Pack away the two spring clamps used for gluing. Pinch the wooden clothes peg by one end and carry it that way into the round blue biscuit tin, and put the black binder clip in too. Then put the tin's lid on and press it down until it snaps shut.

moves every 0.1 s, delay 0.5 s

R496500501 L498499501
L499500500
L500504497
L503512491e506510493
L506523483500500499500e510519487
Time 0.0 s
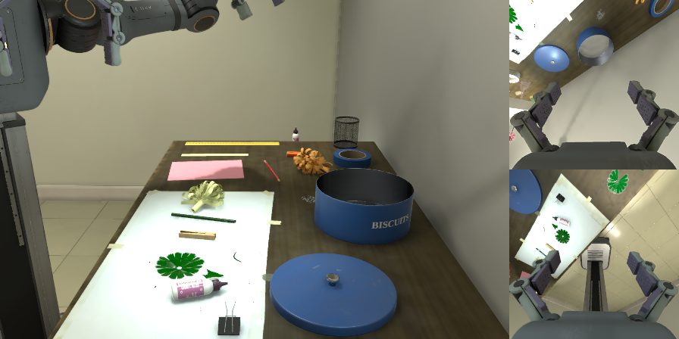C521 R445520385500600500420500439106e377490421 L505509495544589490557481580106e462510561

L509536474e513530480
L510548467500500498500e514539476
L509559461
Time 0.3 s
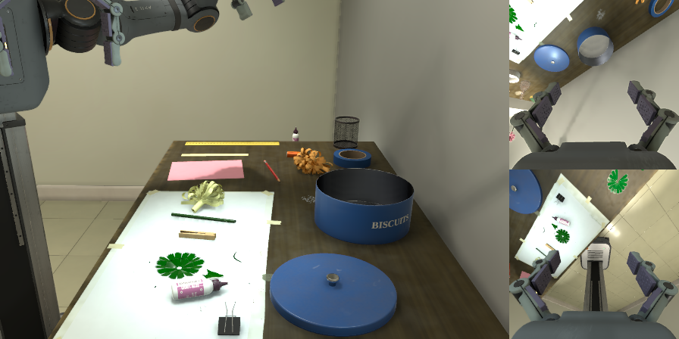C521 R445520385500600500420500439106e377490421 L505509495544589490557481580106e462510561

L505569457499499498500
L499578454497498499500
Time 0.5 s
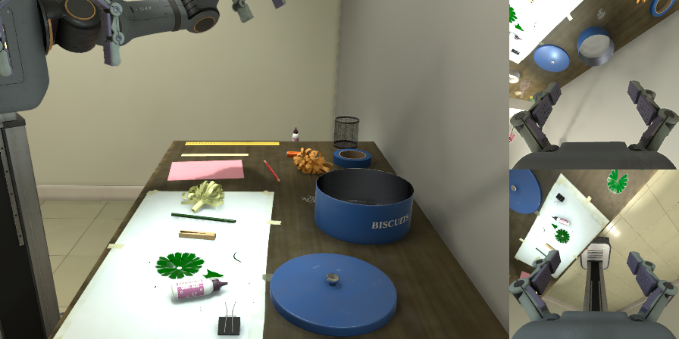C521 R445520385500600500420500439106e377490421 L506513492544589490557481580106e464512560

L492585453496497499500
L484589455494496499500
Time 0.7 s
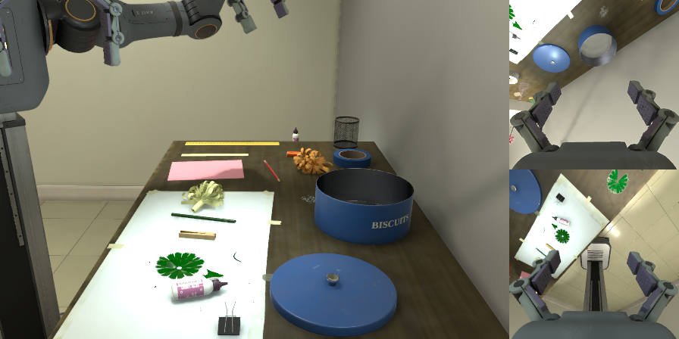C521 R445520385500600500420500439106e377490421 L508518489544589490557480580106e466517556

L475590459493494500500
L468588465492492500500
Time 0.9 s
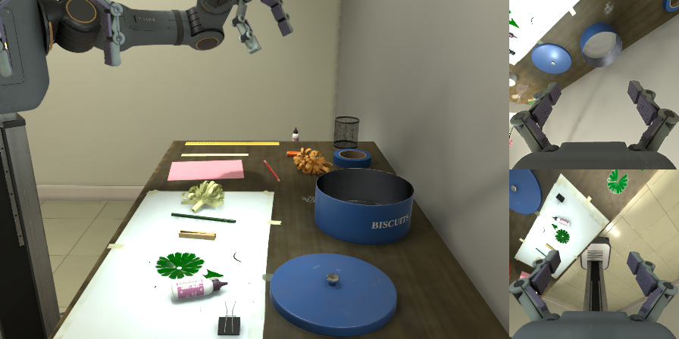C521 R445520384500600500420500439106e377490421 L509529482545589490556480580106e467525552

R496499502 L461584472491490501500
L457578480491488502500
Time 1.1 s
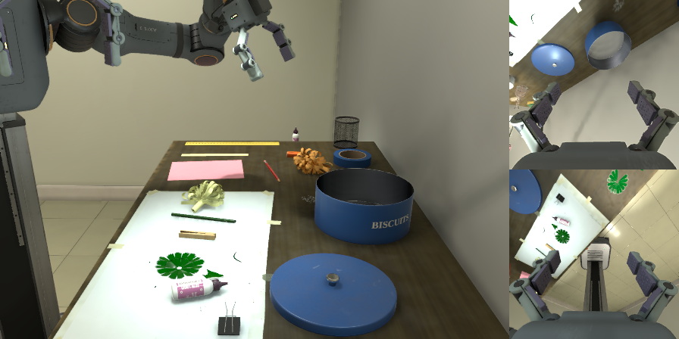C521 R445520385500600500421500439106e377490421 L509542475546588490555481581106e467536547

L454570488492486502500
L454562496493485503500
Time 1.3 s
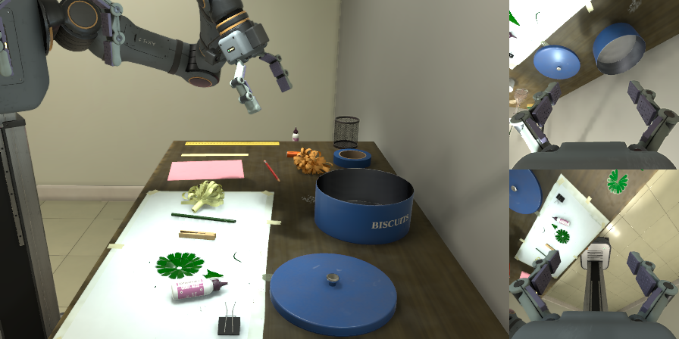C521 R445520384500600500421500439106e377490421 L506556468546588488553483583106e464548542

L456553502494484502500
L460544507495484502500
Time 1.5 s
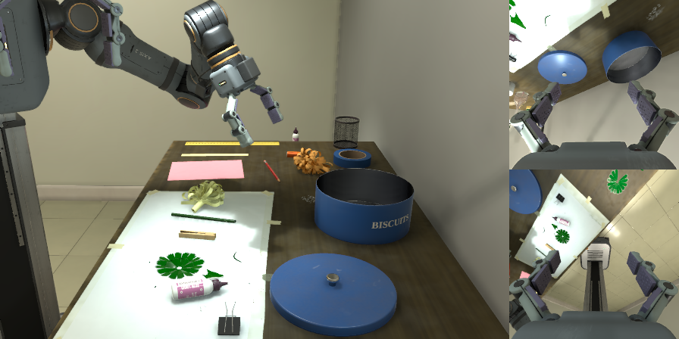C521 R445520384500600500421500439106e377490421 L501570463547587487549487586106e457561538

L465535510497485502500
L470527511498487502500
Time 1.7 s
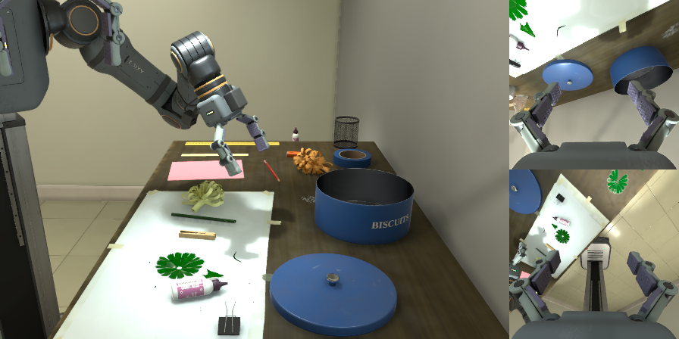C521 R445520385500600500420500439106e377490421 L494582460547587486542492590106e447572536

L476520510499490502500
L483513508499493501500
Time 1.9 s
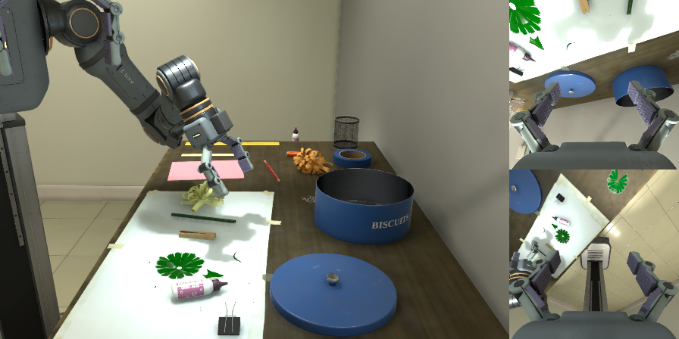C521 R445520385500600500420500439106e377490421 L487591460546588486535496594106e436580534

L490507505
L495502502500498500500
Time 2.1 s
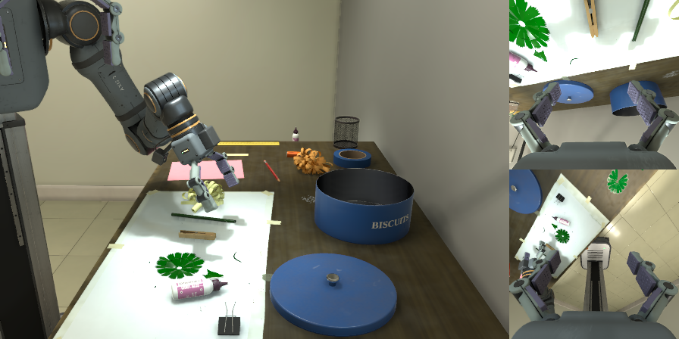C521 R445520385500600500420500439106e377490421 L480598461547588489525499597106e426585534

L498500501
hold
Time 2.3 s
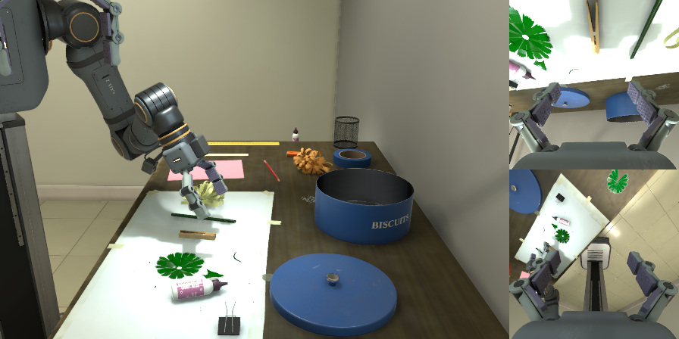C521 R445520385500600500420500439106e377490421 L477601463546588491520500598106e418587533

hold
hold
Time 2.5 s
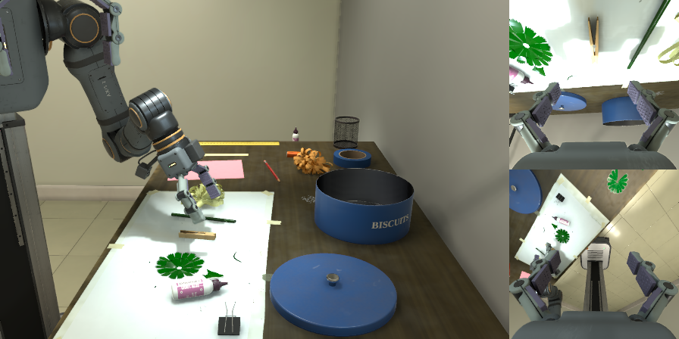C521 R445520385500600500420500439106e377490421 L475603464546588491517500598106e415588533

hold
L498498500
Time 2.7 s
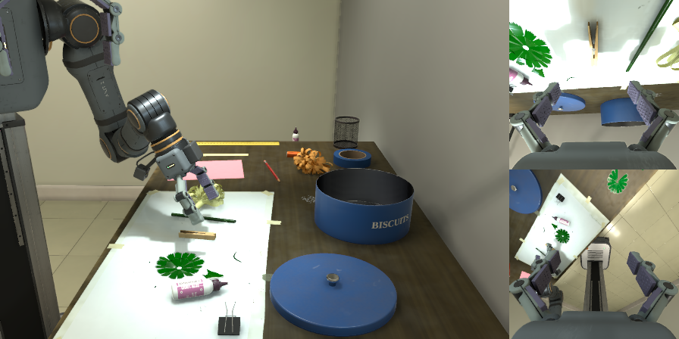C521 R445520385500600500420500439106e377490421 L475603464546588492517500599106e414588533

L498497500
hold
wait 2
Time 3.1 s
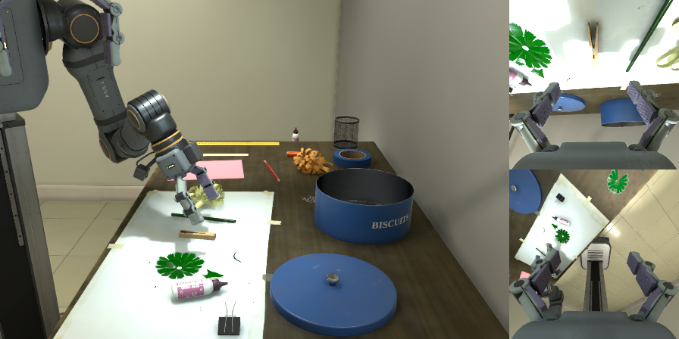C521 R445520385500600500421500439106e377490421 L475603464546588492517500599106e414588533

hold
L500508501500500500460
L501517500500500500460
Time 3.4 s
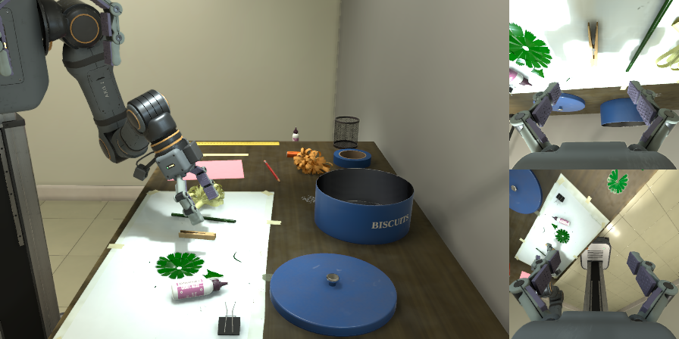C521 R445520385500600500421500439106e377490421 L475603464546588492517500599106e414588533

L502525500500500500460
L502526500500500500460
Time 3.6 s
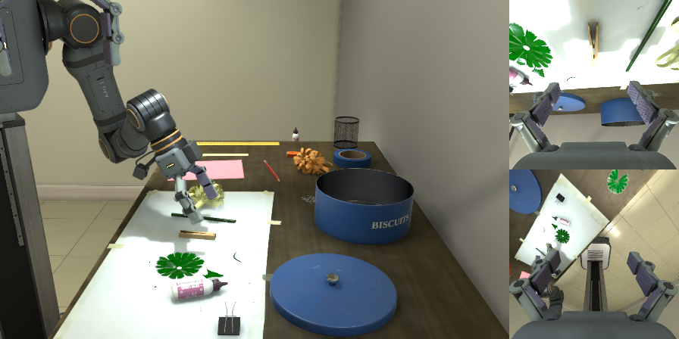C521 R445520385500600500420500439106e377490421 L475603464546588492517500599106e414588533

L502522500500500500460
L502516500500500500460
L501510500500500500472
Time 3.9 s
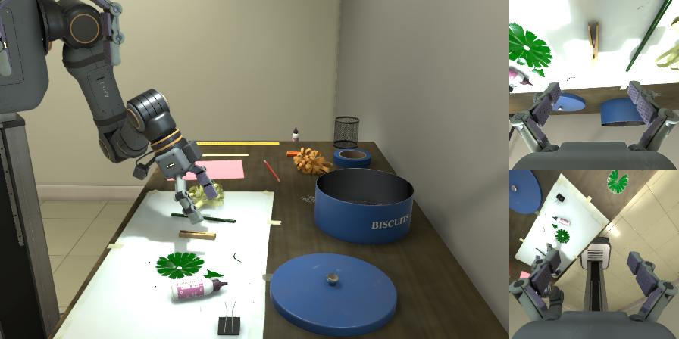C521 R445520385500600500420500439106e377490421 L475604464546588492517500599106e413588533

hold
hold
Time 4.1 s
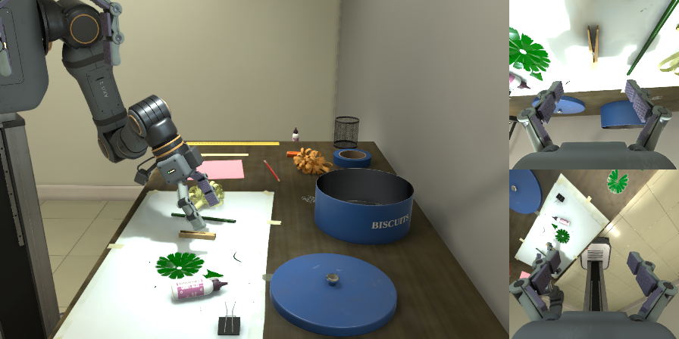C521 R445520385500600500420500439106e377490421 L476608464546588492517500599088e412588534

hold
hold
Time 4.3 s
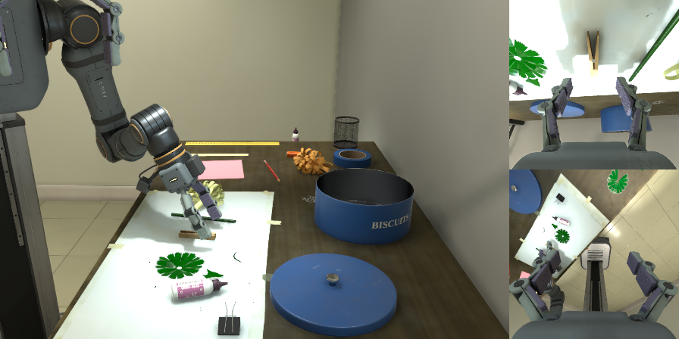C521 R445520385500600500420500439106e377490421 L476612464546588492517500599059e411588535

L498498500500500500468
hold
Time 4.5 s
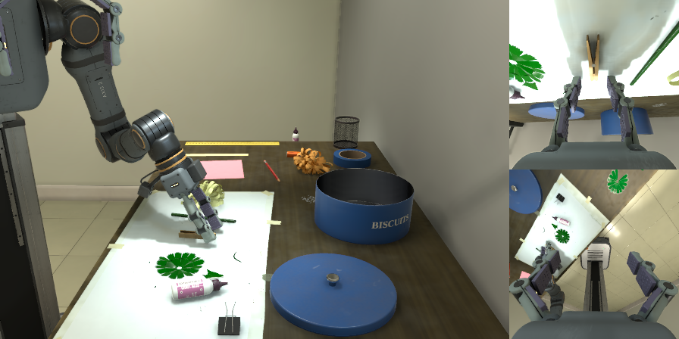C521 R445520385500600500420500439106e377490421 L477613464546588492517500599039e411588535

hold
hold
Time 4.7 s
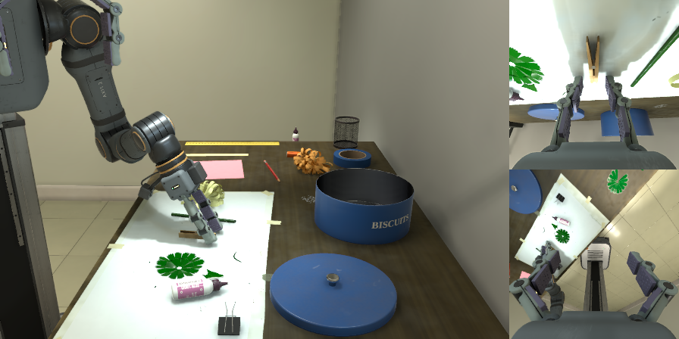C521 R445520385500600500421500439106e377490421 L477614464546589492517500599038e411588535

L499499501
hold
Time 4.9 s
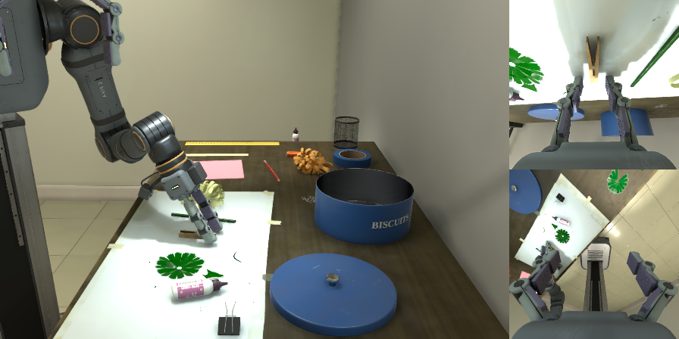C521 R445520385500600500420500439106e377490421 L477614464546589492517500599033e411588535

L500494501
L500484501
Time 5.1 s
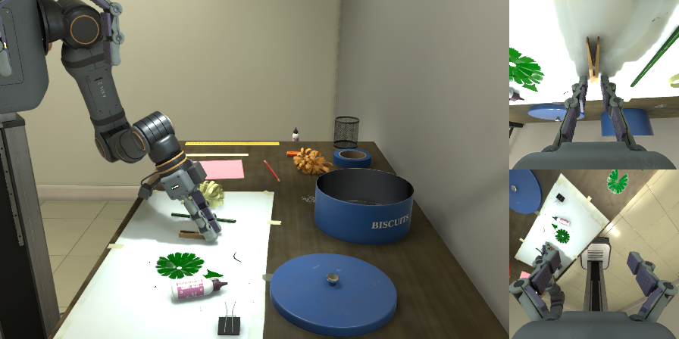C521 R445520385500600500420500439106e377490421 L476614464546589492517500599013e411588535

L504470501500499499500
L510458503500498499500
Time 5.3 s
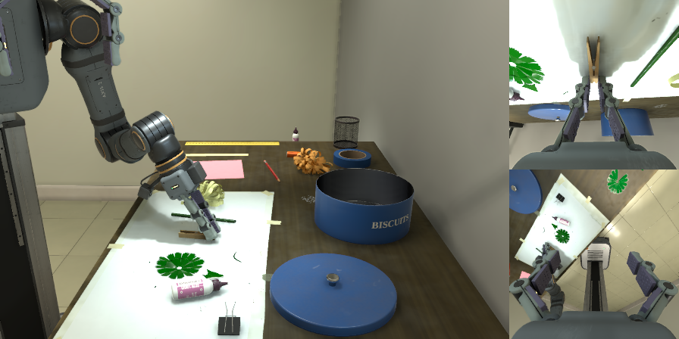C521 R445520385500600500420500439106e377490421 L476614464546589492517500599012e411588535

L521452507500495500500
L535452512500492500500
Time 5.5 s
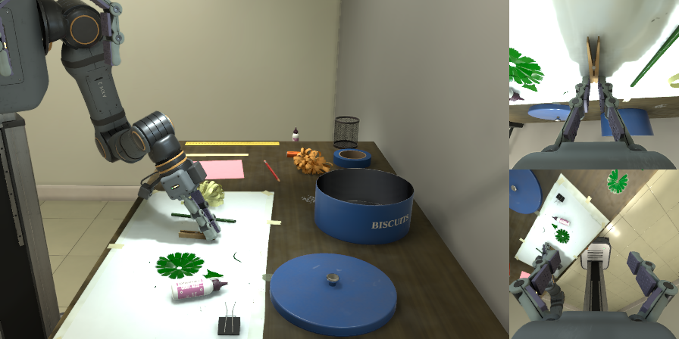C521 R445520385500600500420500439106e377490421 L476614464546589492517500599012e411588535

L548458517500488500500
L557466521500486500500
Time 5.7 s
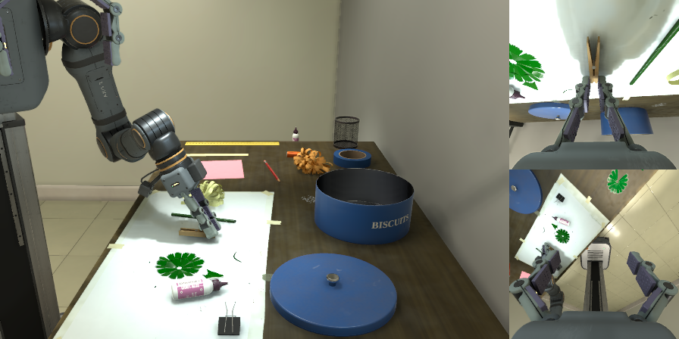C521 R445520385500600500421500439106e377490421 L477610464546588492517500599012e413588535

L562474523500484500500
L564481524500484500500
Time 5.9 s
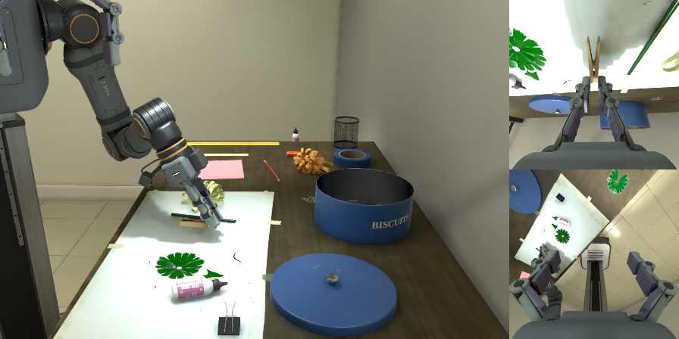C521 R445520385500600500421500439106e377490421 L479603464547588493515500599012e420586535

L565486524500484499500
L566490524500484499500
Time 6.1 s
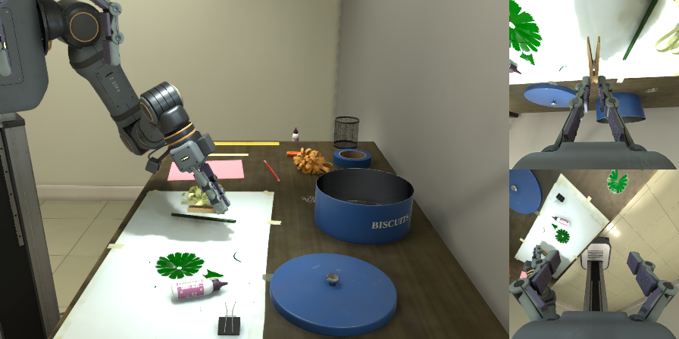C521 R445520385500600500420500439106e377490421 L486596466547588495510500600012e433580538

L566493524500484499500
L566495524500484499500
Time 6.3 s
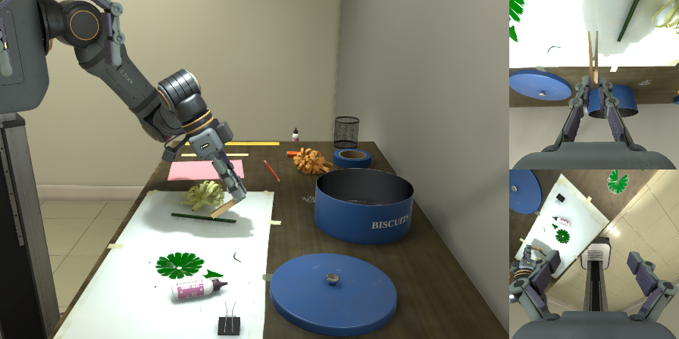C521 R445520385500600500421500439106e377490421 L495592470546589499502500600012e445572542

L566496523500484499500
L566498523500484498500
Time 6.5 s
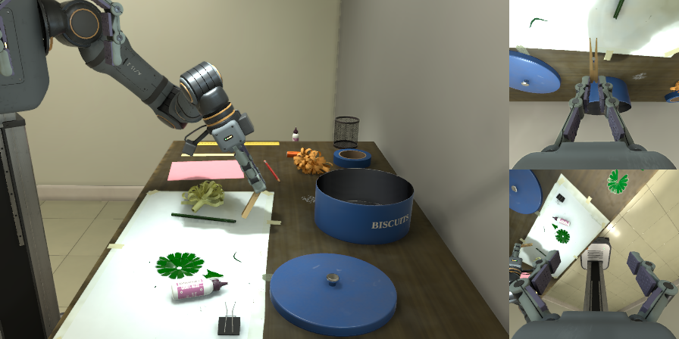C521 R445520385500600500421500439106e377490421 L506590473546589504493500600012e451566543

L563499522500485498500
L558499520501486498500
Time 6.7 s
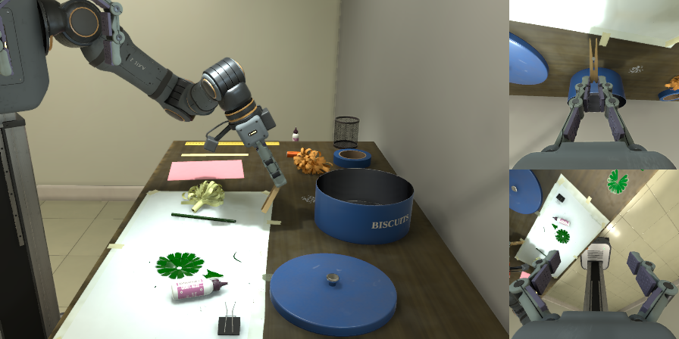C521 R445520385500600500421500439106e377490421 L516589477545589508484500599012e455562542

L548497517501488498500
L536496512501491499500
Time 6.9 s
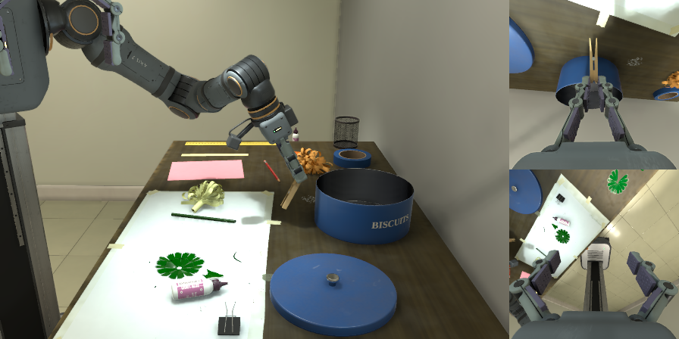C521 R445520385500600500421500439106e377490421 L527588481544589511475500597012e457561538

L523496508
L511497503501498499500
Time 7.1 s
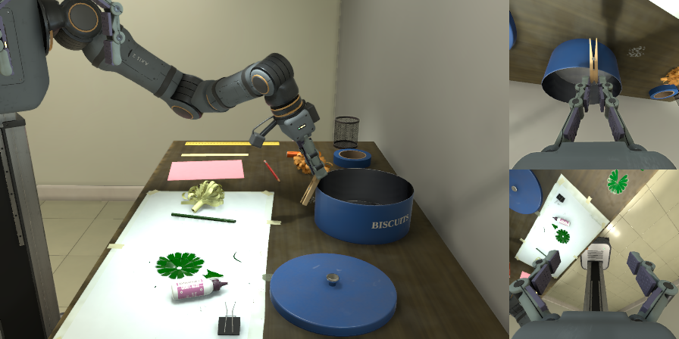C521 R445520385500600500421500439106e377490421 L538588484543589515467500594012e460560533

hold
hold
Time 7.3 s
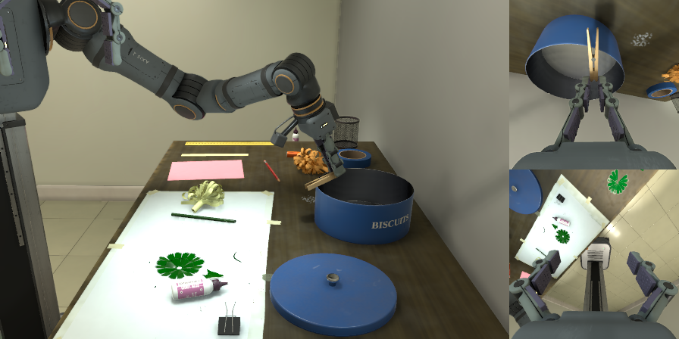C521 R445520385500600500420500439106e377490421 L548587488542589519458500591012e462558527

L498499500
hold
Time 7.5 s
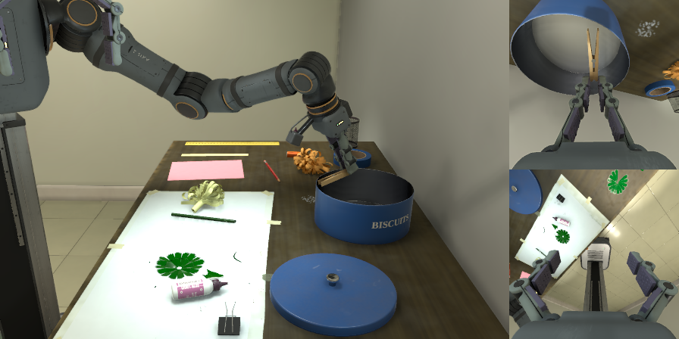C521 R445520384500600500421500439106e377490421 L552587489541589520455500590012e463556523

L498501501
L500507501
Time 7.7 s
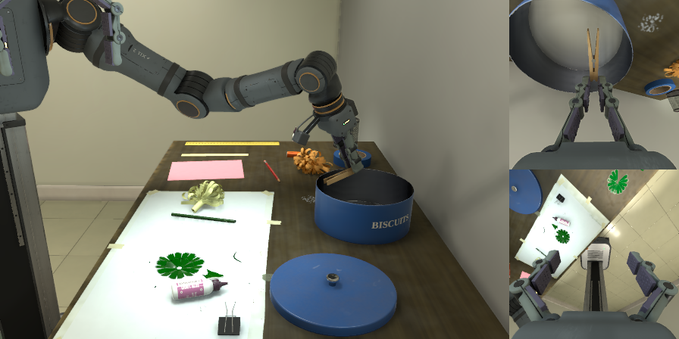C521 R445520385500600500421500439106e377490421 L553587489541589521455500589012e464556522

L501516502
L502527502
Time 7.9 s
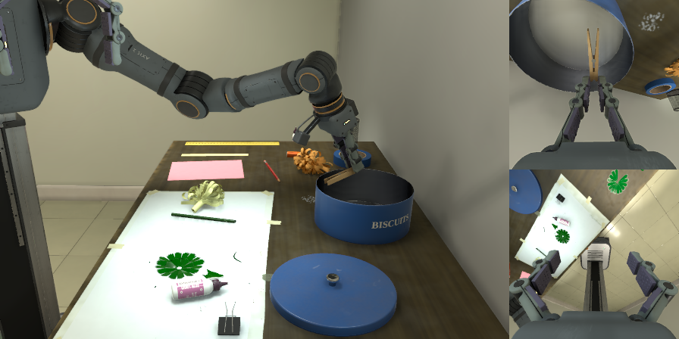C521 R445520385500600500421500439106e377490421 L553587489542588521455500589012e464556522

L503536503
L504542503
L505544504
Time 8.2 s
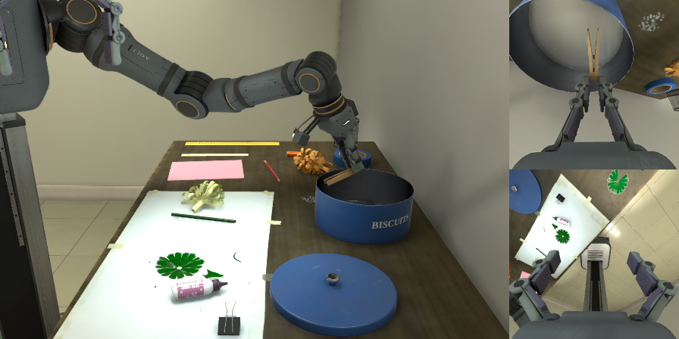C521 R445520385500600500420500439106e377490421 L553587489542588521455500590012e464556522

L504540503
L503534503
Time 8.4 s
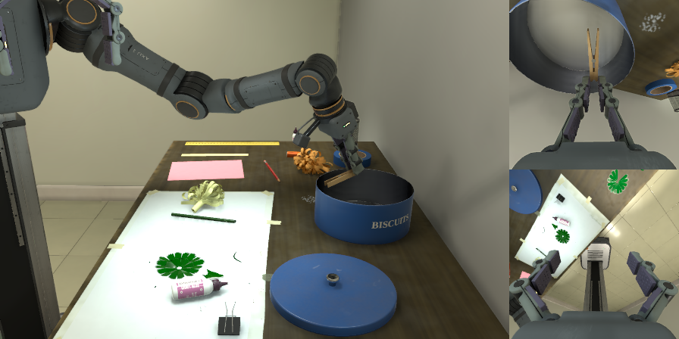C521 R445520385500600500420500439106e377490421 L553590489542588521455500589012e463557522

L502525502
L501518502500500499516
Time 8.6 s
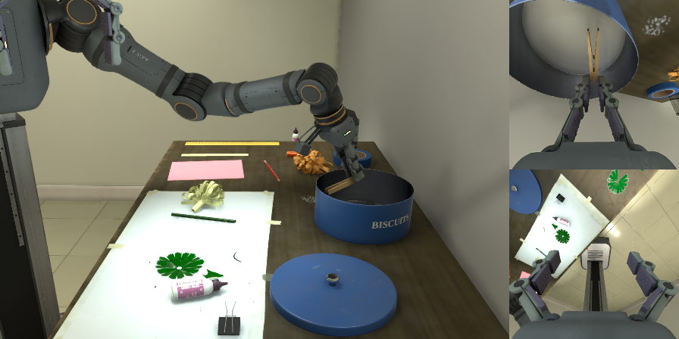C521 R445520385500600500420500439106e377490421 L554596490541588521455499589012e462558521

L499511501
hold
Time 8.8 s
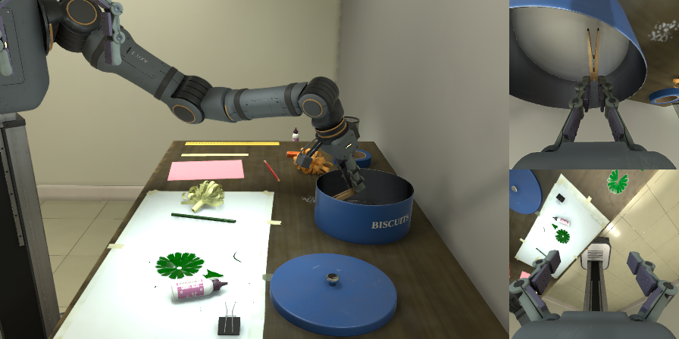C521 R445520385500600500420500439106e377490421 L555603490541589521455499589012e461559520

hold
hold
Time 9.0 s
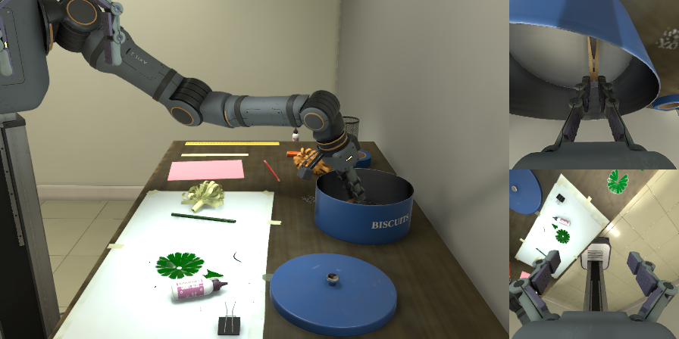C521 R445520385500600500421500439106e377490421 L556609491542588521455500589012e461560519

hold
hold
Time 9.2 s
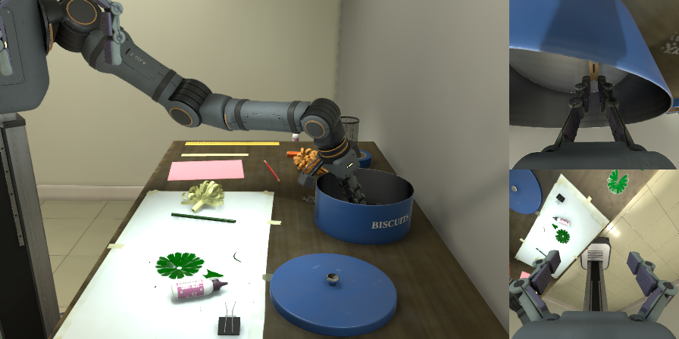C521 R445520385500600500421500439106e377490421 L557611491542588521455500589012e461560518

hold
hold
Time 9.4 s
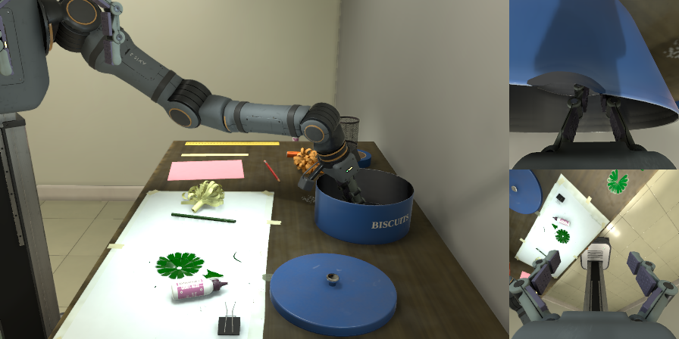C521 R445520385500600500420500439106e377490421 L557613491542588521455500589026e461561518

L497488499
L495475498499499500500
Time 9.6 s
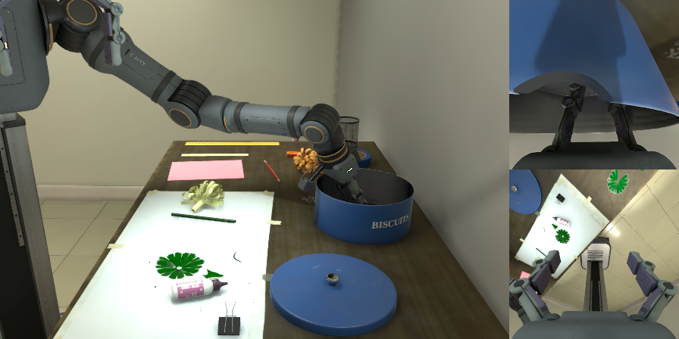C521 R445520385500600500420500439106e377490421 L556613491542588521455500589028e461561518

L492459494499499501500
L488447490499497502500
L482441480498495505500
L477440471496492507500
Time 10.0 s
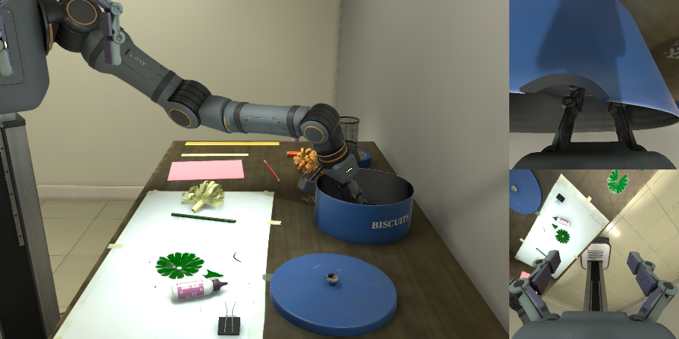C521 R445520385500600500420500439106e377490421 L557613491542588521455500589028e461561518

L472448460494489510500
L468459451492486512507
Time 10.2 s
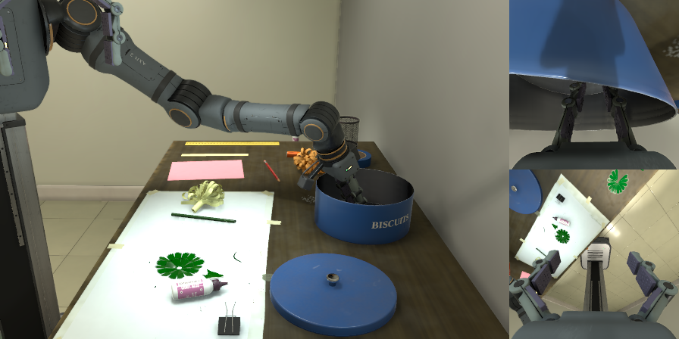C521 R445520385500600500421500439106e377490421 L556609490542588521455500589028e461560519

L465471444490483514500
L464481441489482514516
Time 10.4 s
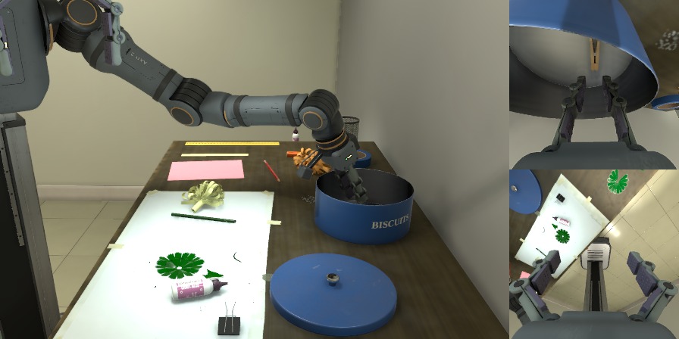C521 R445520385500600500421500439106e377490421 L554601489541589521454500589028e462559519

L464490440488481514500
L464496441488482513512
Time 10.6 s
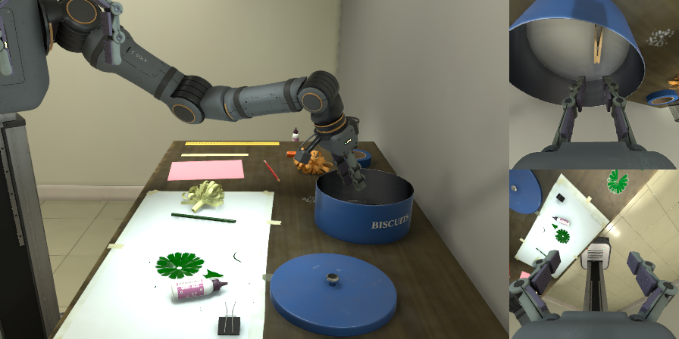C521 R445520385500600500420500439106e377490421 L550590483535591521449500586028e463556515

L463501443487481513500
L463504444486481512506
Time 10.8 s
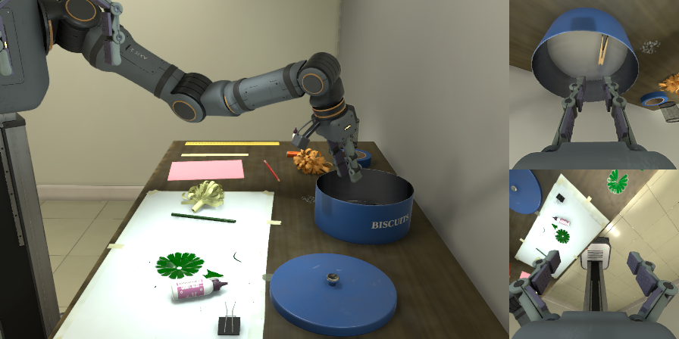C521 R445520385500600500420500439106e377490421 L546586477529594519444501583029e464554508

L462506445486481511500
L461508445485481510500
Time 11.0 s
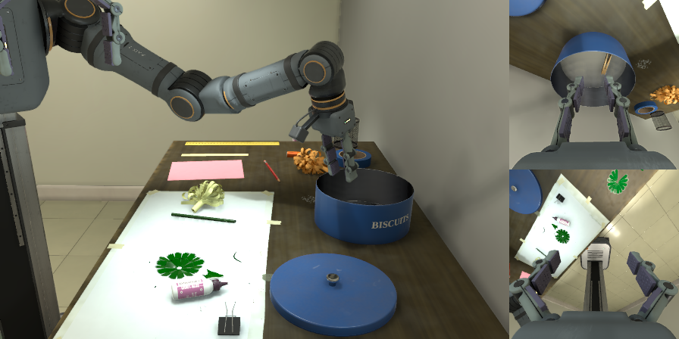C521 R445520384500600500421500439106e377490421 L540583465518597515434501575044e464551500

L460510445485482509500
L460511446484481509500
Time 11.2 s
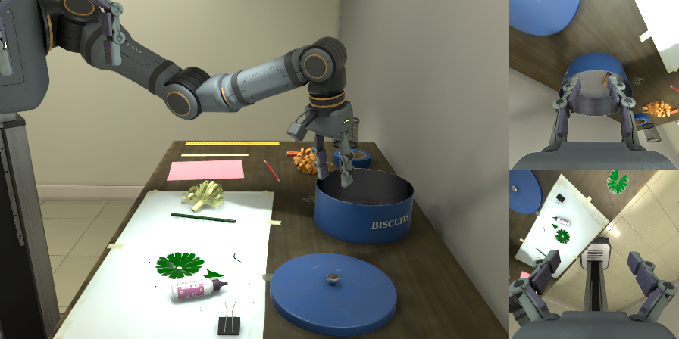C521 R445520384500600500421500439106e377490421 L536583458512599511428501570053e463548495

L459513447484481508500
L458513448483481507500
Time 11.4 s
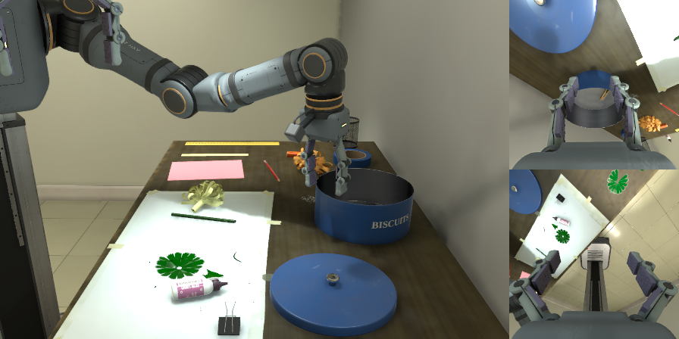C521 R445520384500600500420500439106e377490421 L530584450504600505421500562056e462548491

L457514448483481506500
L457515448482482506500
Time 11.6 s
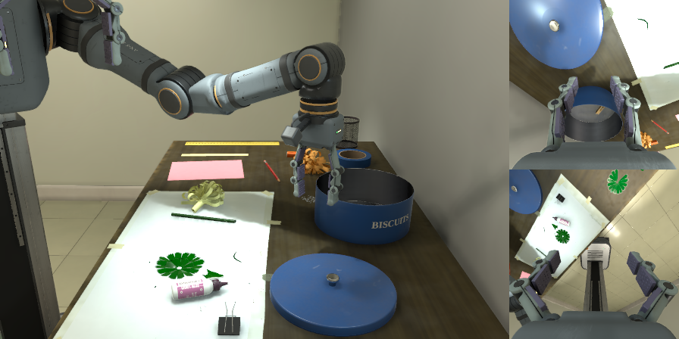C521 R445520385500600500420500439106e377490421 L524585441499600498415500553056e460549489

L456516448482482505500
L457518449482482504500
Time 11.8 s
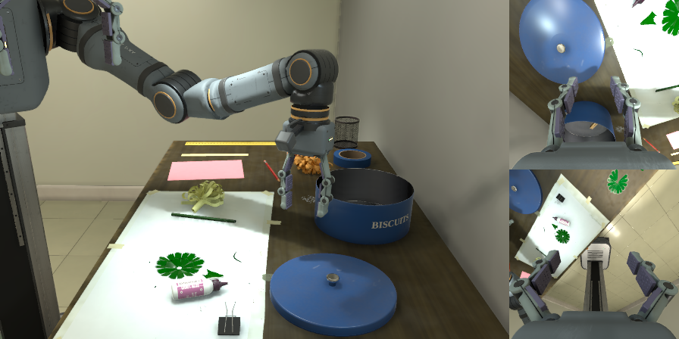C521 R445520384500600500420500439106e377490421 L518587432495599489410500545056e458551488

L459520453483483503500
L464521458484485502500
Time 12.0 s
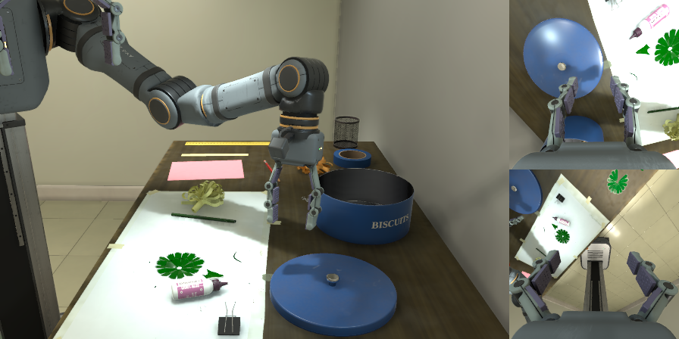C521 R445520385500600500420500439106e377490421 L512590424493598480406501535056e455556487

L473521468488489501500
L482519478492492500500
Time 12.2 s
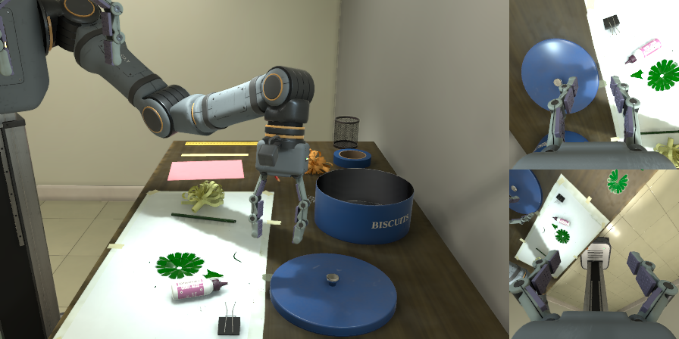C521 R445520385500600500420500439106e377490421 L505592416493595471403500525056e451560487

L490514489
L495507495
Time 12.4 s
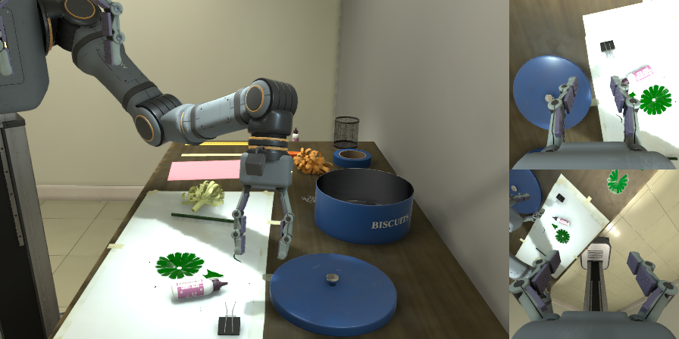C521 R445520385500600500420500439106e377490421 L499595408494592461401500516056e446565487

hold
hold
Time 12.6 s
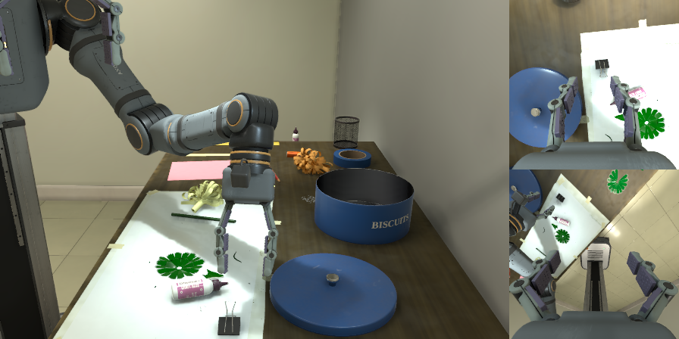C521 R445520385500600500420500439106e377490421 L493599401496588453400500508056e441569487

hold
L499508499
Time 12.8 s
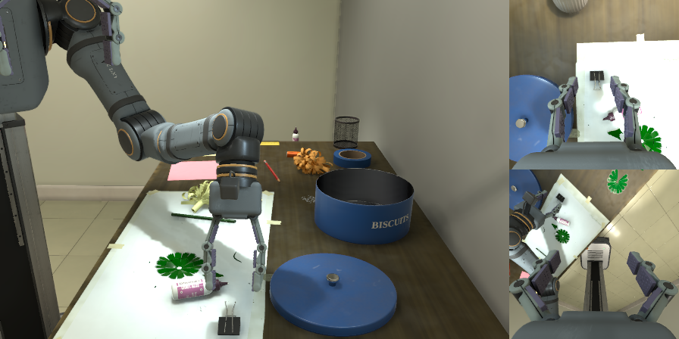C521 R445520385500600500421500439106e377490421 L490602397498586449400500503056e439571487

L499516498
L498523497
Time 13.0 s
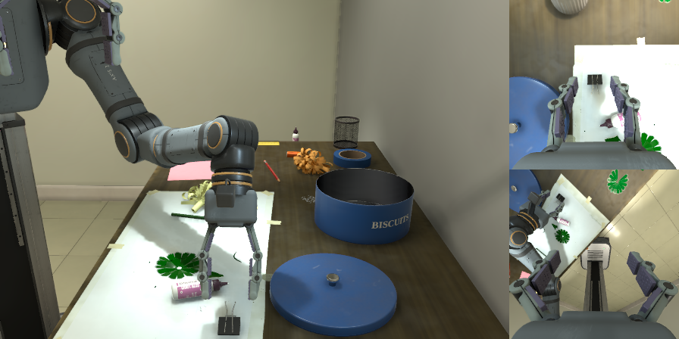C521 R445520385500600500421500439106e377490421 L490603397499586449400500502056e438571487

L498524497
L498521497
L498516498
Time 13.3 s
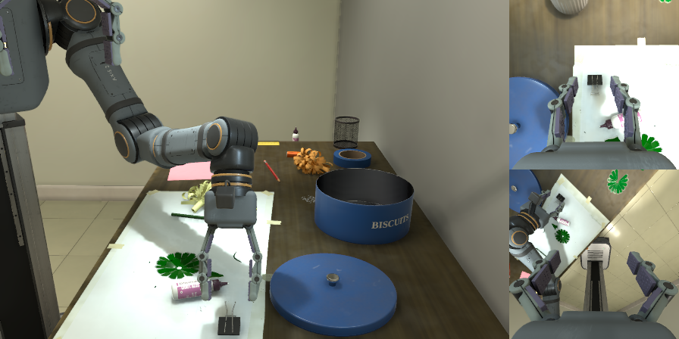C521 R445520385500600500421500439106e377490421 L490603397499586449400500502056e438571487

L499509499
hold
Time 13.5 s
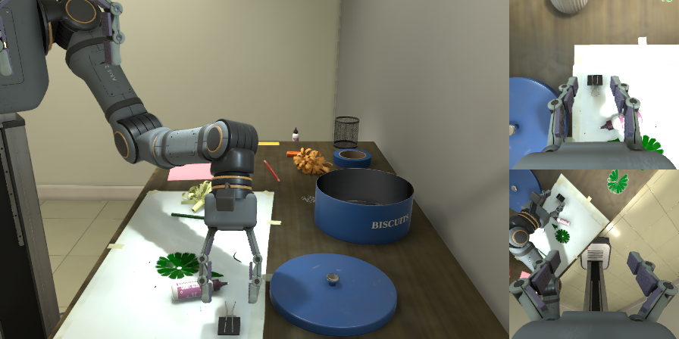C521 R445520385500600500421500439106e377490421 L490606397499586449400500502056e438572486

L499500500
hold
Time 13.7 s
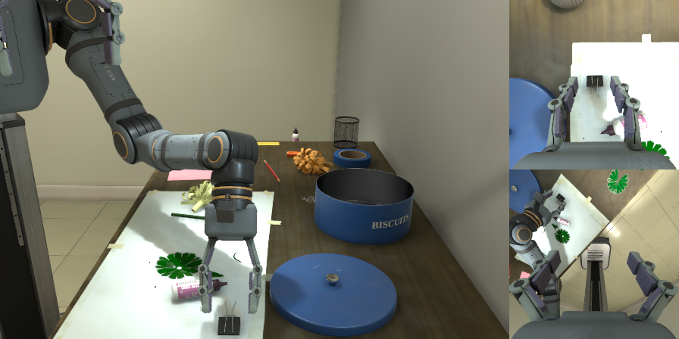C521 R445520385500600500420500439106e377490421 L490610396499586449400500502056e437572486

hold
L499498500499501500464
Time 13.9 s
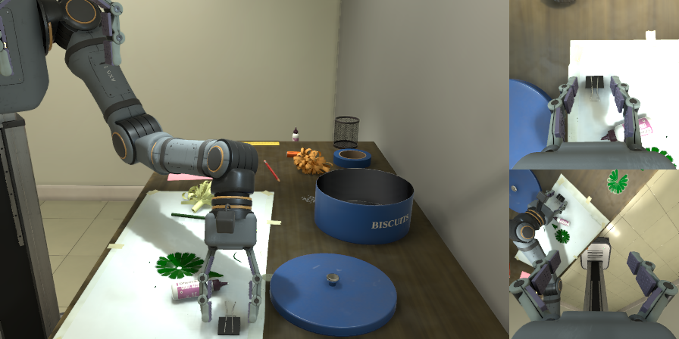C521 R445520385500600500420500439106e377490421 L490613395499586449400500502056e437572486

hold
hold
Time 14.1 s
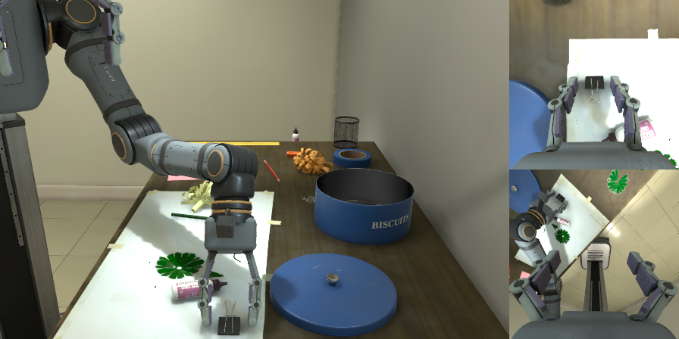C521 R445520385500600500420500439106e377490421 L490614395499586449400500502056e437572486

L499499501500500500500
hold
hold
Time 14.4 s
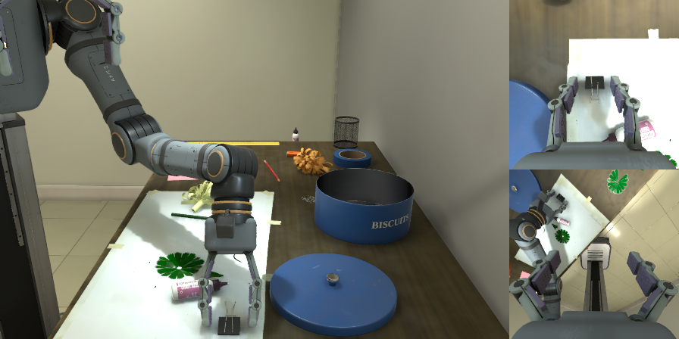C521 R445520385500600500421500439106e377490421 L490614395499586449400500503056e437572486

hold
hold
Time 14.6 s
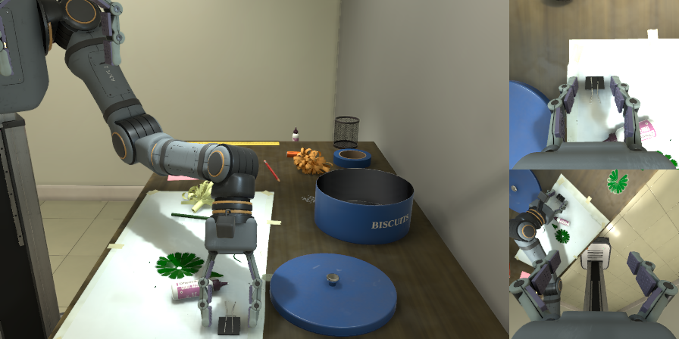C521 R445520385500600500421500439106e377490421 L490614395498586448400500503050e437572486

L499493501
L499482501
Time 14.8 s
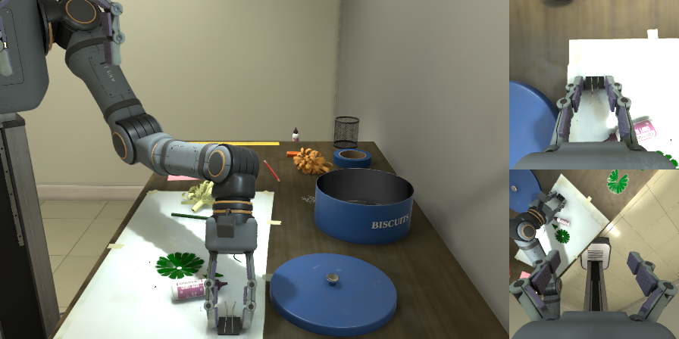C521 R445520385500600500420500439106e377490421 L490614395498586448400500503032e437572486

L503468506500498500500
L509455514500496500500
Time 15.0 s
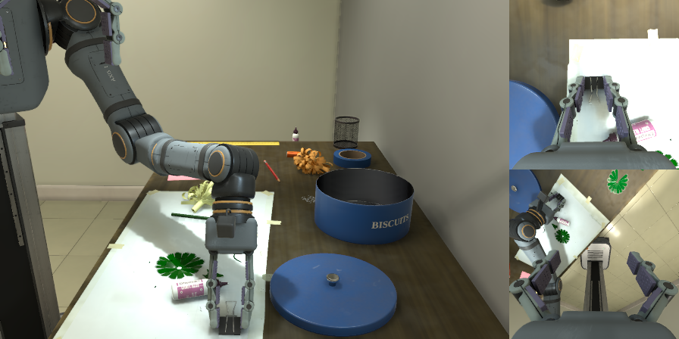C521 R445520385500600500420500439106e377490421 L490614395498586448400500503032e437572486

L518450526500493500500
L527453539500489500500
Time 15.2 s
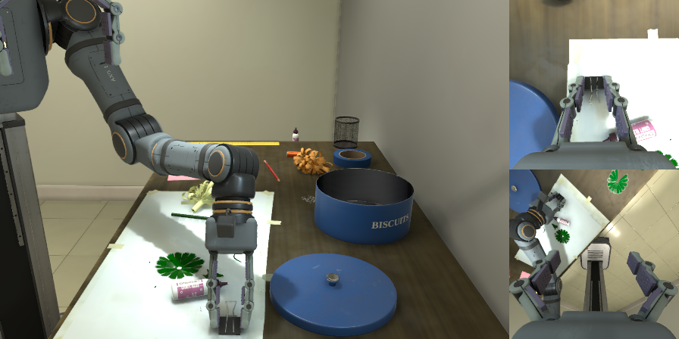C521 R445520385500600500420500439106e377490421 L490614395498586448400500503031e437572486

L534461550500487500500
L540470557500485500500
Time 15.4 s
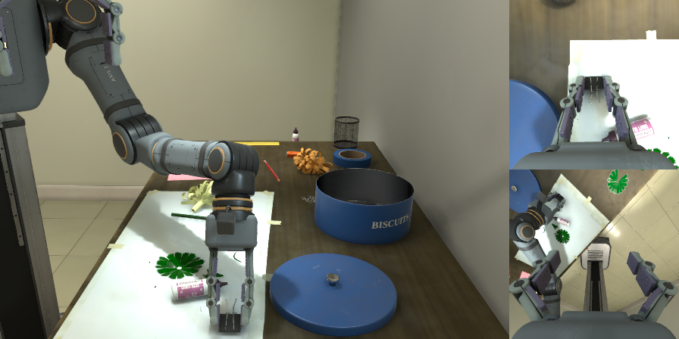C521 R445520385500600500420500439106e377490421 L490610396498586448400500503031e438572486

L542477560500484500500
L544483562500483500500
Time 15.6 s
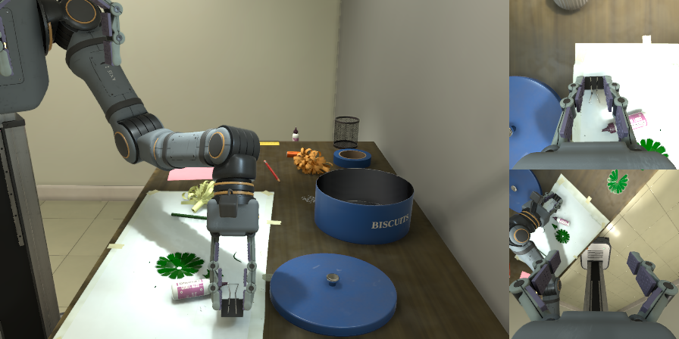C521 R445520384500600500421500439106e377490421 L492602399500586448400500499031e440571488

L544488562501482500500
L545491563501482500500
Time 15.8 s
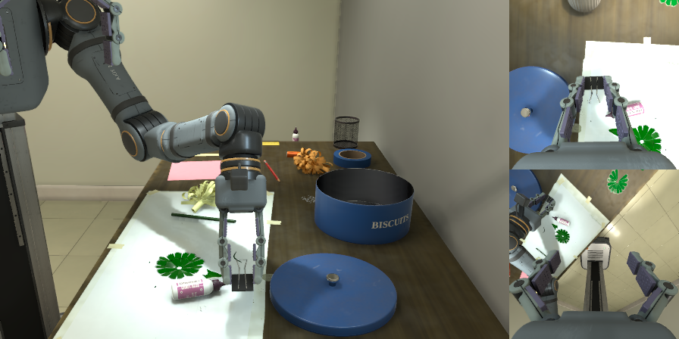C521 R445520385500600500421500439106e377490421 L497596405504586448400500493031e443571493

L545493563500482500500
L545494563500482500500
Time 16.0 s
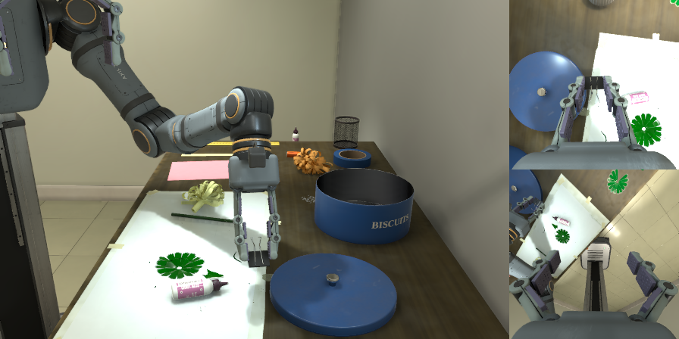C521 R445520385500600500421500439106e377490421 L504592415508585449401500484031e448571501

L545495563500482500500
L545496563500482499500
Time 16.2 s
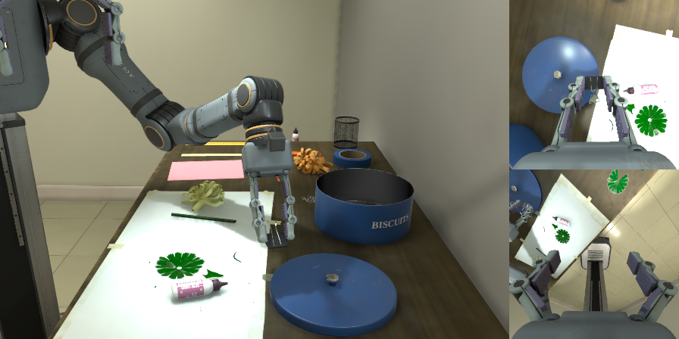C521 R445520385500600500420500439106e377490421 L511590424513586450403500475031e452569509

L545498563501482499500
L545499563501482499500
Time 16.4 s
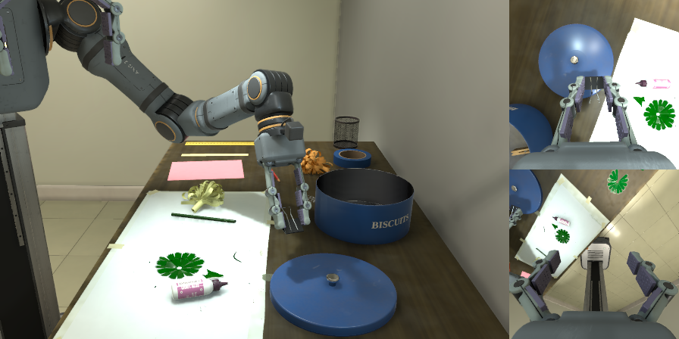C521 R445520385500600500420500439106e377490421 L519589434517586452406500466031e456566518

L543499561500483500500
L540498557500484500500
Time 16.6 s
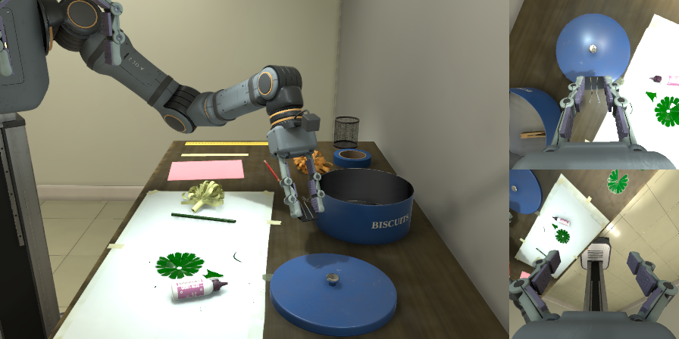C521 R445520385500600500421500439106e377490421 L526588444522586453410499457031e458563526

L534496549500486499500
L526495538500489499500
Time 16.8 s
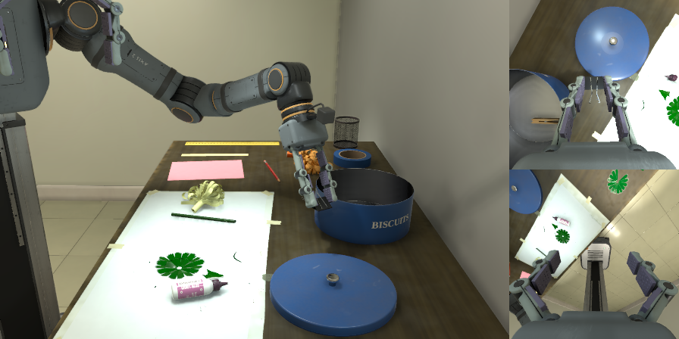C521 R445520385500600500421500439106e377490421 L533588453526586456414500449031e460559533

L517495526501493499500
hold
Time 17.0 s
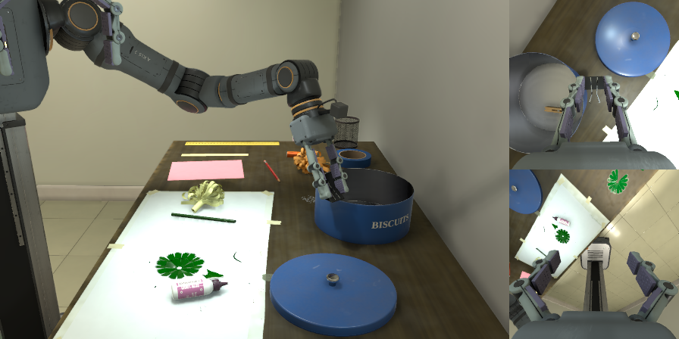C521 R445520385500600500421500439106e377490421 L540588463530586459420500441031e462554538

L503497507
L500498502500499500500
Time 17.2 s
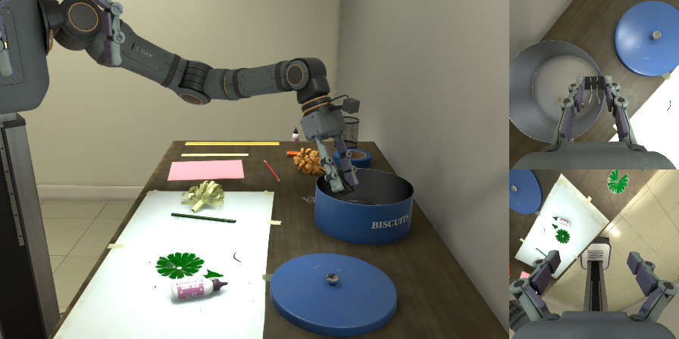C521 R445520385500600500421500439106e377490421 L547588471533586461425499434031e463551542

L499498501
hold
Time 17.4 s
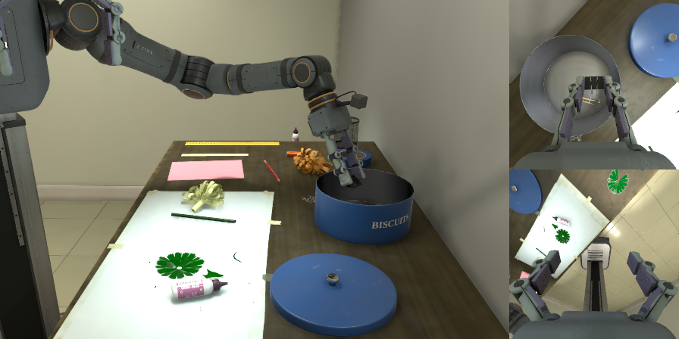C521 R445520385500600500421500439106e377490421 L550587476536586463428500431031e463549544

L498499500
L499506500
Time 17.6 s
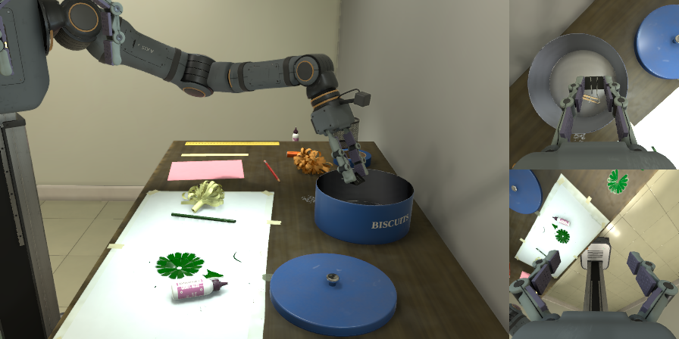C521 R445520385500600500421500439106e377490421 L552587478536586464429500430031e463548544

L500516498
L502527497
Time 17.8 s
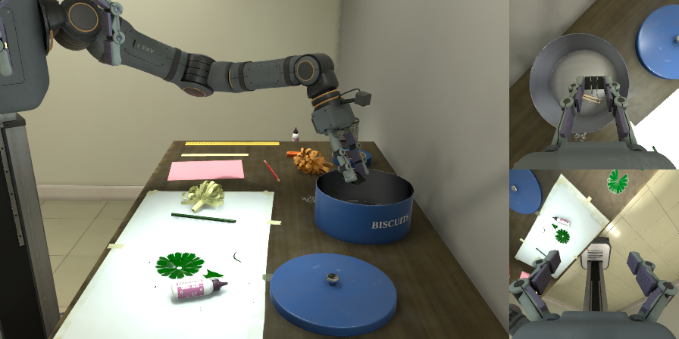C521 R445520385500600500420500439106e377490421 L552587478536586464429500430031e464548544

L503536495
L504541495
L503543494
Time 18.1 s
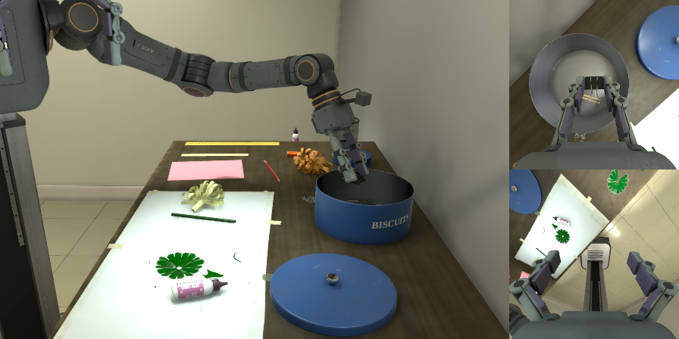C521 R445520385500600500420500439106e377490421 L552587478536586464429500429031e464548544

L503540495
L502534496
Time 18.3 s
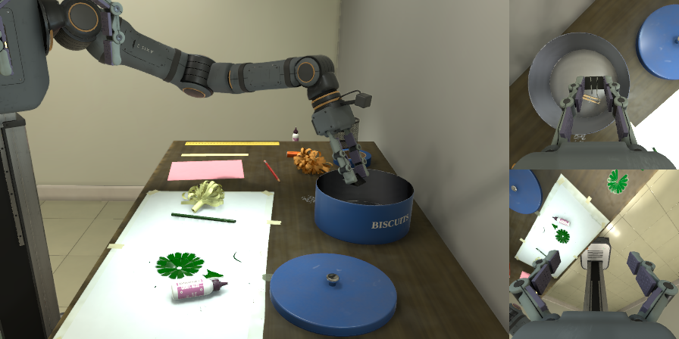C521 R445520385500600500420500439106e377490421 L552590478536586464429500429031e463550542

L502526497
L501518498500500499516
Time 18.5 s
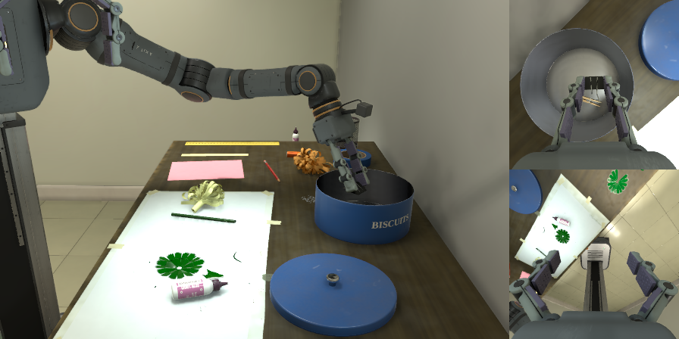C521 R445520385500600500421500439106e377490421 L553596477536586463429499430031e462553539

L500510499
hold
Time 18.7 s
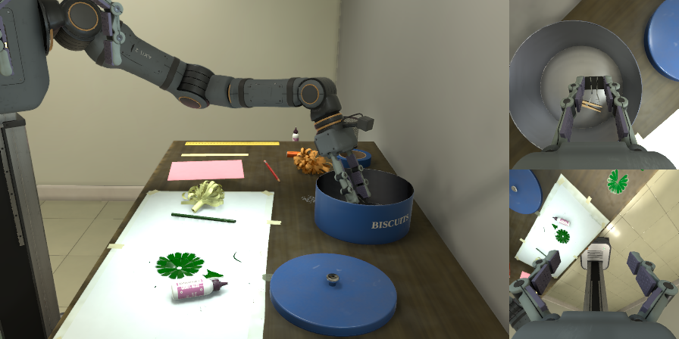C521 R445520385500600500421500439106e377490421 L554603476536586463429499430031e462556536

hold
hold
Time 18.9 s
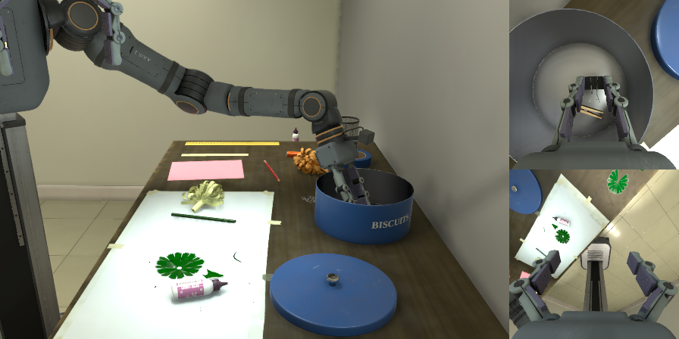C521 R445520385500600500421500439106e377490421 L554609475536586463429499430031e461558533

L498498500
hold
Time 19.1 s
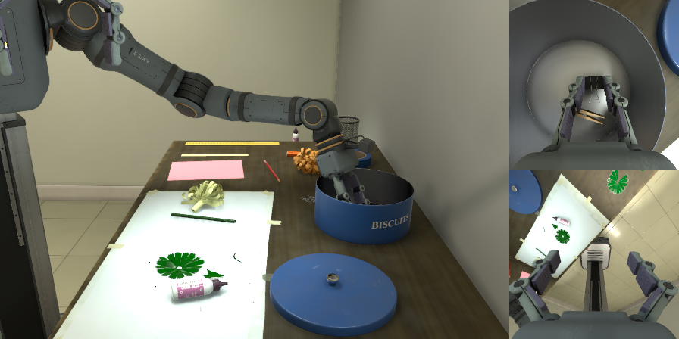C521 R445520385500600500421500439106e377490421 L555612474536586463429500430032e461559531

hold
hold
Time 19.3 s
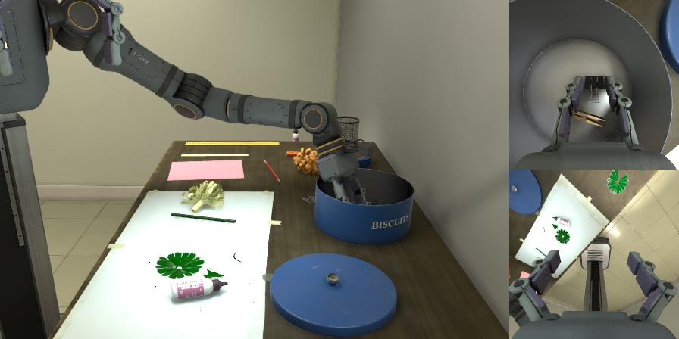C521 R445520385500600500421500439106e377490421 L555613474536586463429500430048e461559531

hold
L498497501
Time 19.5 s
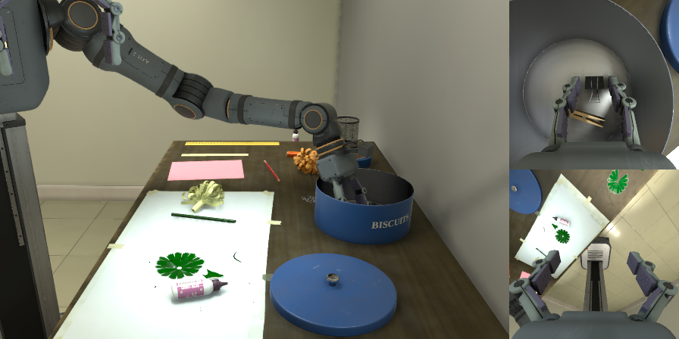C521 R445520385500600500421500439106e377490421 L555613474536586463429500430048e461559531

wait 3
L497488502
L496477503
L493460503
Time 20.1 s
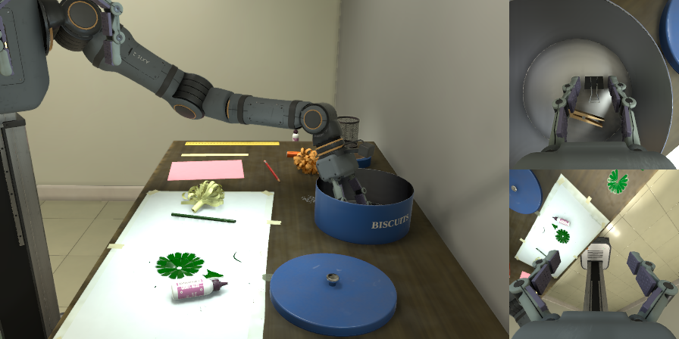C521 R445520385500600500421500439106e377490421 L555613474536586463429500430048e461559532

L490448502
L487439499
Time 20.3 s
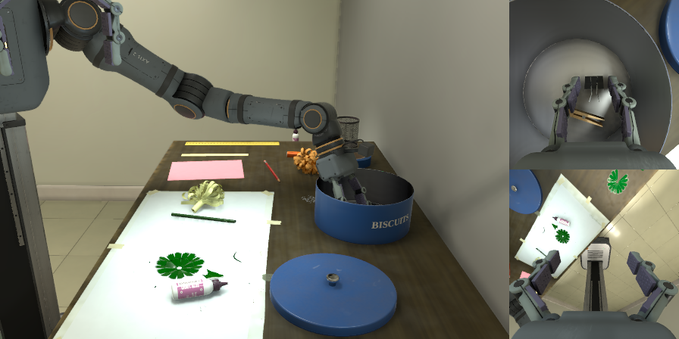C521 R445520385500600500420500439106e377490421 L555612474536586463429500430048e461559532

L484435492500499501500
L479439480500498501500
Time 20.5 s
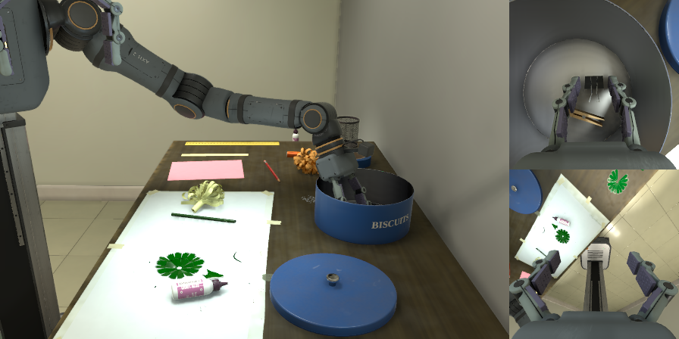C521 R445520385500600500421500439106e377490421 L555611475536586463429500430048e461558533

L476447466500497501500
L473462452500497500500
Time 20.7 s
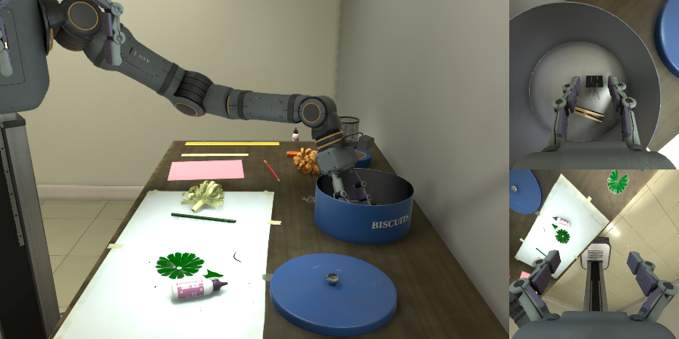C521 R445520385500600500421500439106e377490421 L554606475537586463429500429048e461556537

L472477442500497500500
L473493436500496500500
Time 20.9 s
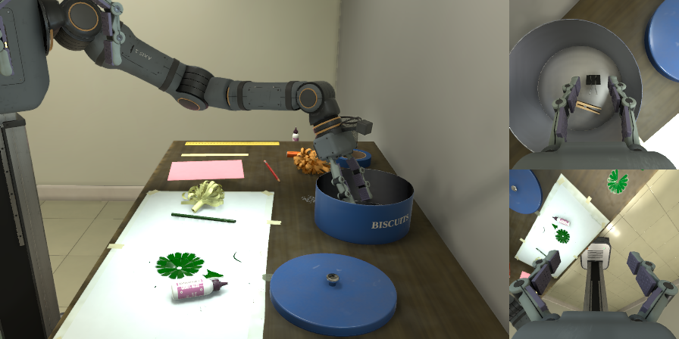C521 R445520385500600500421500439106e377490421 L552596475537585463429500429048e462553540

L474504434500496500500
L475512434500496500500
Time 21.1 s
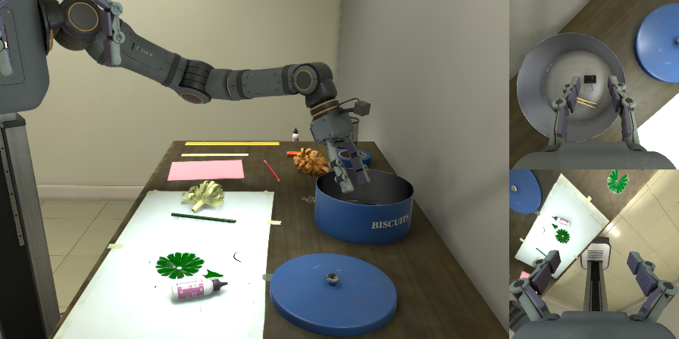C521 R445520385500600500420500439106e377490421 L549587472537586464430500429048e463551540

L476518435500496500500
L477523436
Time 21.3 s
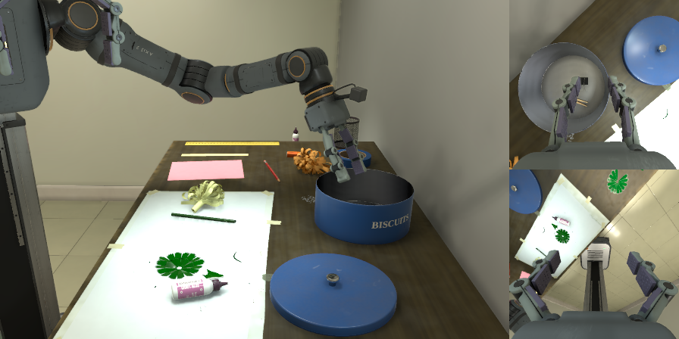C521 R445520385500600500420500439106e377490421 L545581465537586465431500427048e463554534

L479526438499497499500
L481528444499497499500
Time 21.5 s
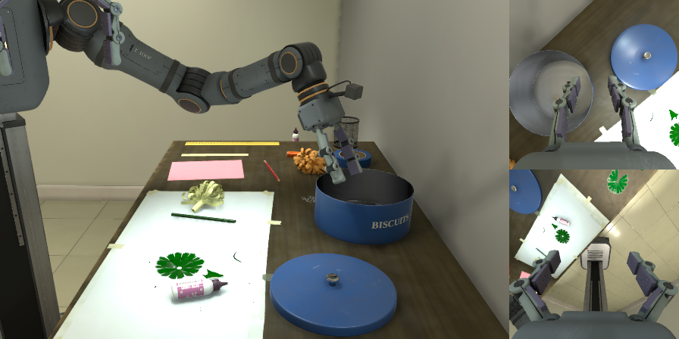C521 R445520385500600500421500439106e377490421 L541580455538586466433500426048e462559524

L485529453
L490527467500498499500
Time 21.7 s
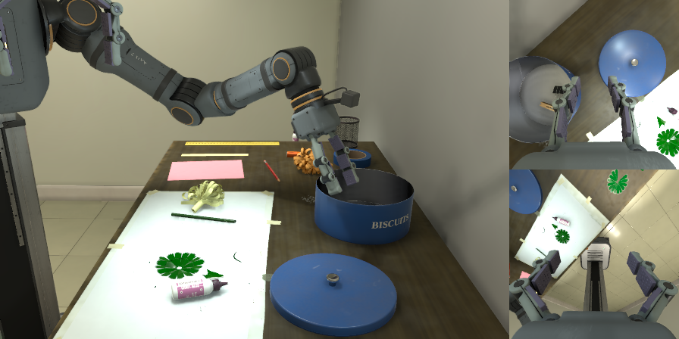C521 R445520385500600500421500439106e377490421 L537583442539586467435500424048e459562513

L494524479
L497515490
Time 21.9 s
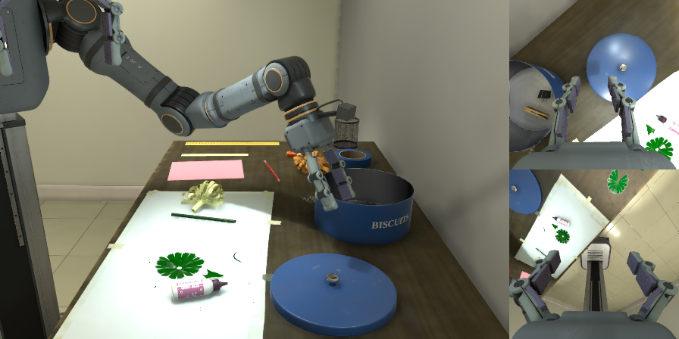C521 R445520385500600500421500439106e377490421 L534586435539586467436500423048e455565504

hold
hold
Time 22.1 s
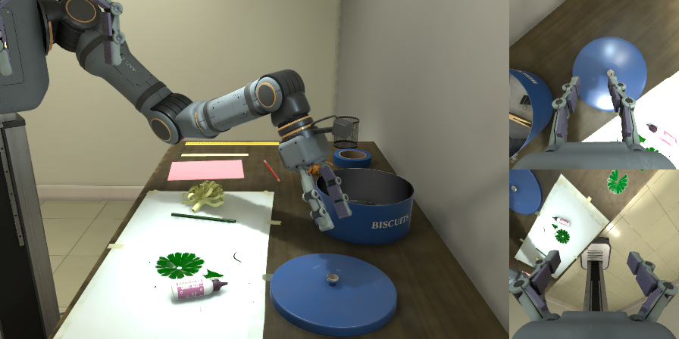C521 R445520384500600500420500439106e377490421 L531591425540586468437500422048e452565497

L499500501
hold
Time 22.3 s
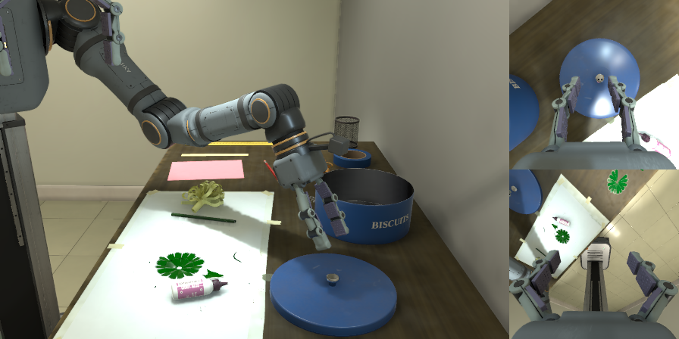C521 R445520384500600500420500439106e377490421 L530595420540586468438500422048e450566493

hold
L500507500
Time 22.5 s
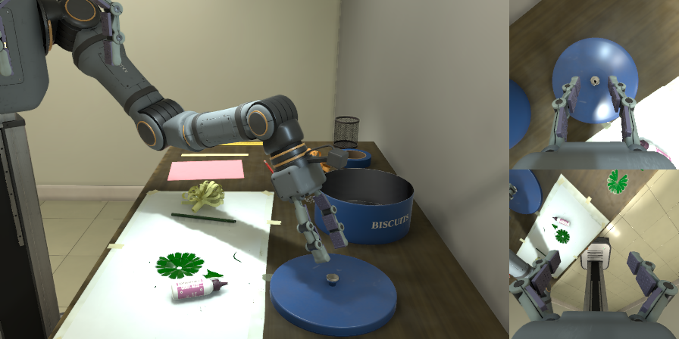C521 R445520384500600500420500439106e377490421 L530598418541586468438500421048e449566492

L501515499
L502523498
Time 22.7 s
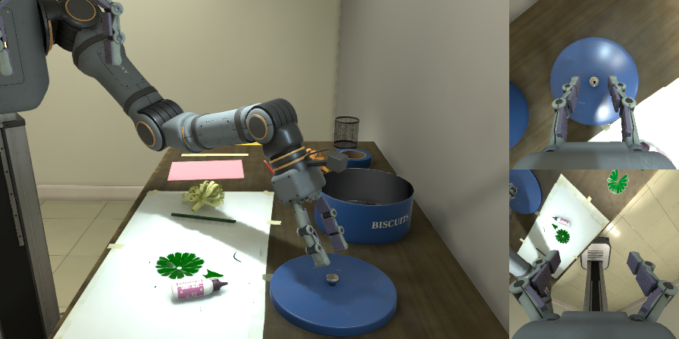C521 R445520385500600500420500439106e377490421 L530598418541586468438500421048e449566492

L502524498
L501521498
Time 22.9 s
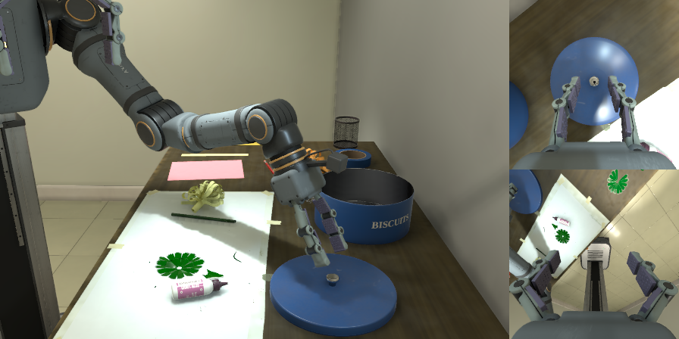C521 R445520385500600500420500439106e377490421 L530599418541586468438500421048e449566492

L500515499
L499509499
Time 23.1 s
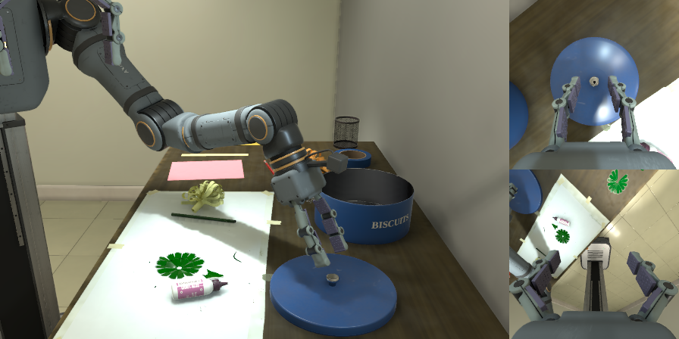C521 R445520385500600500420500439106e377490421 L530599418541586468438500421048e449566492

L499503500
hold
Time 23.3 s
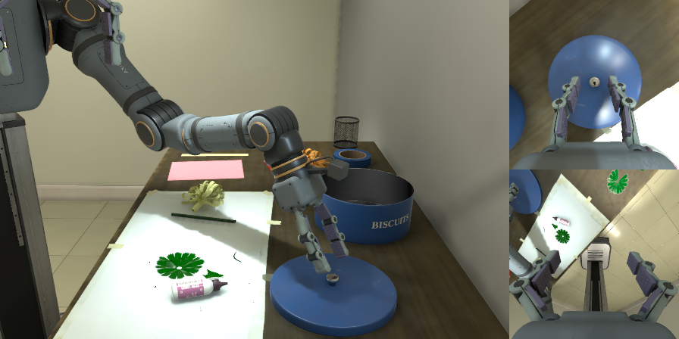C521 R445520385500600500420500439106e377490421 L531604418541586468438500421048e449566491

hold
L499498501500500500460
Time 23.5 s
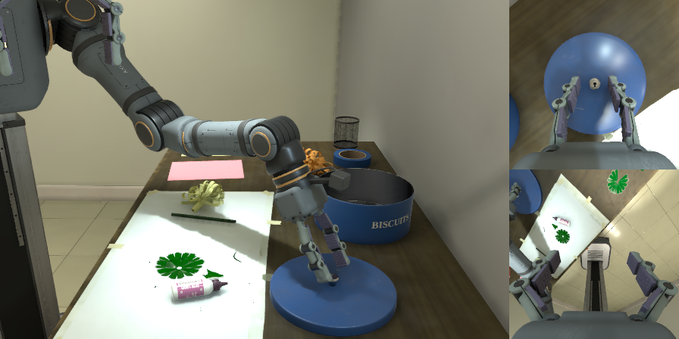C521 R445520384500600500421500439106e377490421 L531607417541586468438500421048e448566491

L499498501500500500460
L499498500500500500460
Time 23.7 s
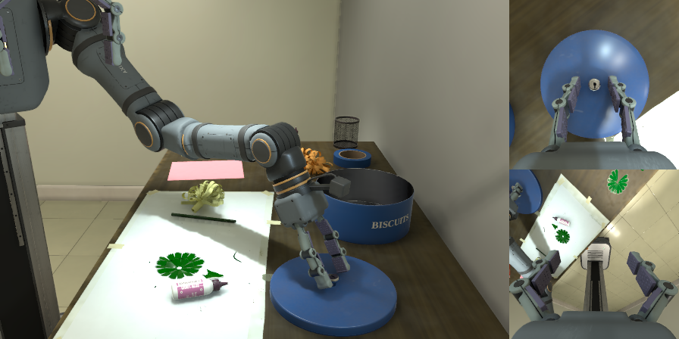C521 R445520385500600500421500439106e377490421 L531609417541586468438500421048e448566491

L499499500500500500460
L498499500500500500464
hold
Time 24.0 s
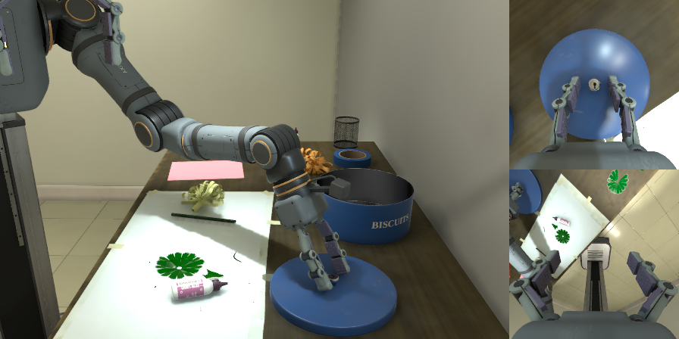C521 R445520385500600500421500439106e377490421 L531609417541586468438500421048e448566491

hold
hold
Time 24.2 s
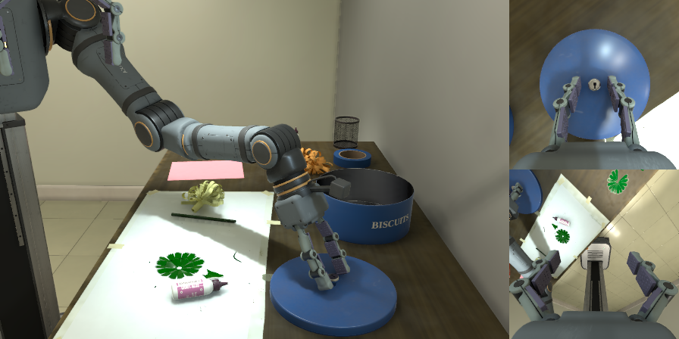C521 R445520385500600500421500439106e377490421 L531609417541586468438500421036e448566491

L498497501
L499488501
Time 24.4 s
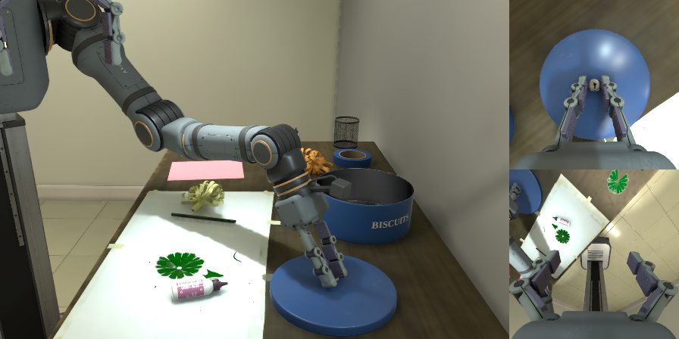C521 R445520385500600500421500439106e377490421 L531609417540586468438500421022e448566491

L500475503
L502458508
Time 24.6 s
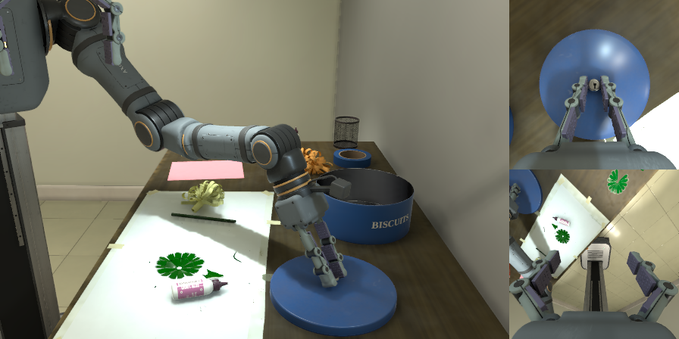C521 R445520385500600500421500439106e377490421 L531609417540586468438500421021e448566491

L504446516499500499500
L508441530
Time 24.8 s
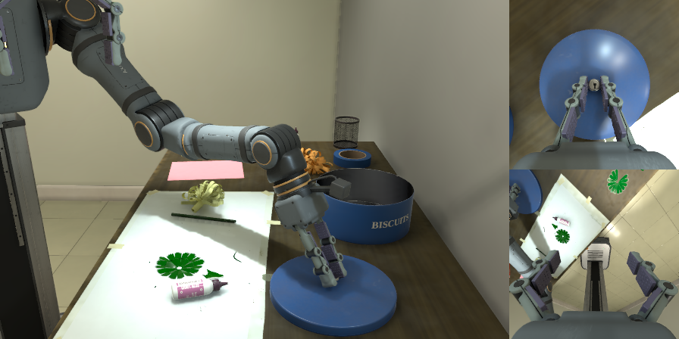C521 R445520385500600500421500439106e377490421 L531609417540586468438500421021e448566491

L513443543499499498500
R496500502 L517451555
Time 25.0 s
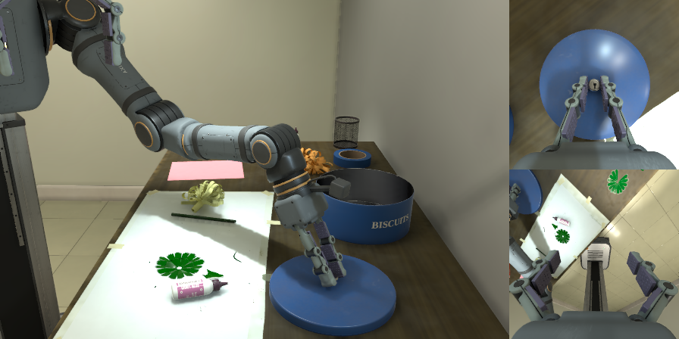C521 R445520384500600500421500439106e377490421 L531607417540586468438500421021e449566491

L520460562
L522468567499500499500
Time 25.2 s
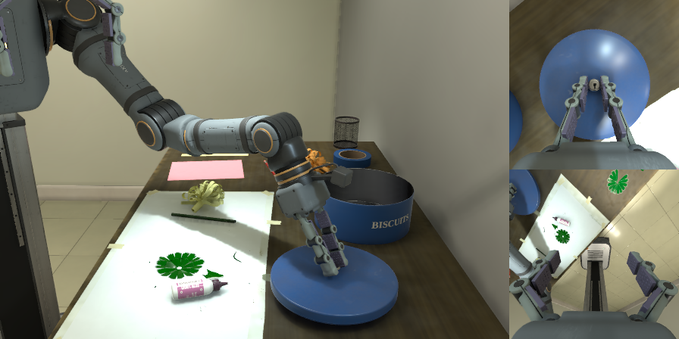C521 R445520384500600500421500439106e377490421 L532600419540586468438500421021e450565492

L523475570
L524479572500499499500
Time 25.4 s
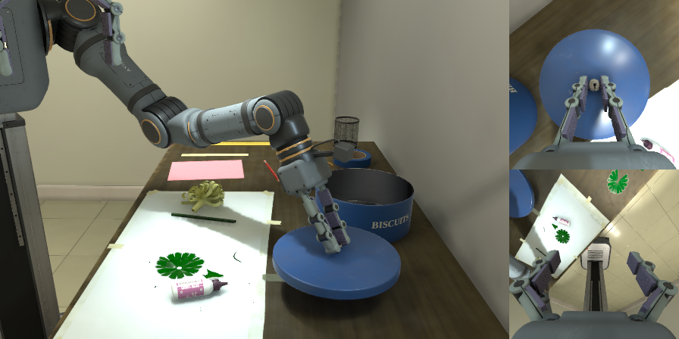C521 R445520384500600500421500439106e377490421 L534591424541585468438500421021e453564497

L524482572501499500500
L524489571501499499500
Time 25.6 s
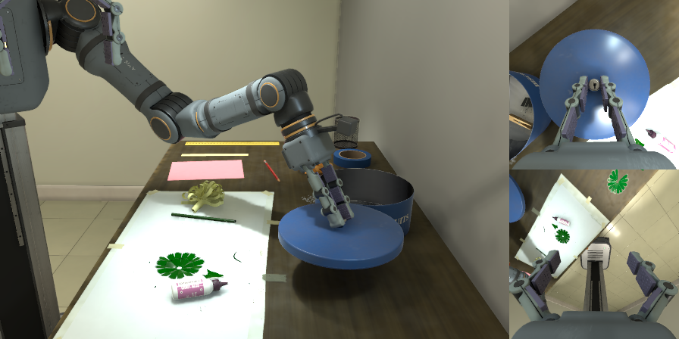C521 R445520385500600500421500439106e377490421 L538583436542585468439500421021e456563504

L524498570500499499500
L522508565498499497500
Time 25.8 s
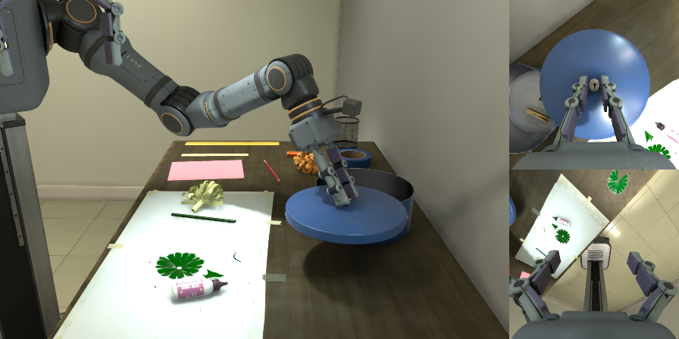C521 R445520385500600500420500439106e377490421 L541581444542585467438500421021e460561514

L520513558497499496500
L515510546
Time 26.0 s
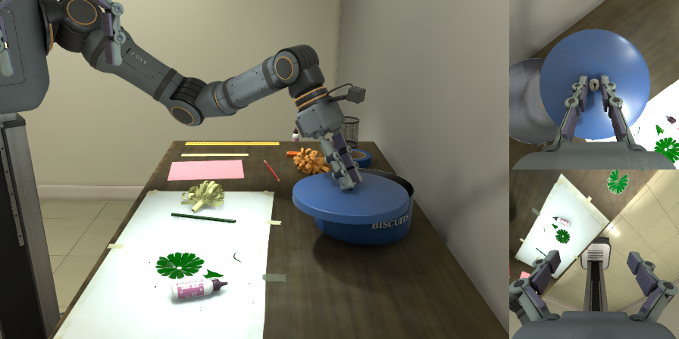C521 R445520385500600500420500439106e377490421 L545578455542584467439500421021e463557524

L511504535498500497500
L506499521
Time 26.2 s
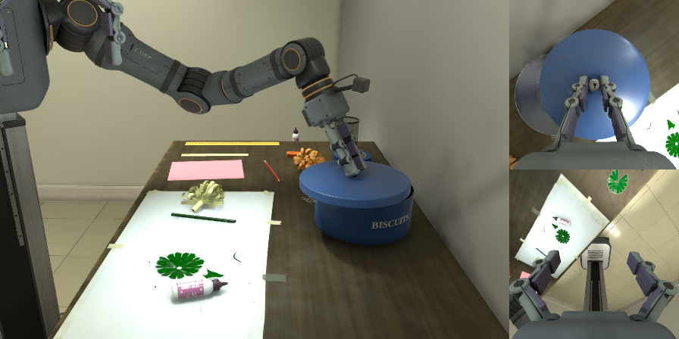C521 R445520385500600500421500439106e377490421 L550578468543584467439500421021e464552534

hold
hold
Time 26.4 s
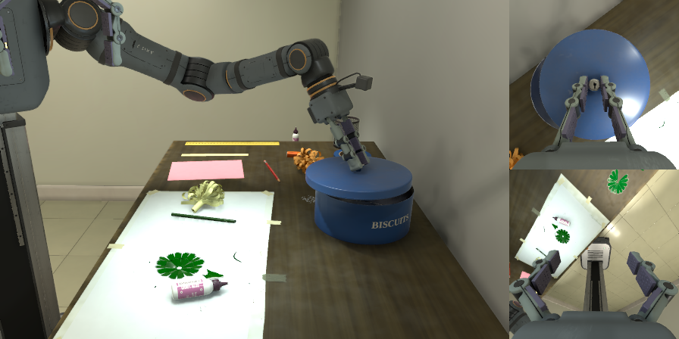C521 R445520385500600500421500439106e377490421 L553581477544583466439500420021e464547544

hold
hold
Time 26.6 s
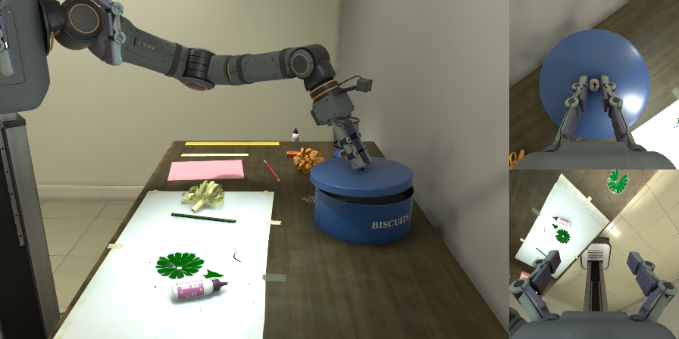C521 R445520385500600500421500439106e377490421 L555581481545582465439500420021e464543549

hold
hold
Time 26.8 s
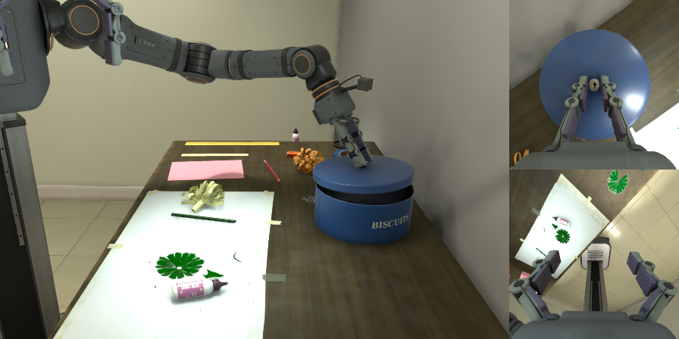C521 R445520385500600500421500439106e377490421 L556581484546582465439500421021e463541551

L497498502
hold
L497498502
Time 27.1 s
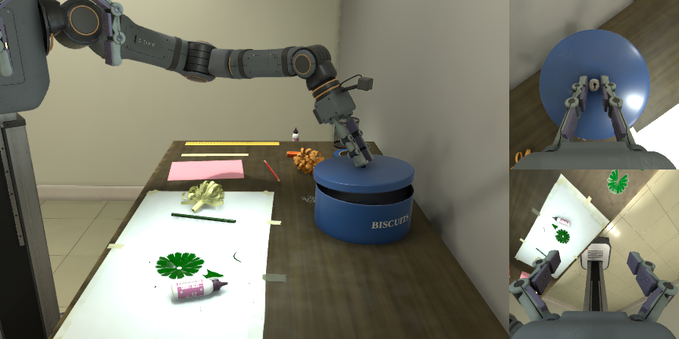C521 R445520385500600500420500439106e377490421 L556582484546582465439500421021e463541551

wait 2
L497502501500500499500
L498507500
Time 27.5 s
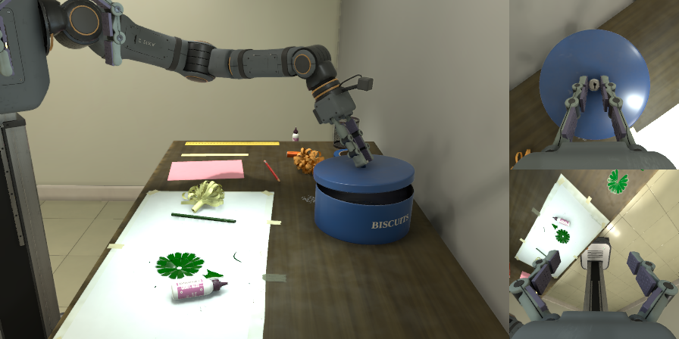C521 R445520385500600500421500439106e377490421 L556582484546582465439500420021e463541552

L498510500
L498509500
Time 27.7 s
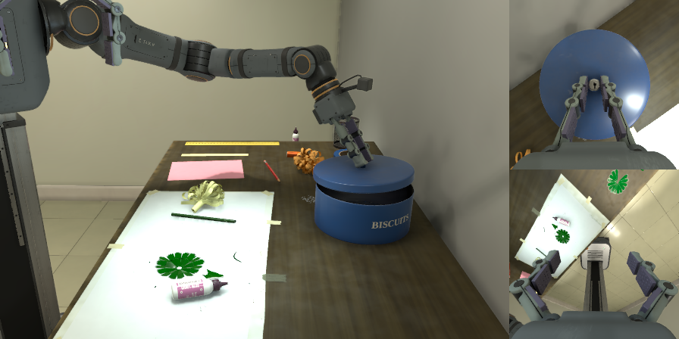C521 R445520385500600500421500439106e377490421 L556582484546582465439500420021e463540552

L500506499
L501502498
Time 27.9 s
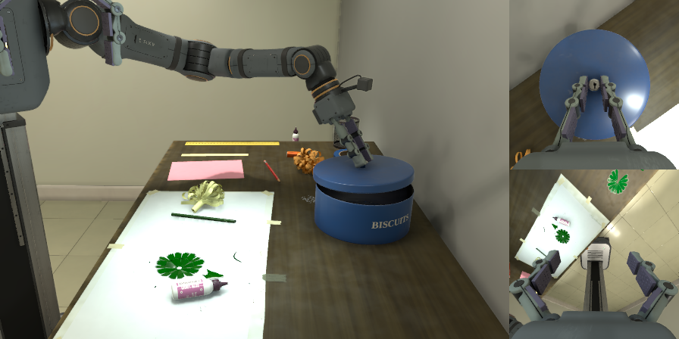C521 R445520385500600500421500439106e377490421 L556582484546582465439500421021e463540552

L502499497
L502499497
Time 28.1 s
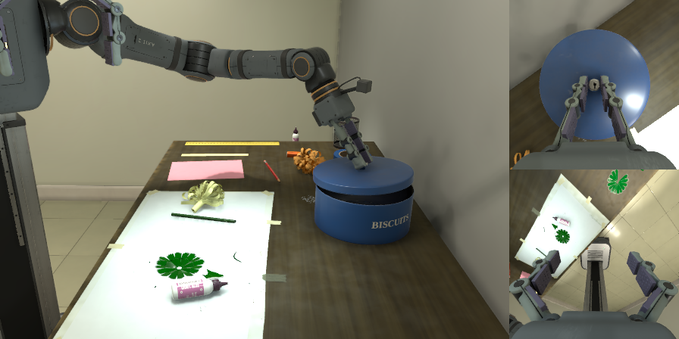C521 R445520385500600500421500439106e377490421 L556584484546581465439500421021e463541552

L502500499501500501500
L501503499503500503500
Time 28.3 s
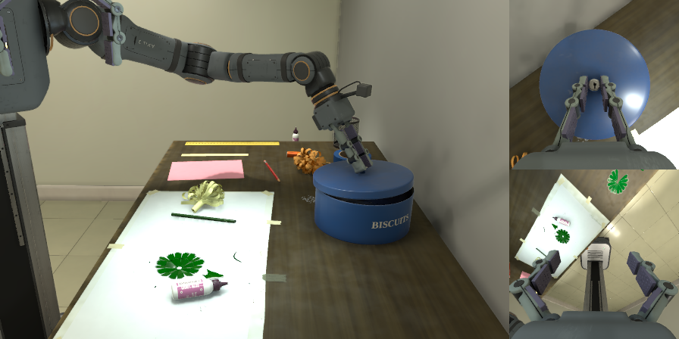C521 R445520385500600500421500439106e377490421 L556586484546581465439500421021e463543551

L501505499504499504500
L500507499504499504500
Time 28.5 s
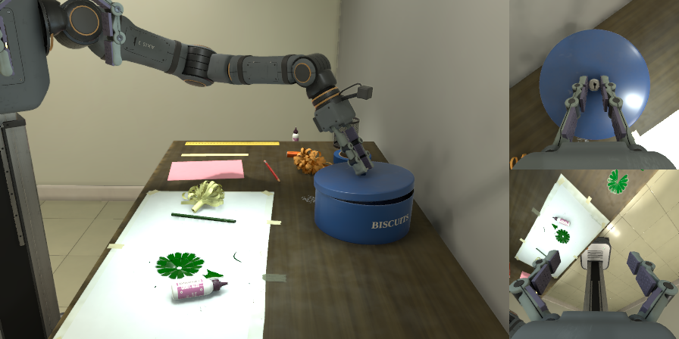C521 R445520385500600500421500439106e377490421 L557586483546581465439500421021e463544550

L499507499
L498506500
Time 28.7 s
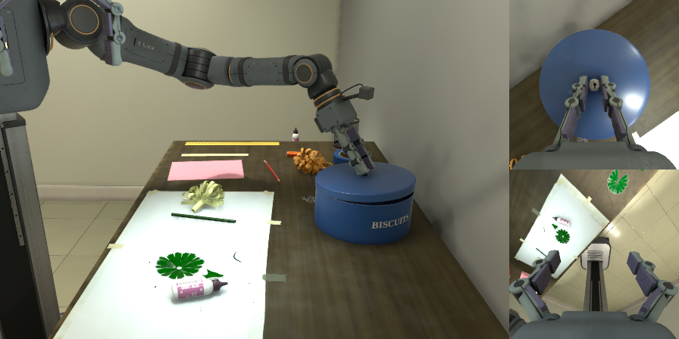C521 R445520385500600500420500439106e377490421 L557586483545582465439500421021e463545548

L498506501
L497505501
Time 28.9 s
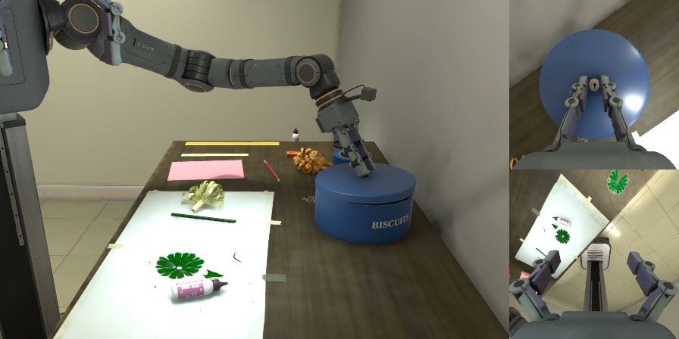C521 R445520385500600500420500439106e377490421 L558587483544584467439500421021e464547545

L497505501
L497506501
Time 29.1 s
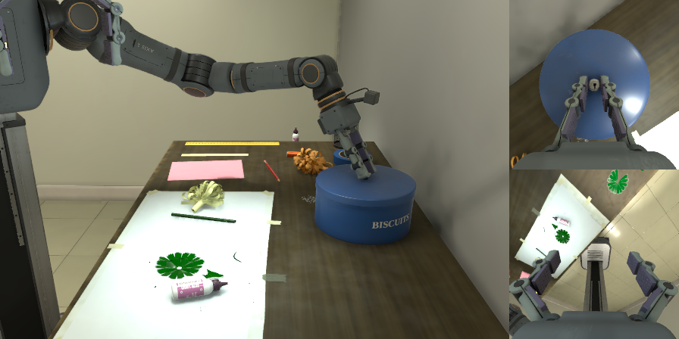C521 R445520384500600500420500439106e377490421 L558589483542585469440500420021e464549542

L498506501
hold
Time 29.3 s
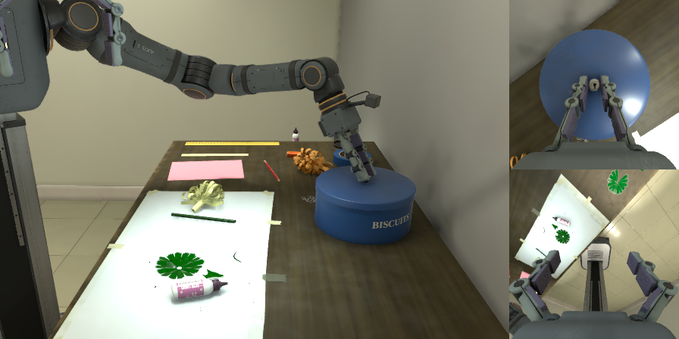C521 R445520385500600500421500439106e377490421 L558590483542585469440501420021e464549542

hold
hold
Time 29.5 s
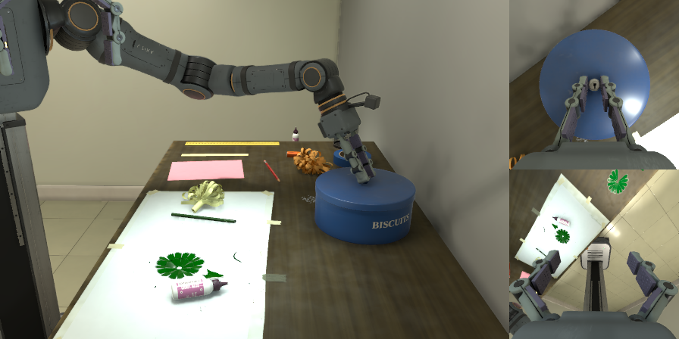C521 R445520385500600500421500439106e377490421 L558590483542585469440500420021e464549542

L498504501
L498503500501501501527
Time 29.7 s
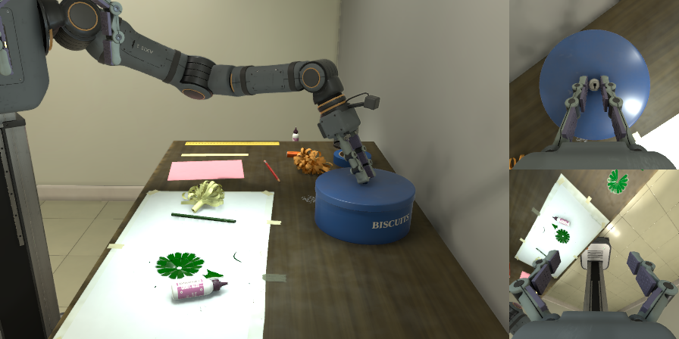C521 R445520385500600500420500439106e377490421 L558590483542585468440500420021e464549542

hold
hold
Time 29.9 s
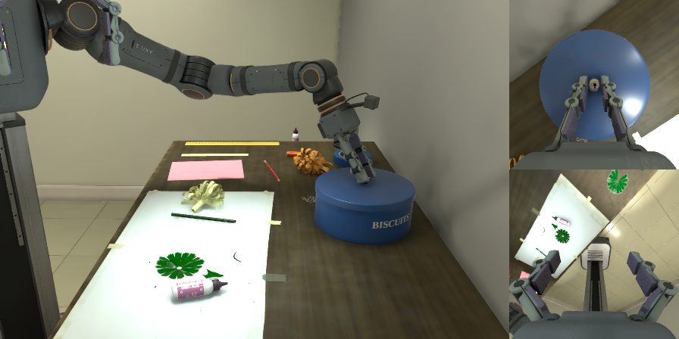C521 R445520385500600500420500439106e377490421 L558590483543585468440500420021e464550542

hold
L498500501
hold
L498497501
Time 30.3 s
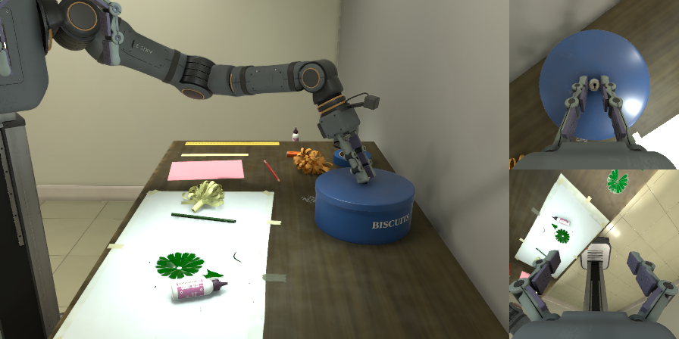C521 R445520385500600500420500439106e377490421 L558590483542585468440500420021e464550541

L496488501
L494476503
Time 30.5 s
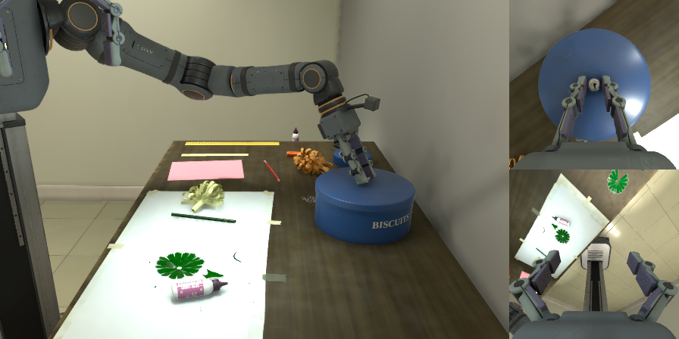C521 R445520385500600500421500439106e377490421 L558591483542585469439500421037e464550541

L490459505
L486446507
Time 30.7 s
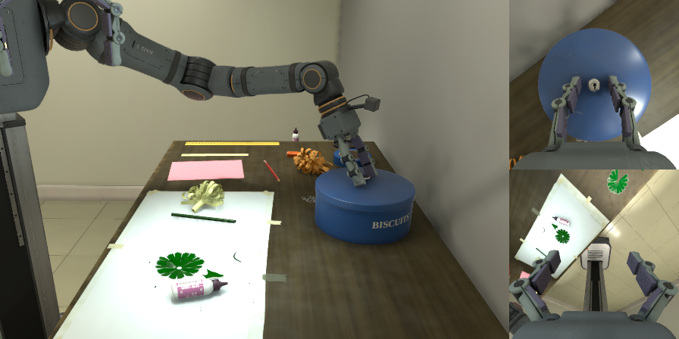C521 R445520385500600500421500439106e377490421 L558591483542585469439500421048e464550541

L483440508
L482440508
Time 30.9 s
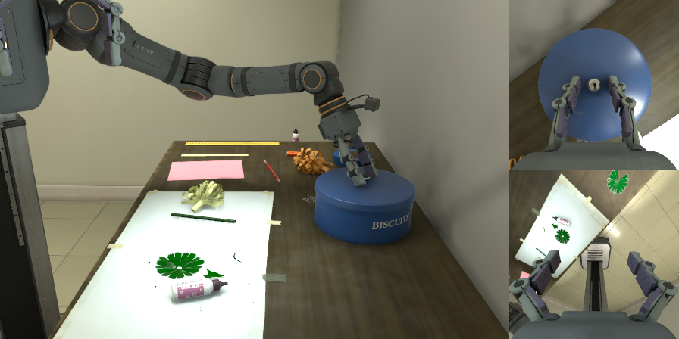C521 R445520385500600500421500439106e377490421 L558591483541585469439500421048e464550542

L483449507
L486461506
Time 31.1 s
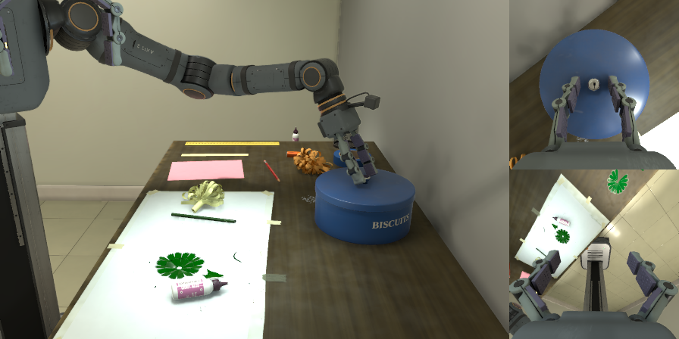C521 R445520385500600500421500439106e377490421 L557588483542585469439501421048e464547544

L490476504
hold
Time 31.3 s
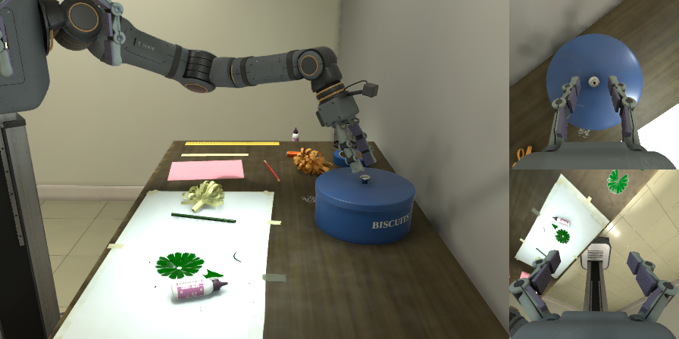C521 R445520385500600500421500439106e377490421 L555577484542585469439501420048e465541548

L496494502
hold
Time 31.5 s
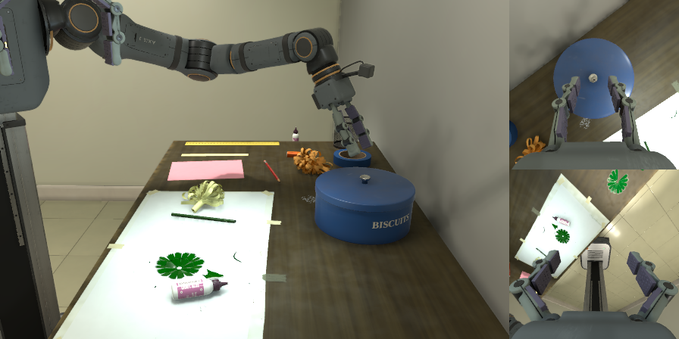C521 R445520385500600500421500439106e377490421 L553570485542585469439501421048e465534553

hold
hold
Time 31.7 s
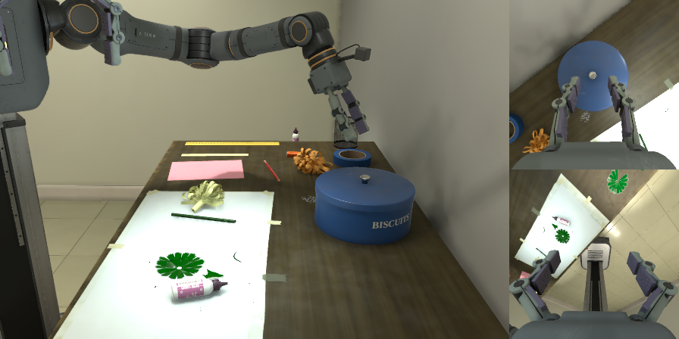C521 R445520385500600500420500439106e377490421 L551564486542585469439501421048e465529555

hold
hold
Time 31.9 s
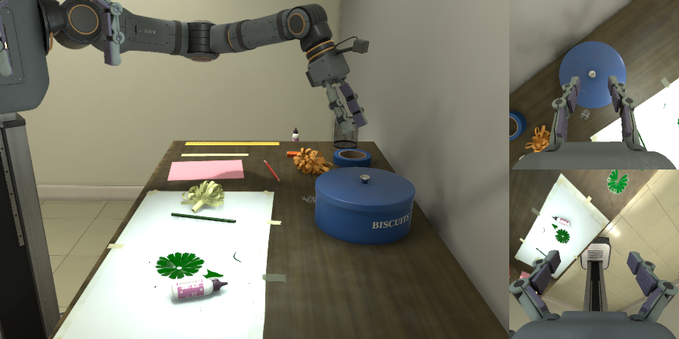C521 R445520385500600500420500439106e377490421 L551563486542585469439501421048e465528555

hold
hold
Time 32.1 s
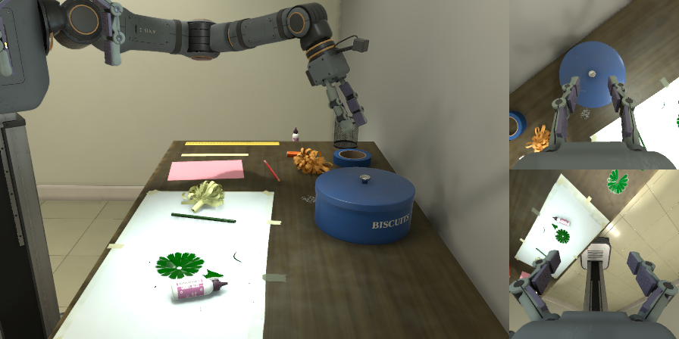C521 R445520385500600500420500439106e377490421 L551562486541586469439500421048e465528556

hold
hold
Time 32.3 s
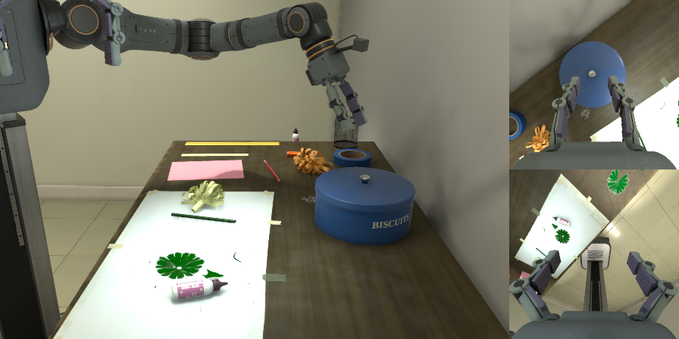C521 R445520385500600500420500439106e377490421 L550562486541586469439500421048e465528556

hold
hold
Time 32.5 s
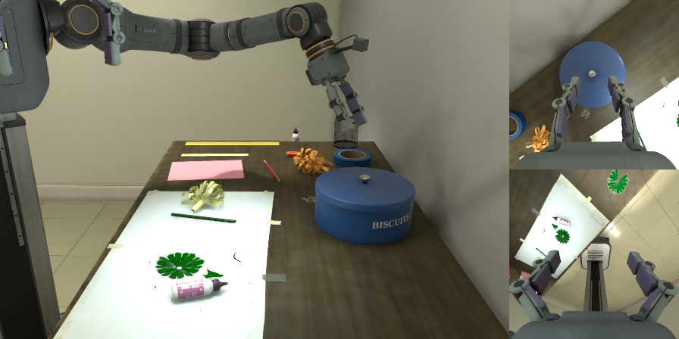C521 R445520385500600500421500439106e377490421 L550562486541586469439500421048e465528556

hold
hold
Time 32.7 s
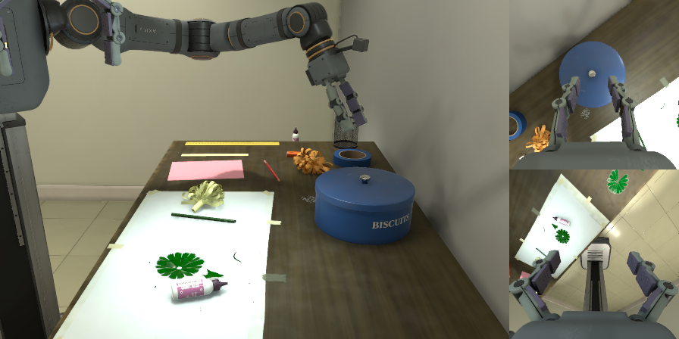C521 R445520385500600500421500439106e377490421 L550562486541586469439500421048e465528556

hold
hold
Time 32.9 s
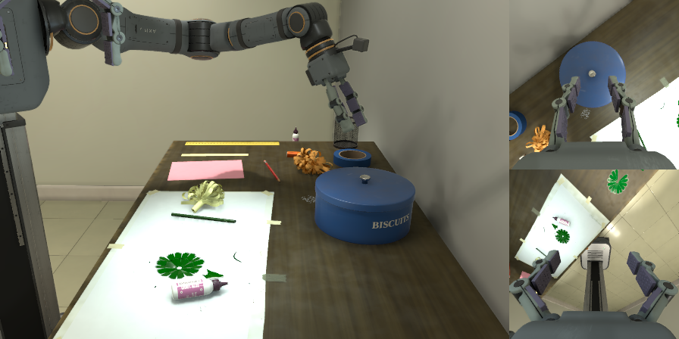C521 R445520385500600500421500439106e377490421 L550562486541586469439500421048e465528556

done
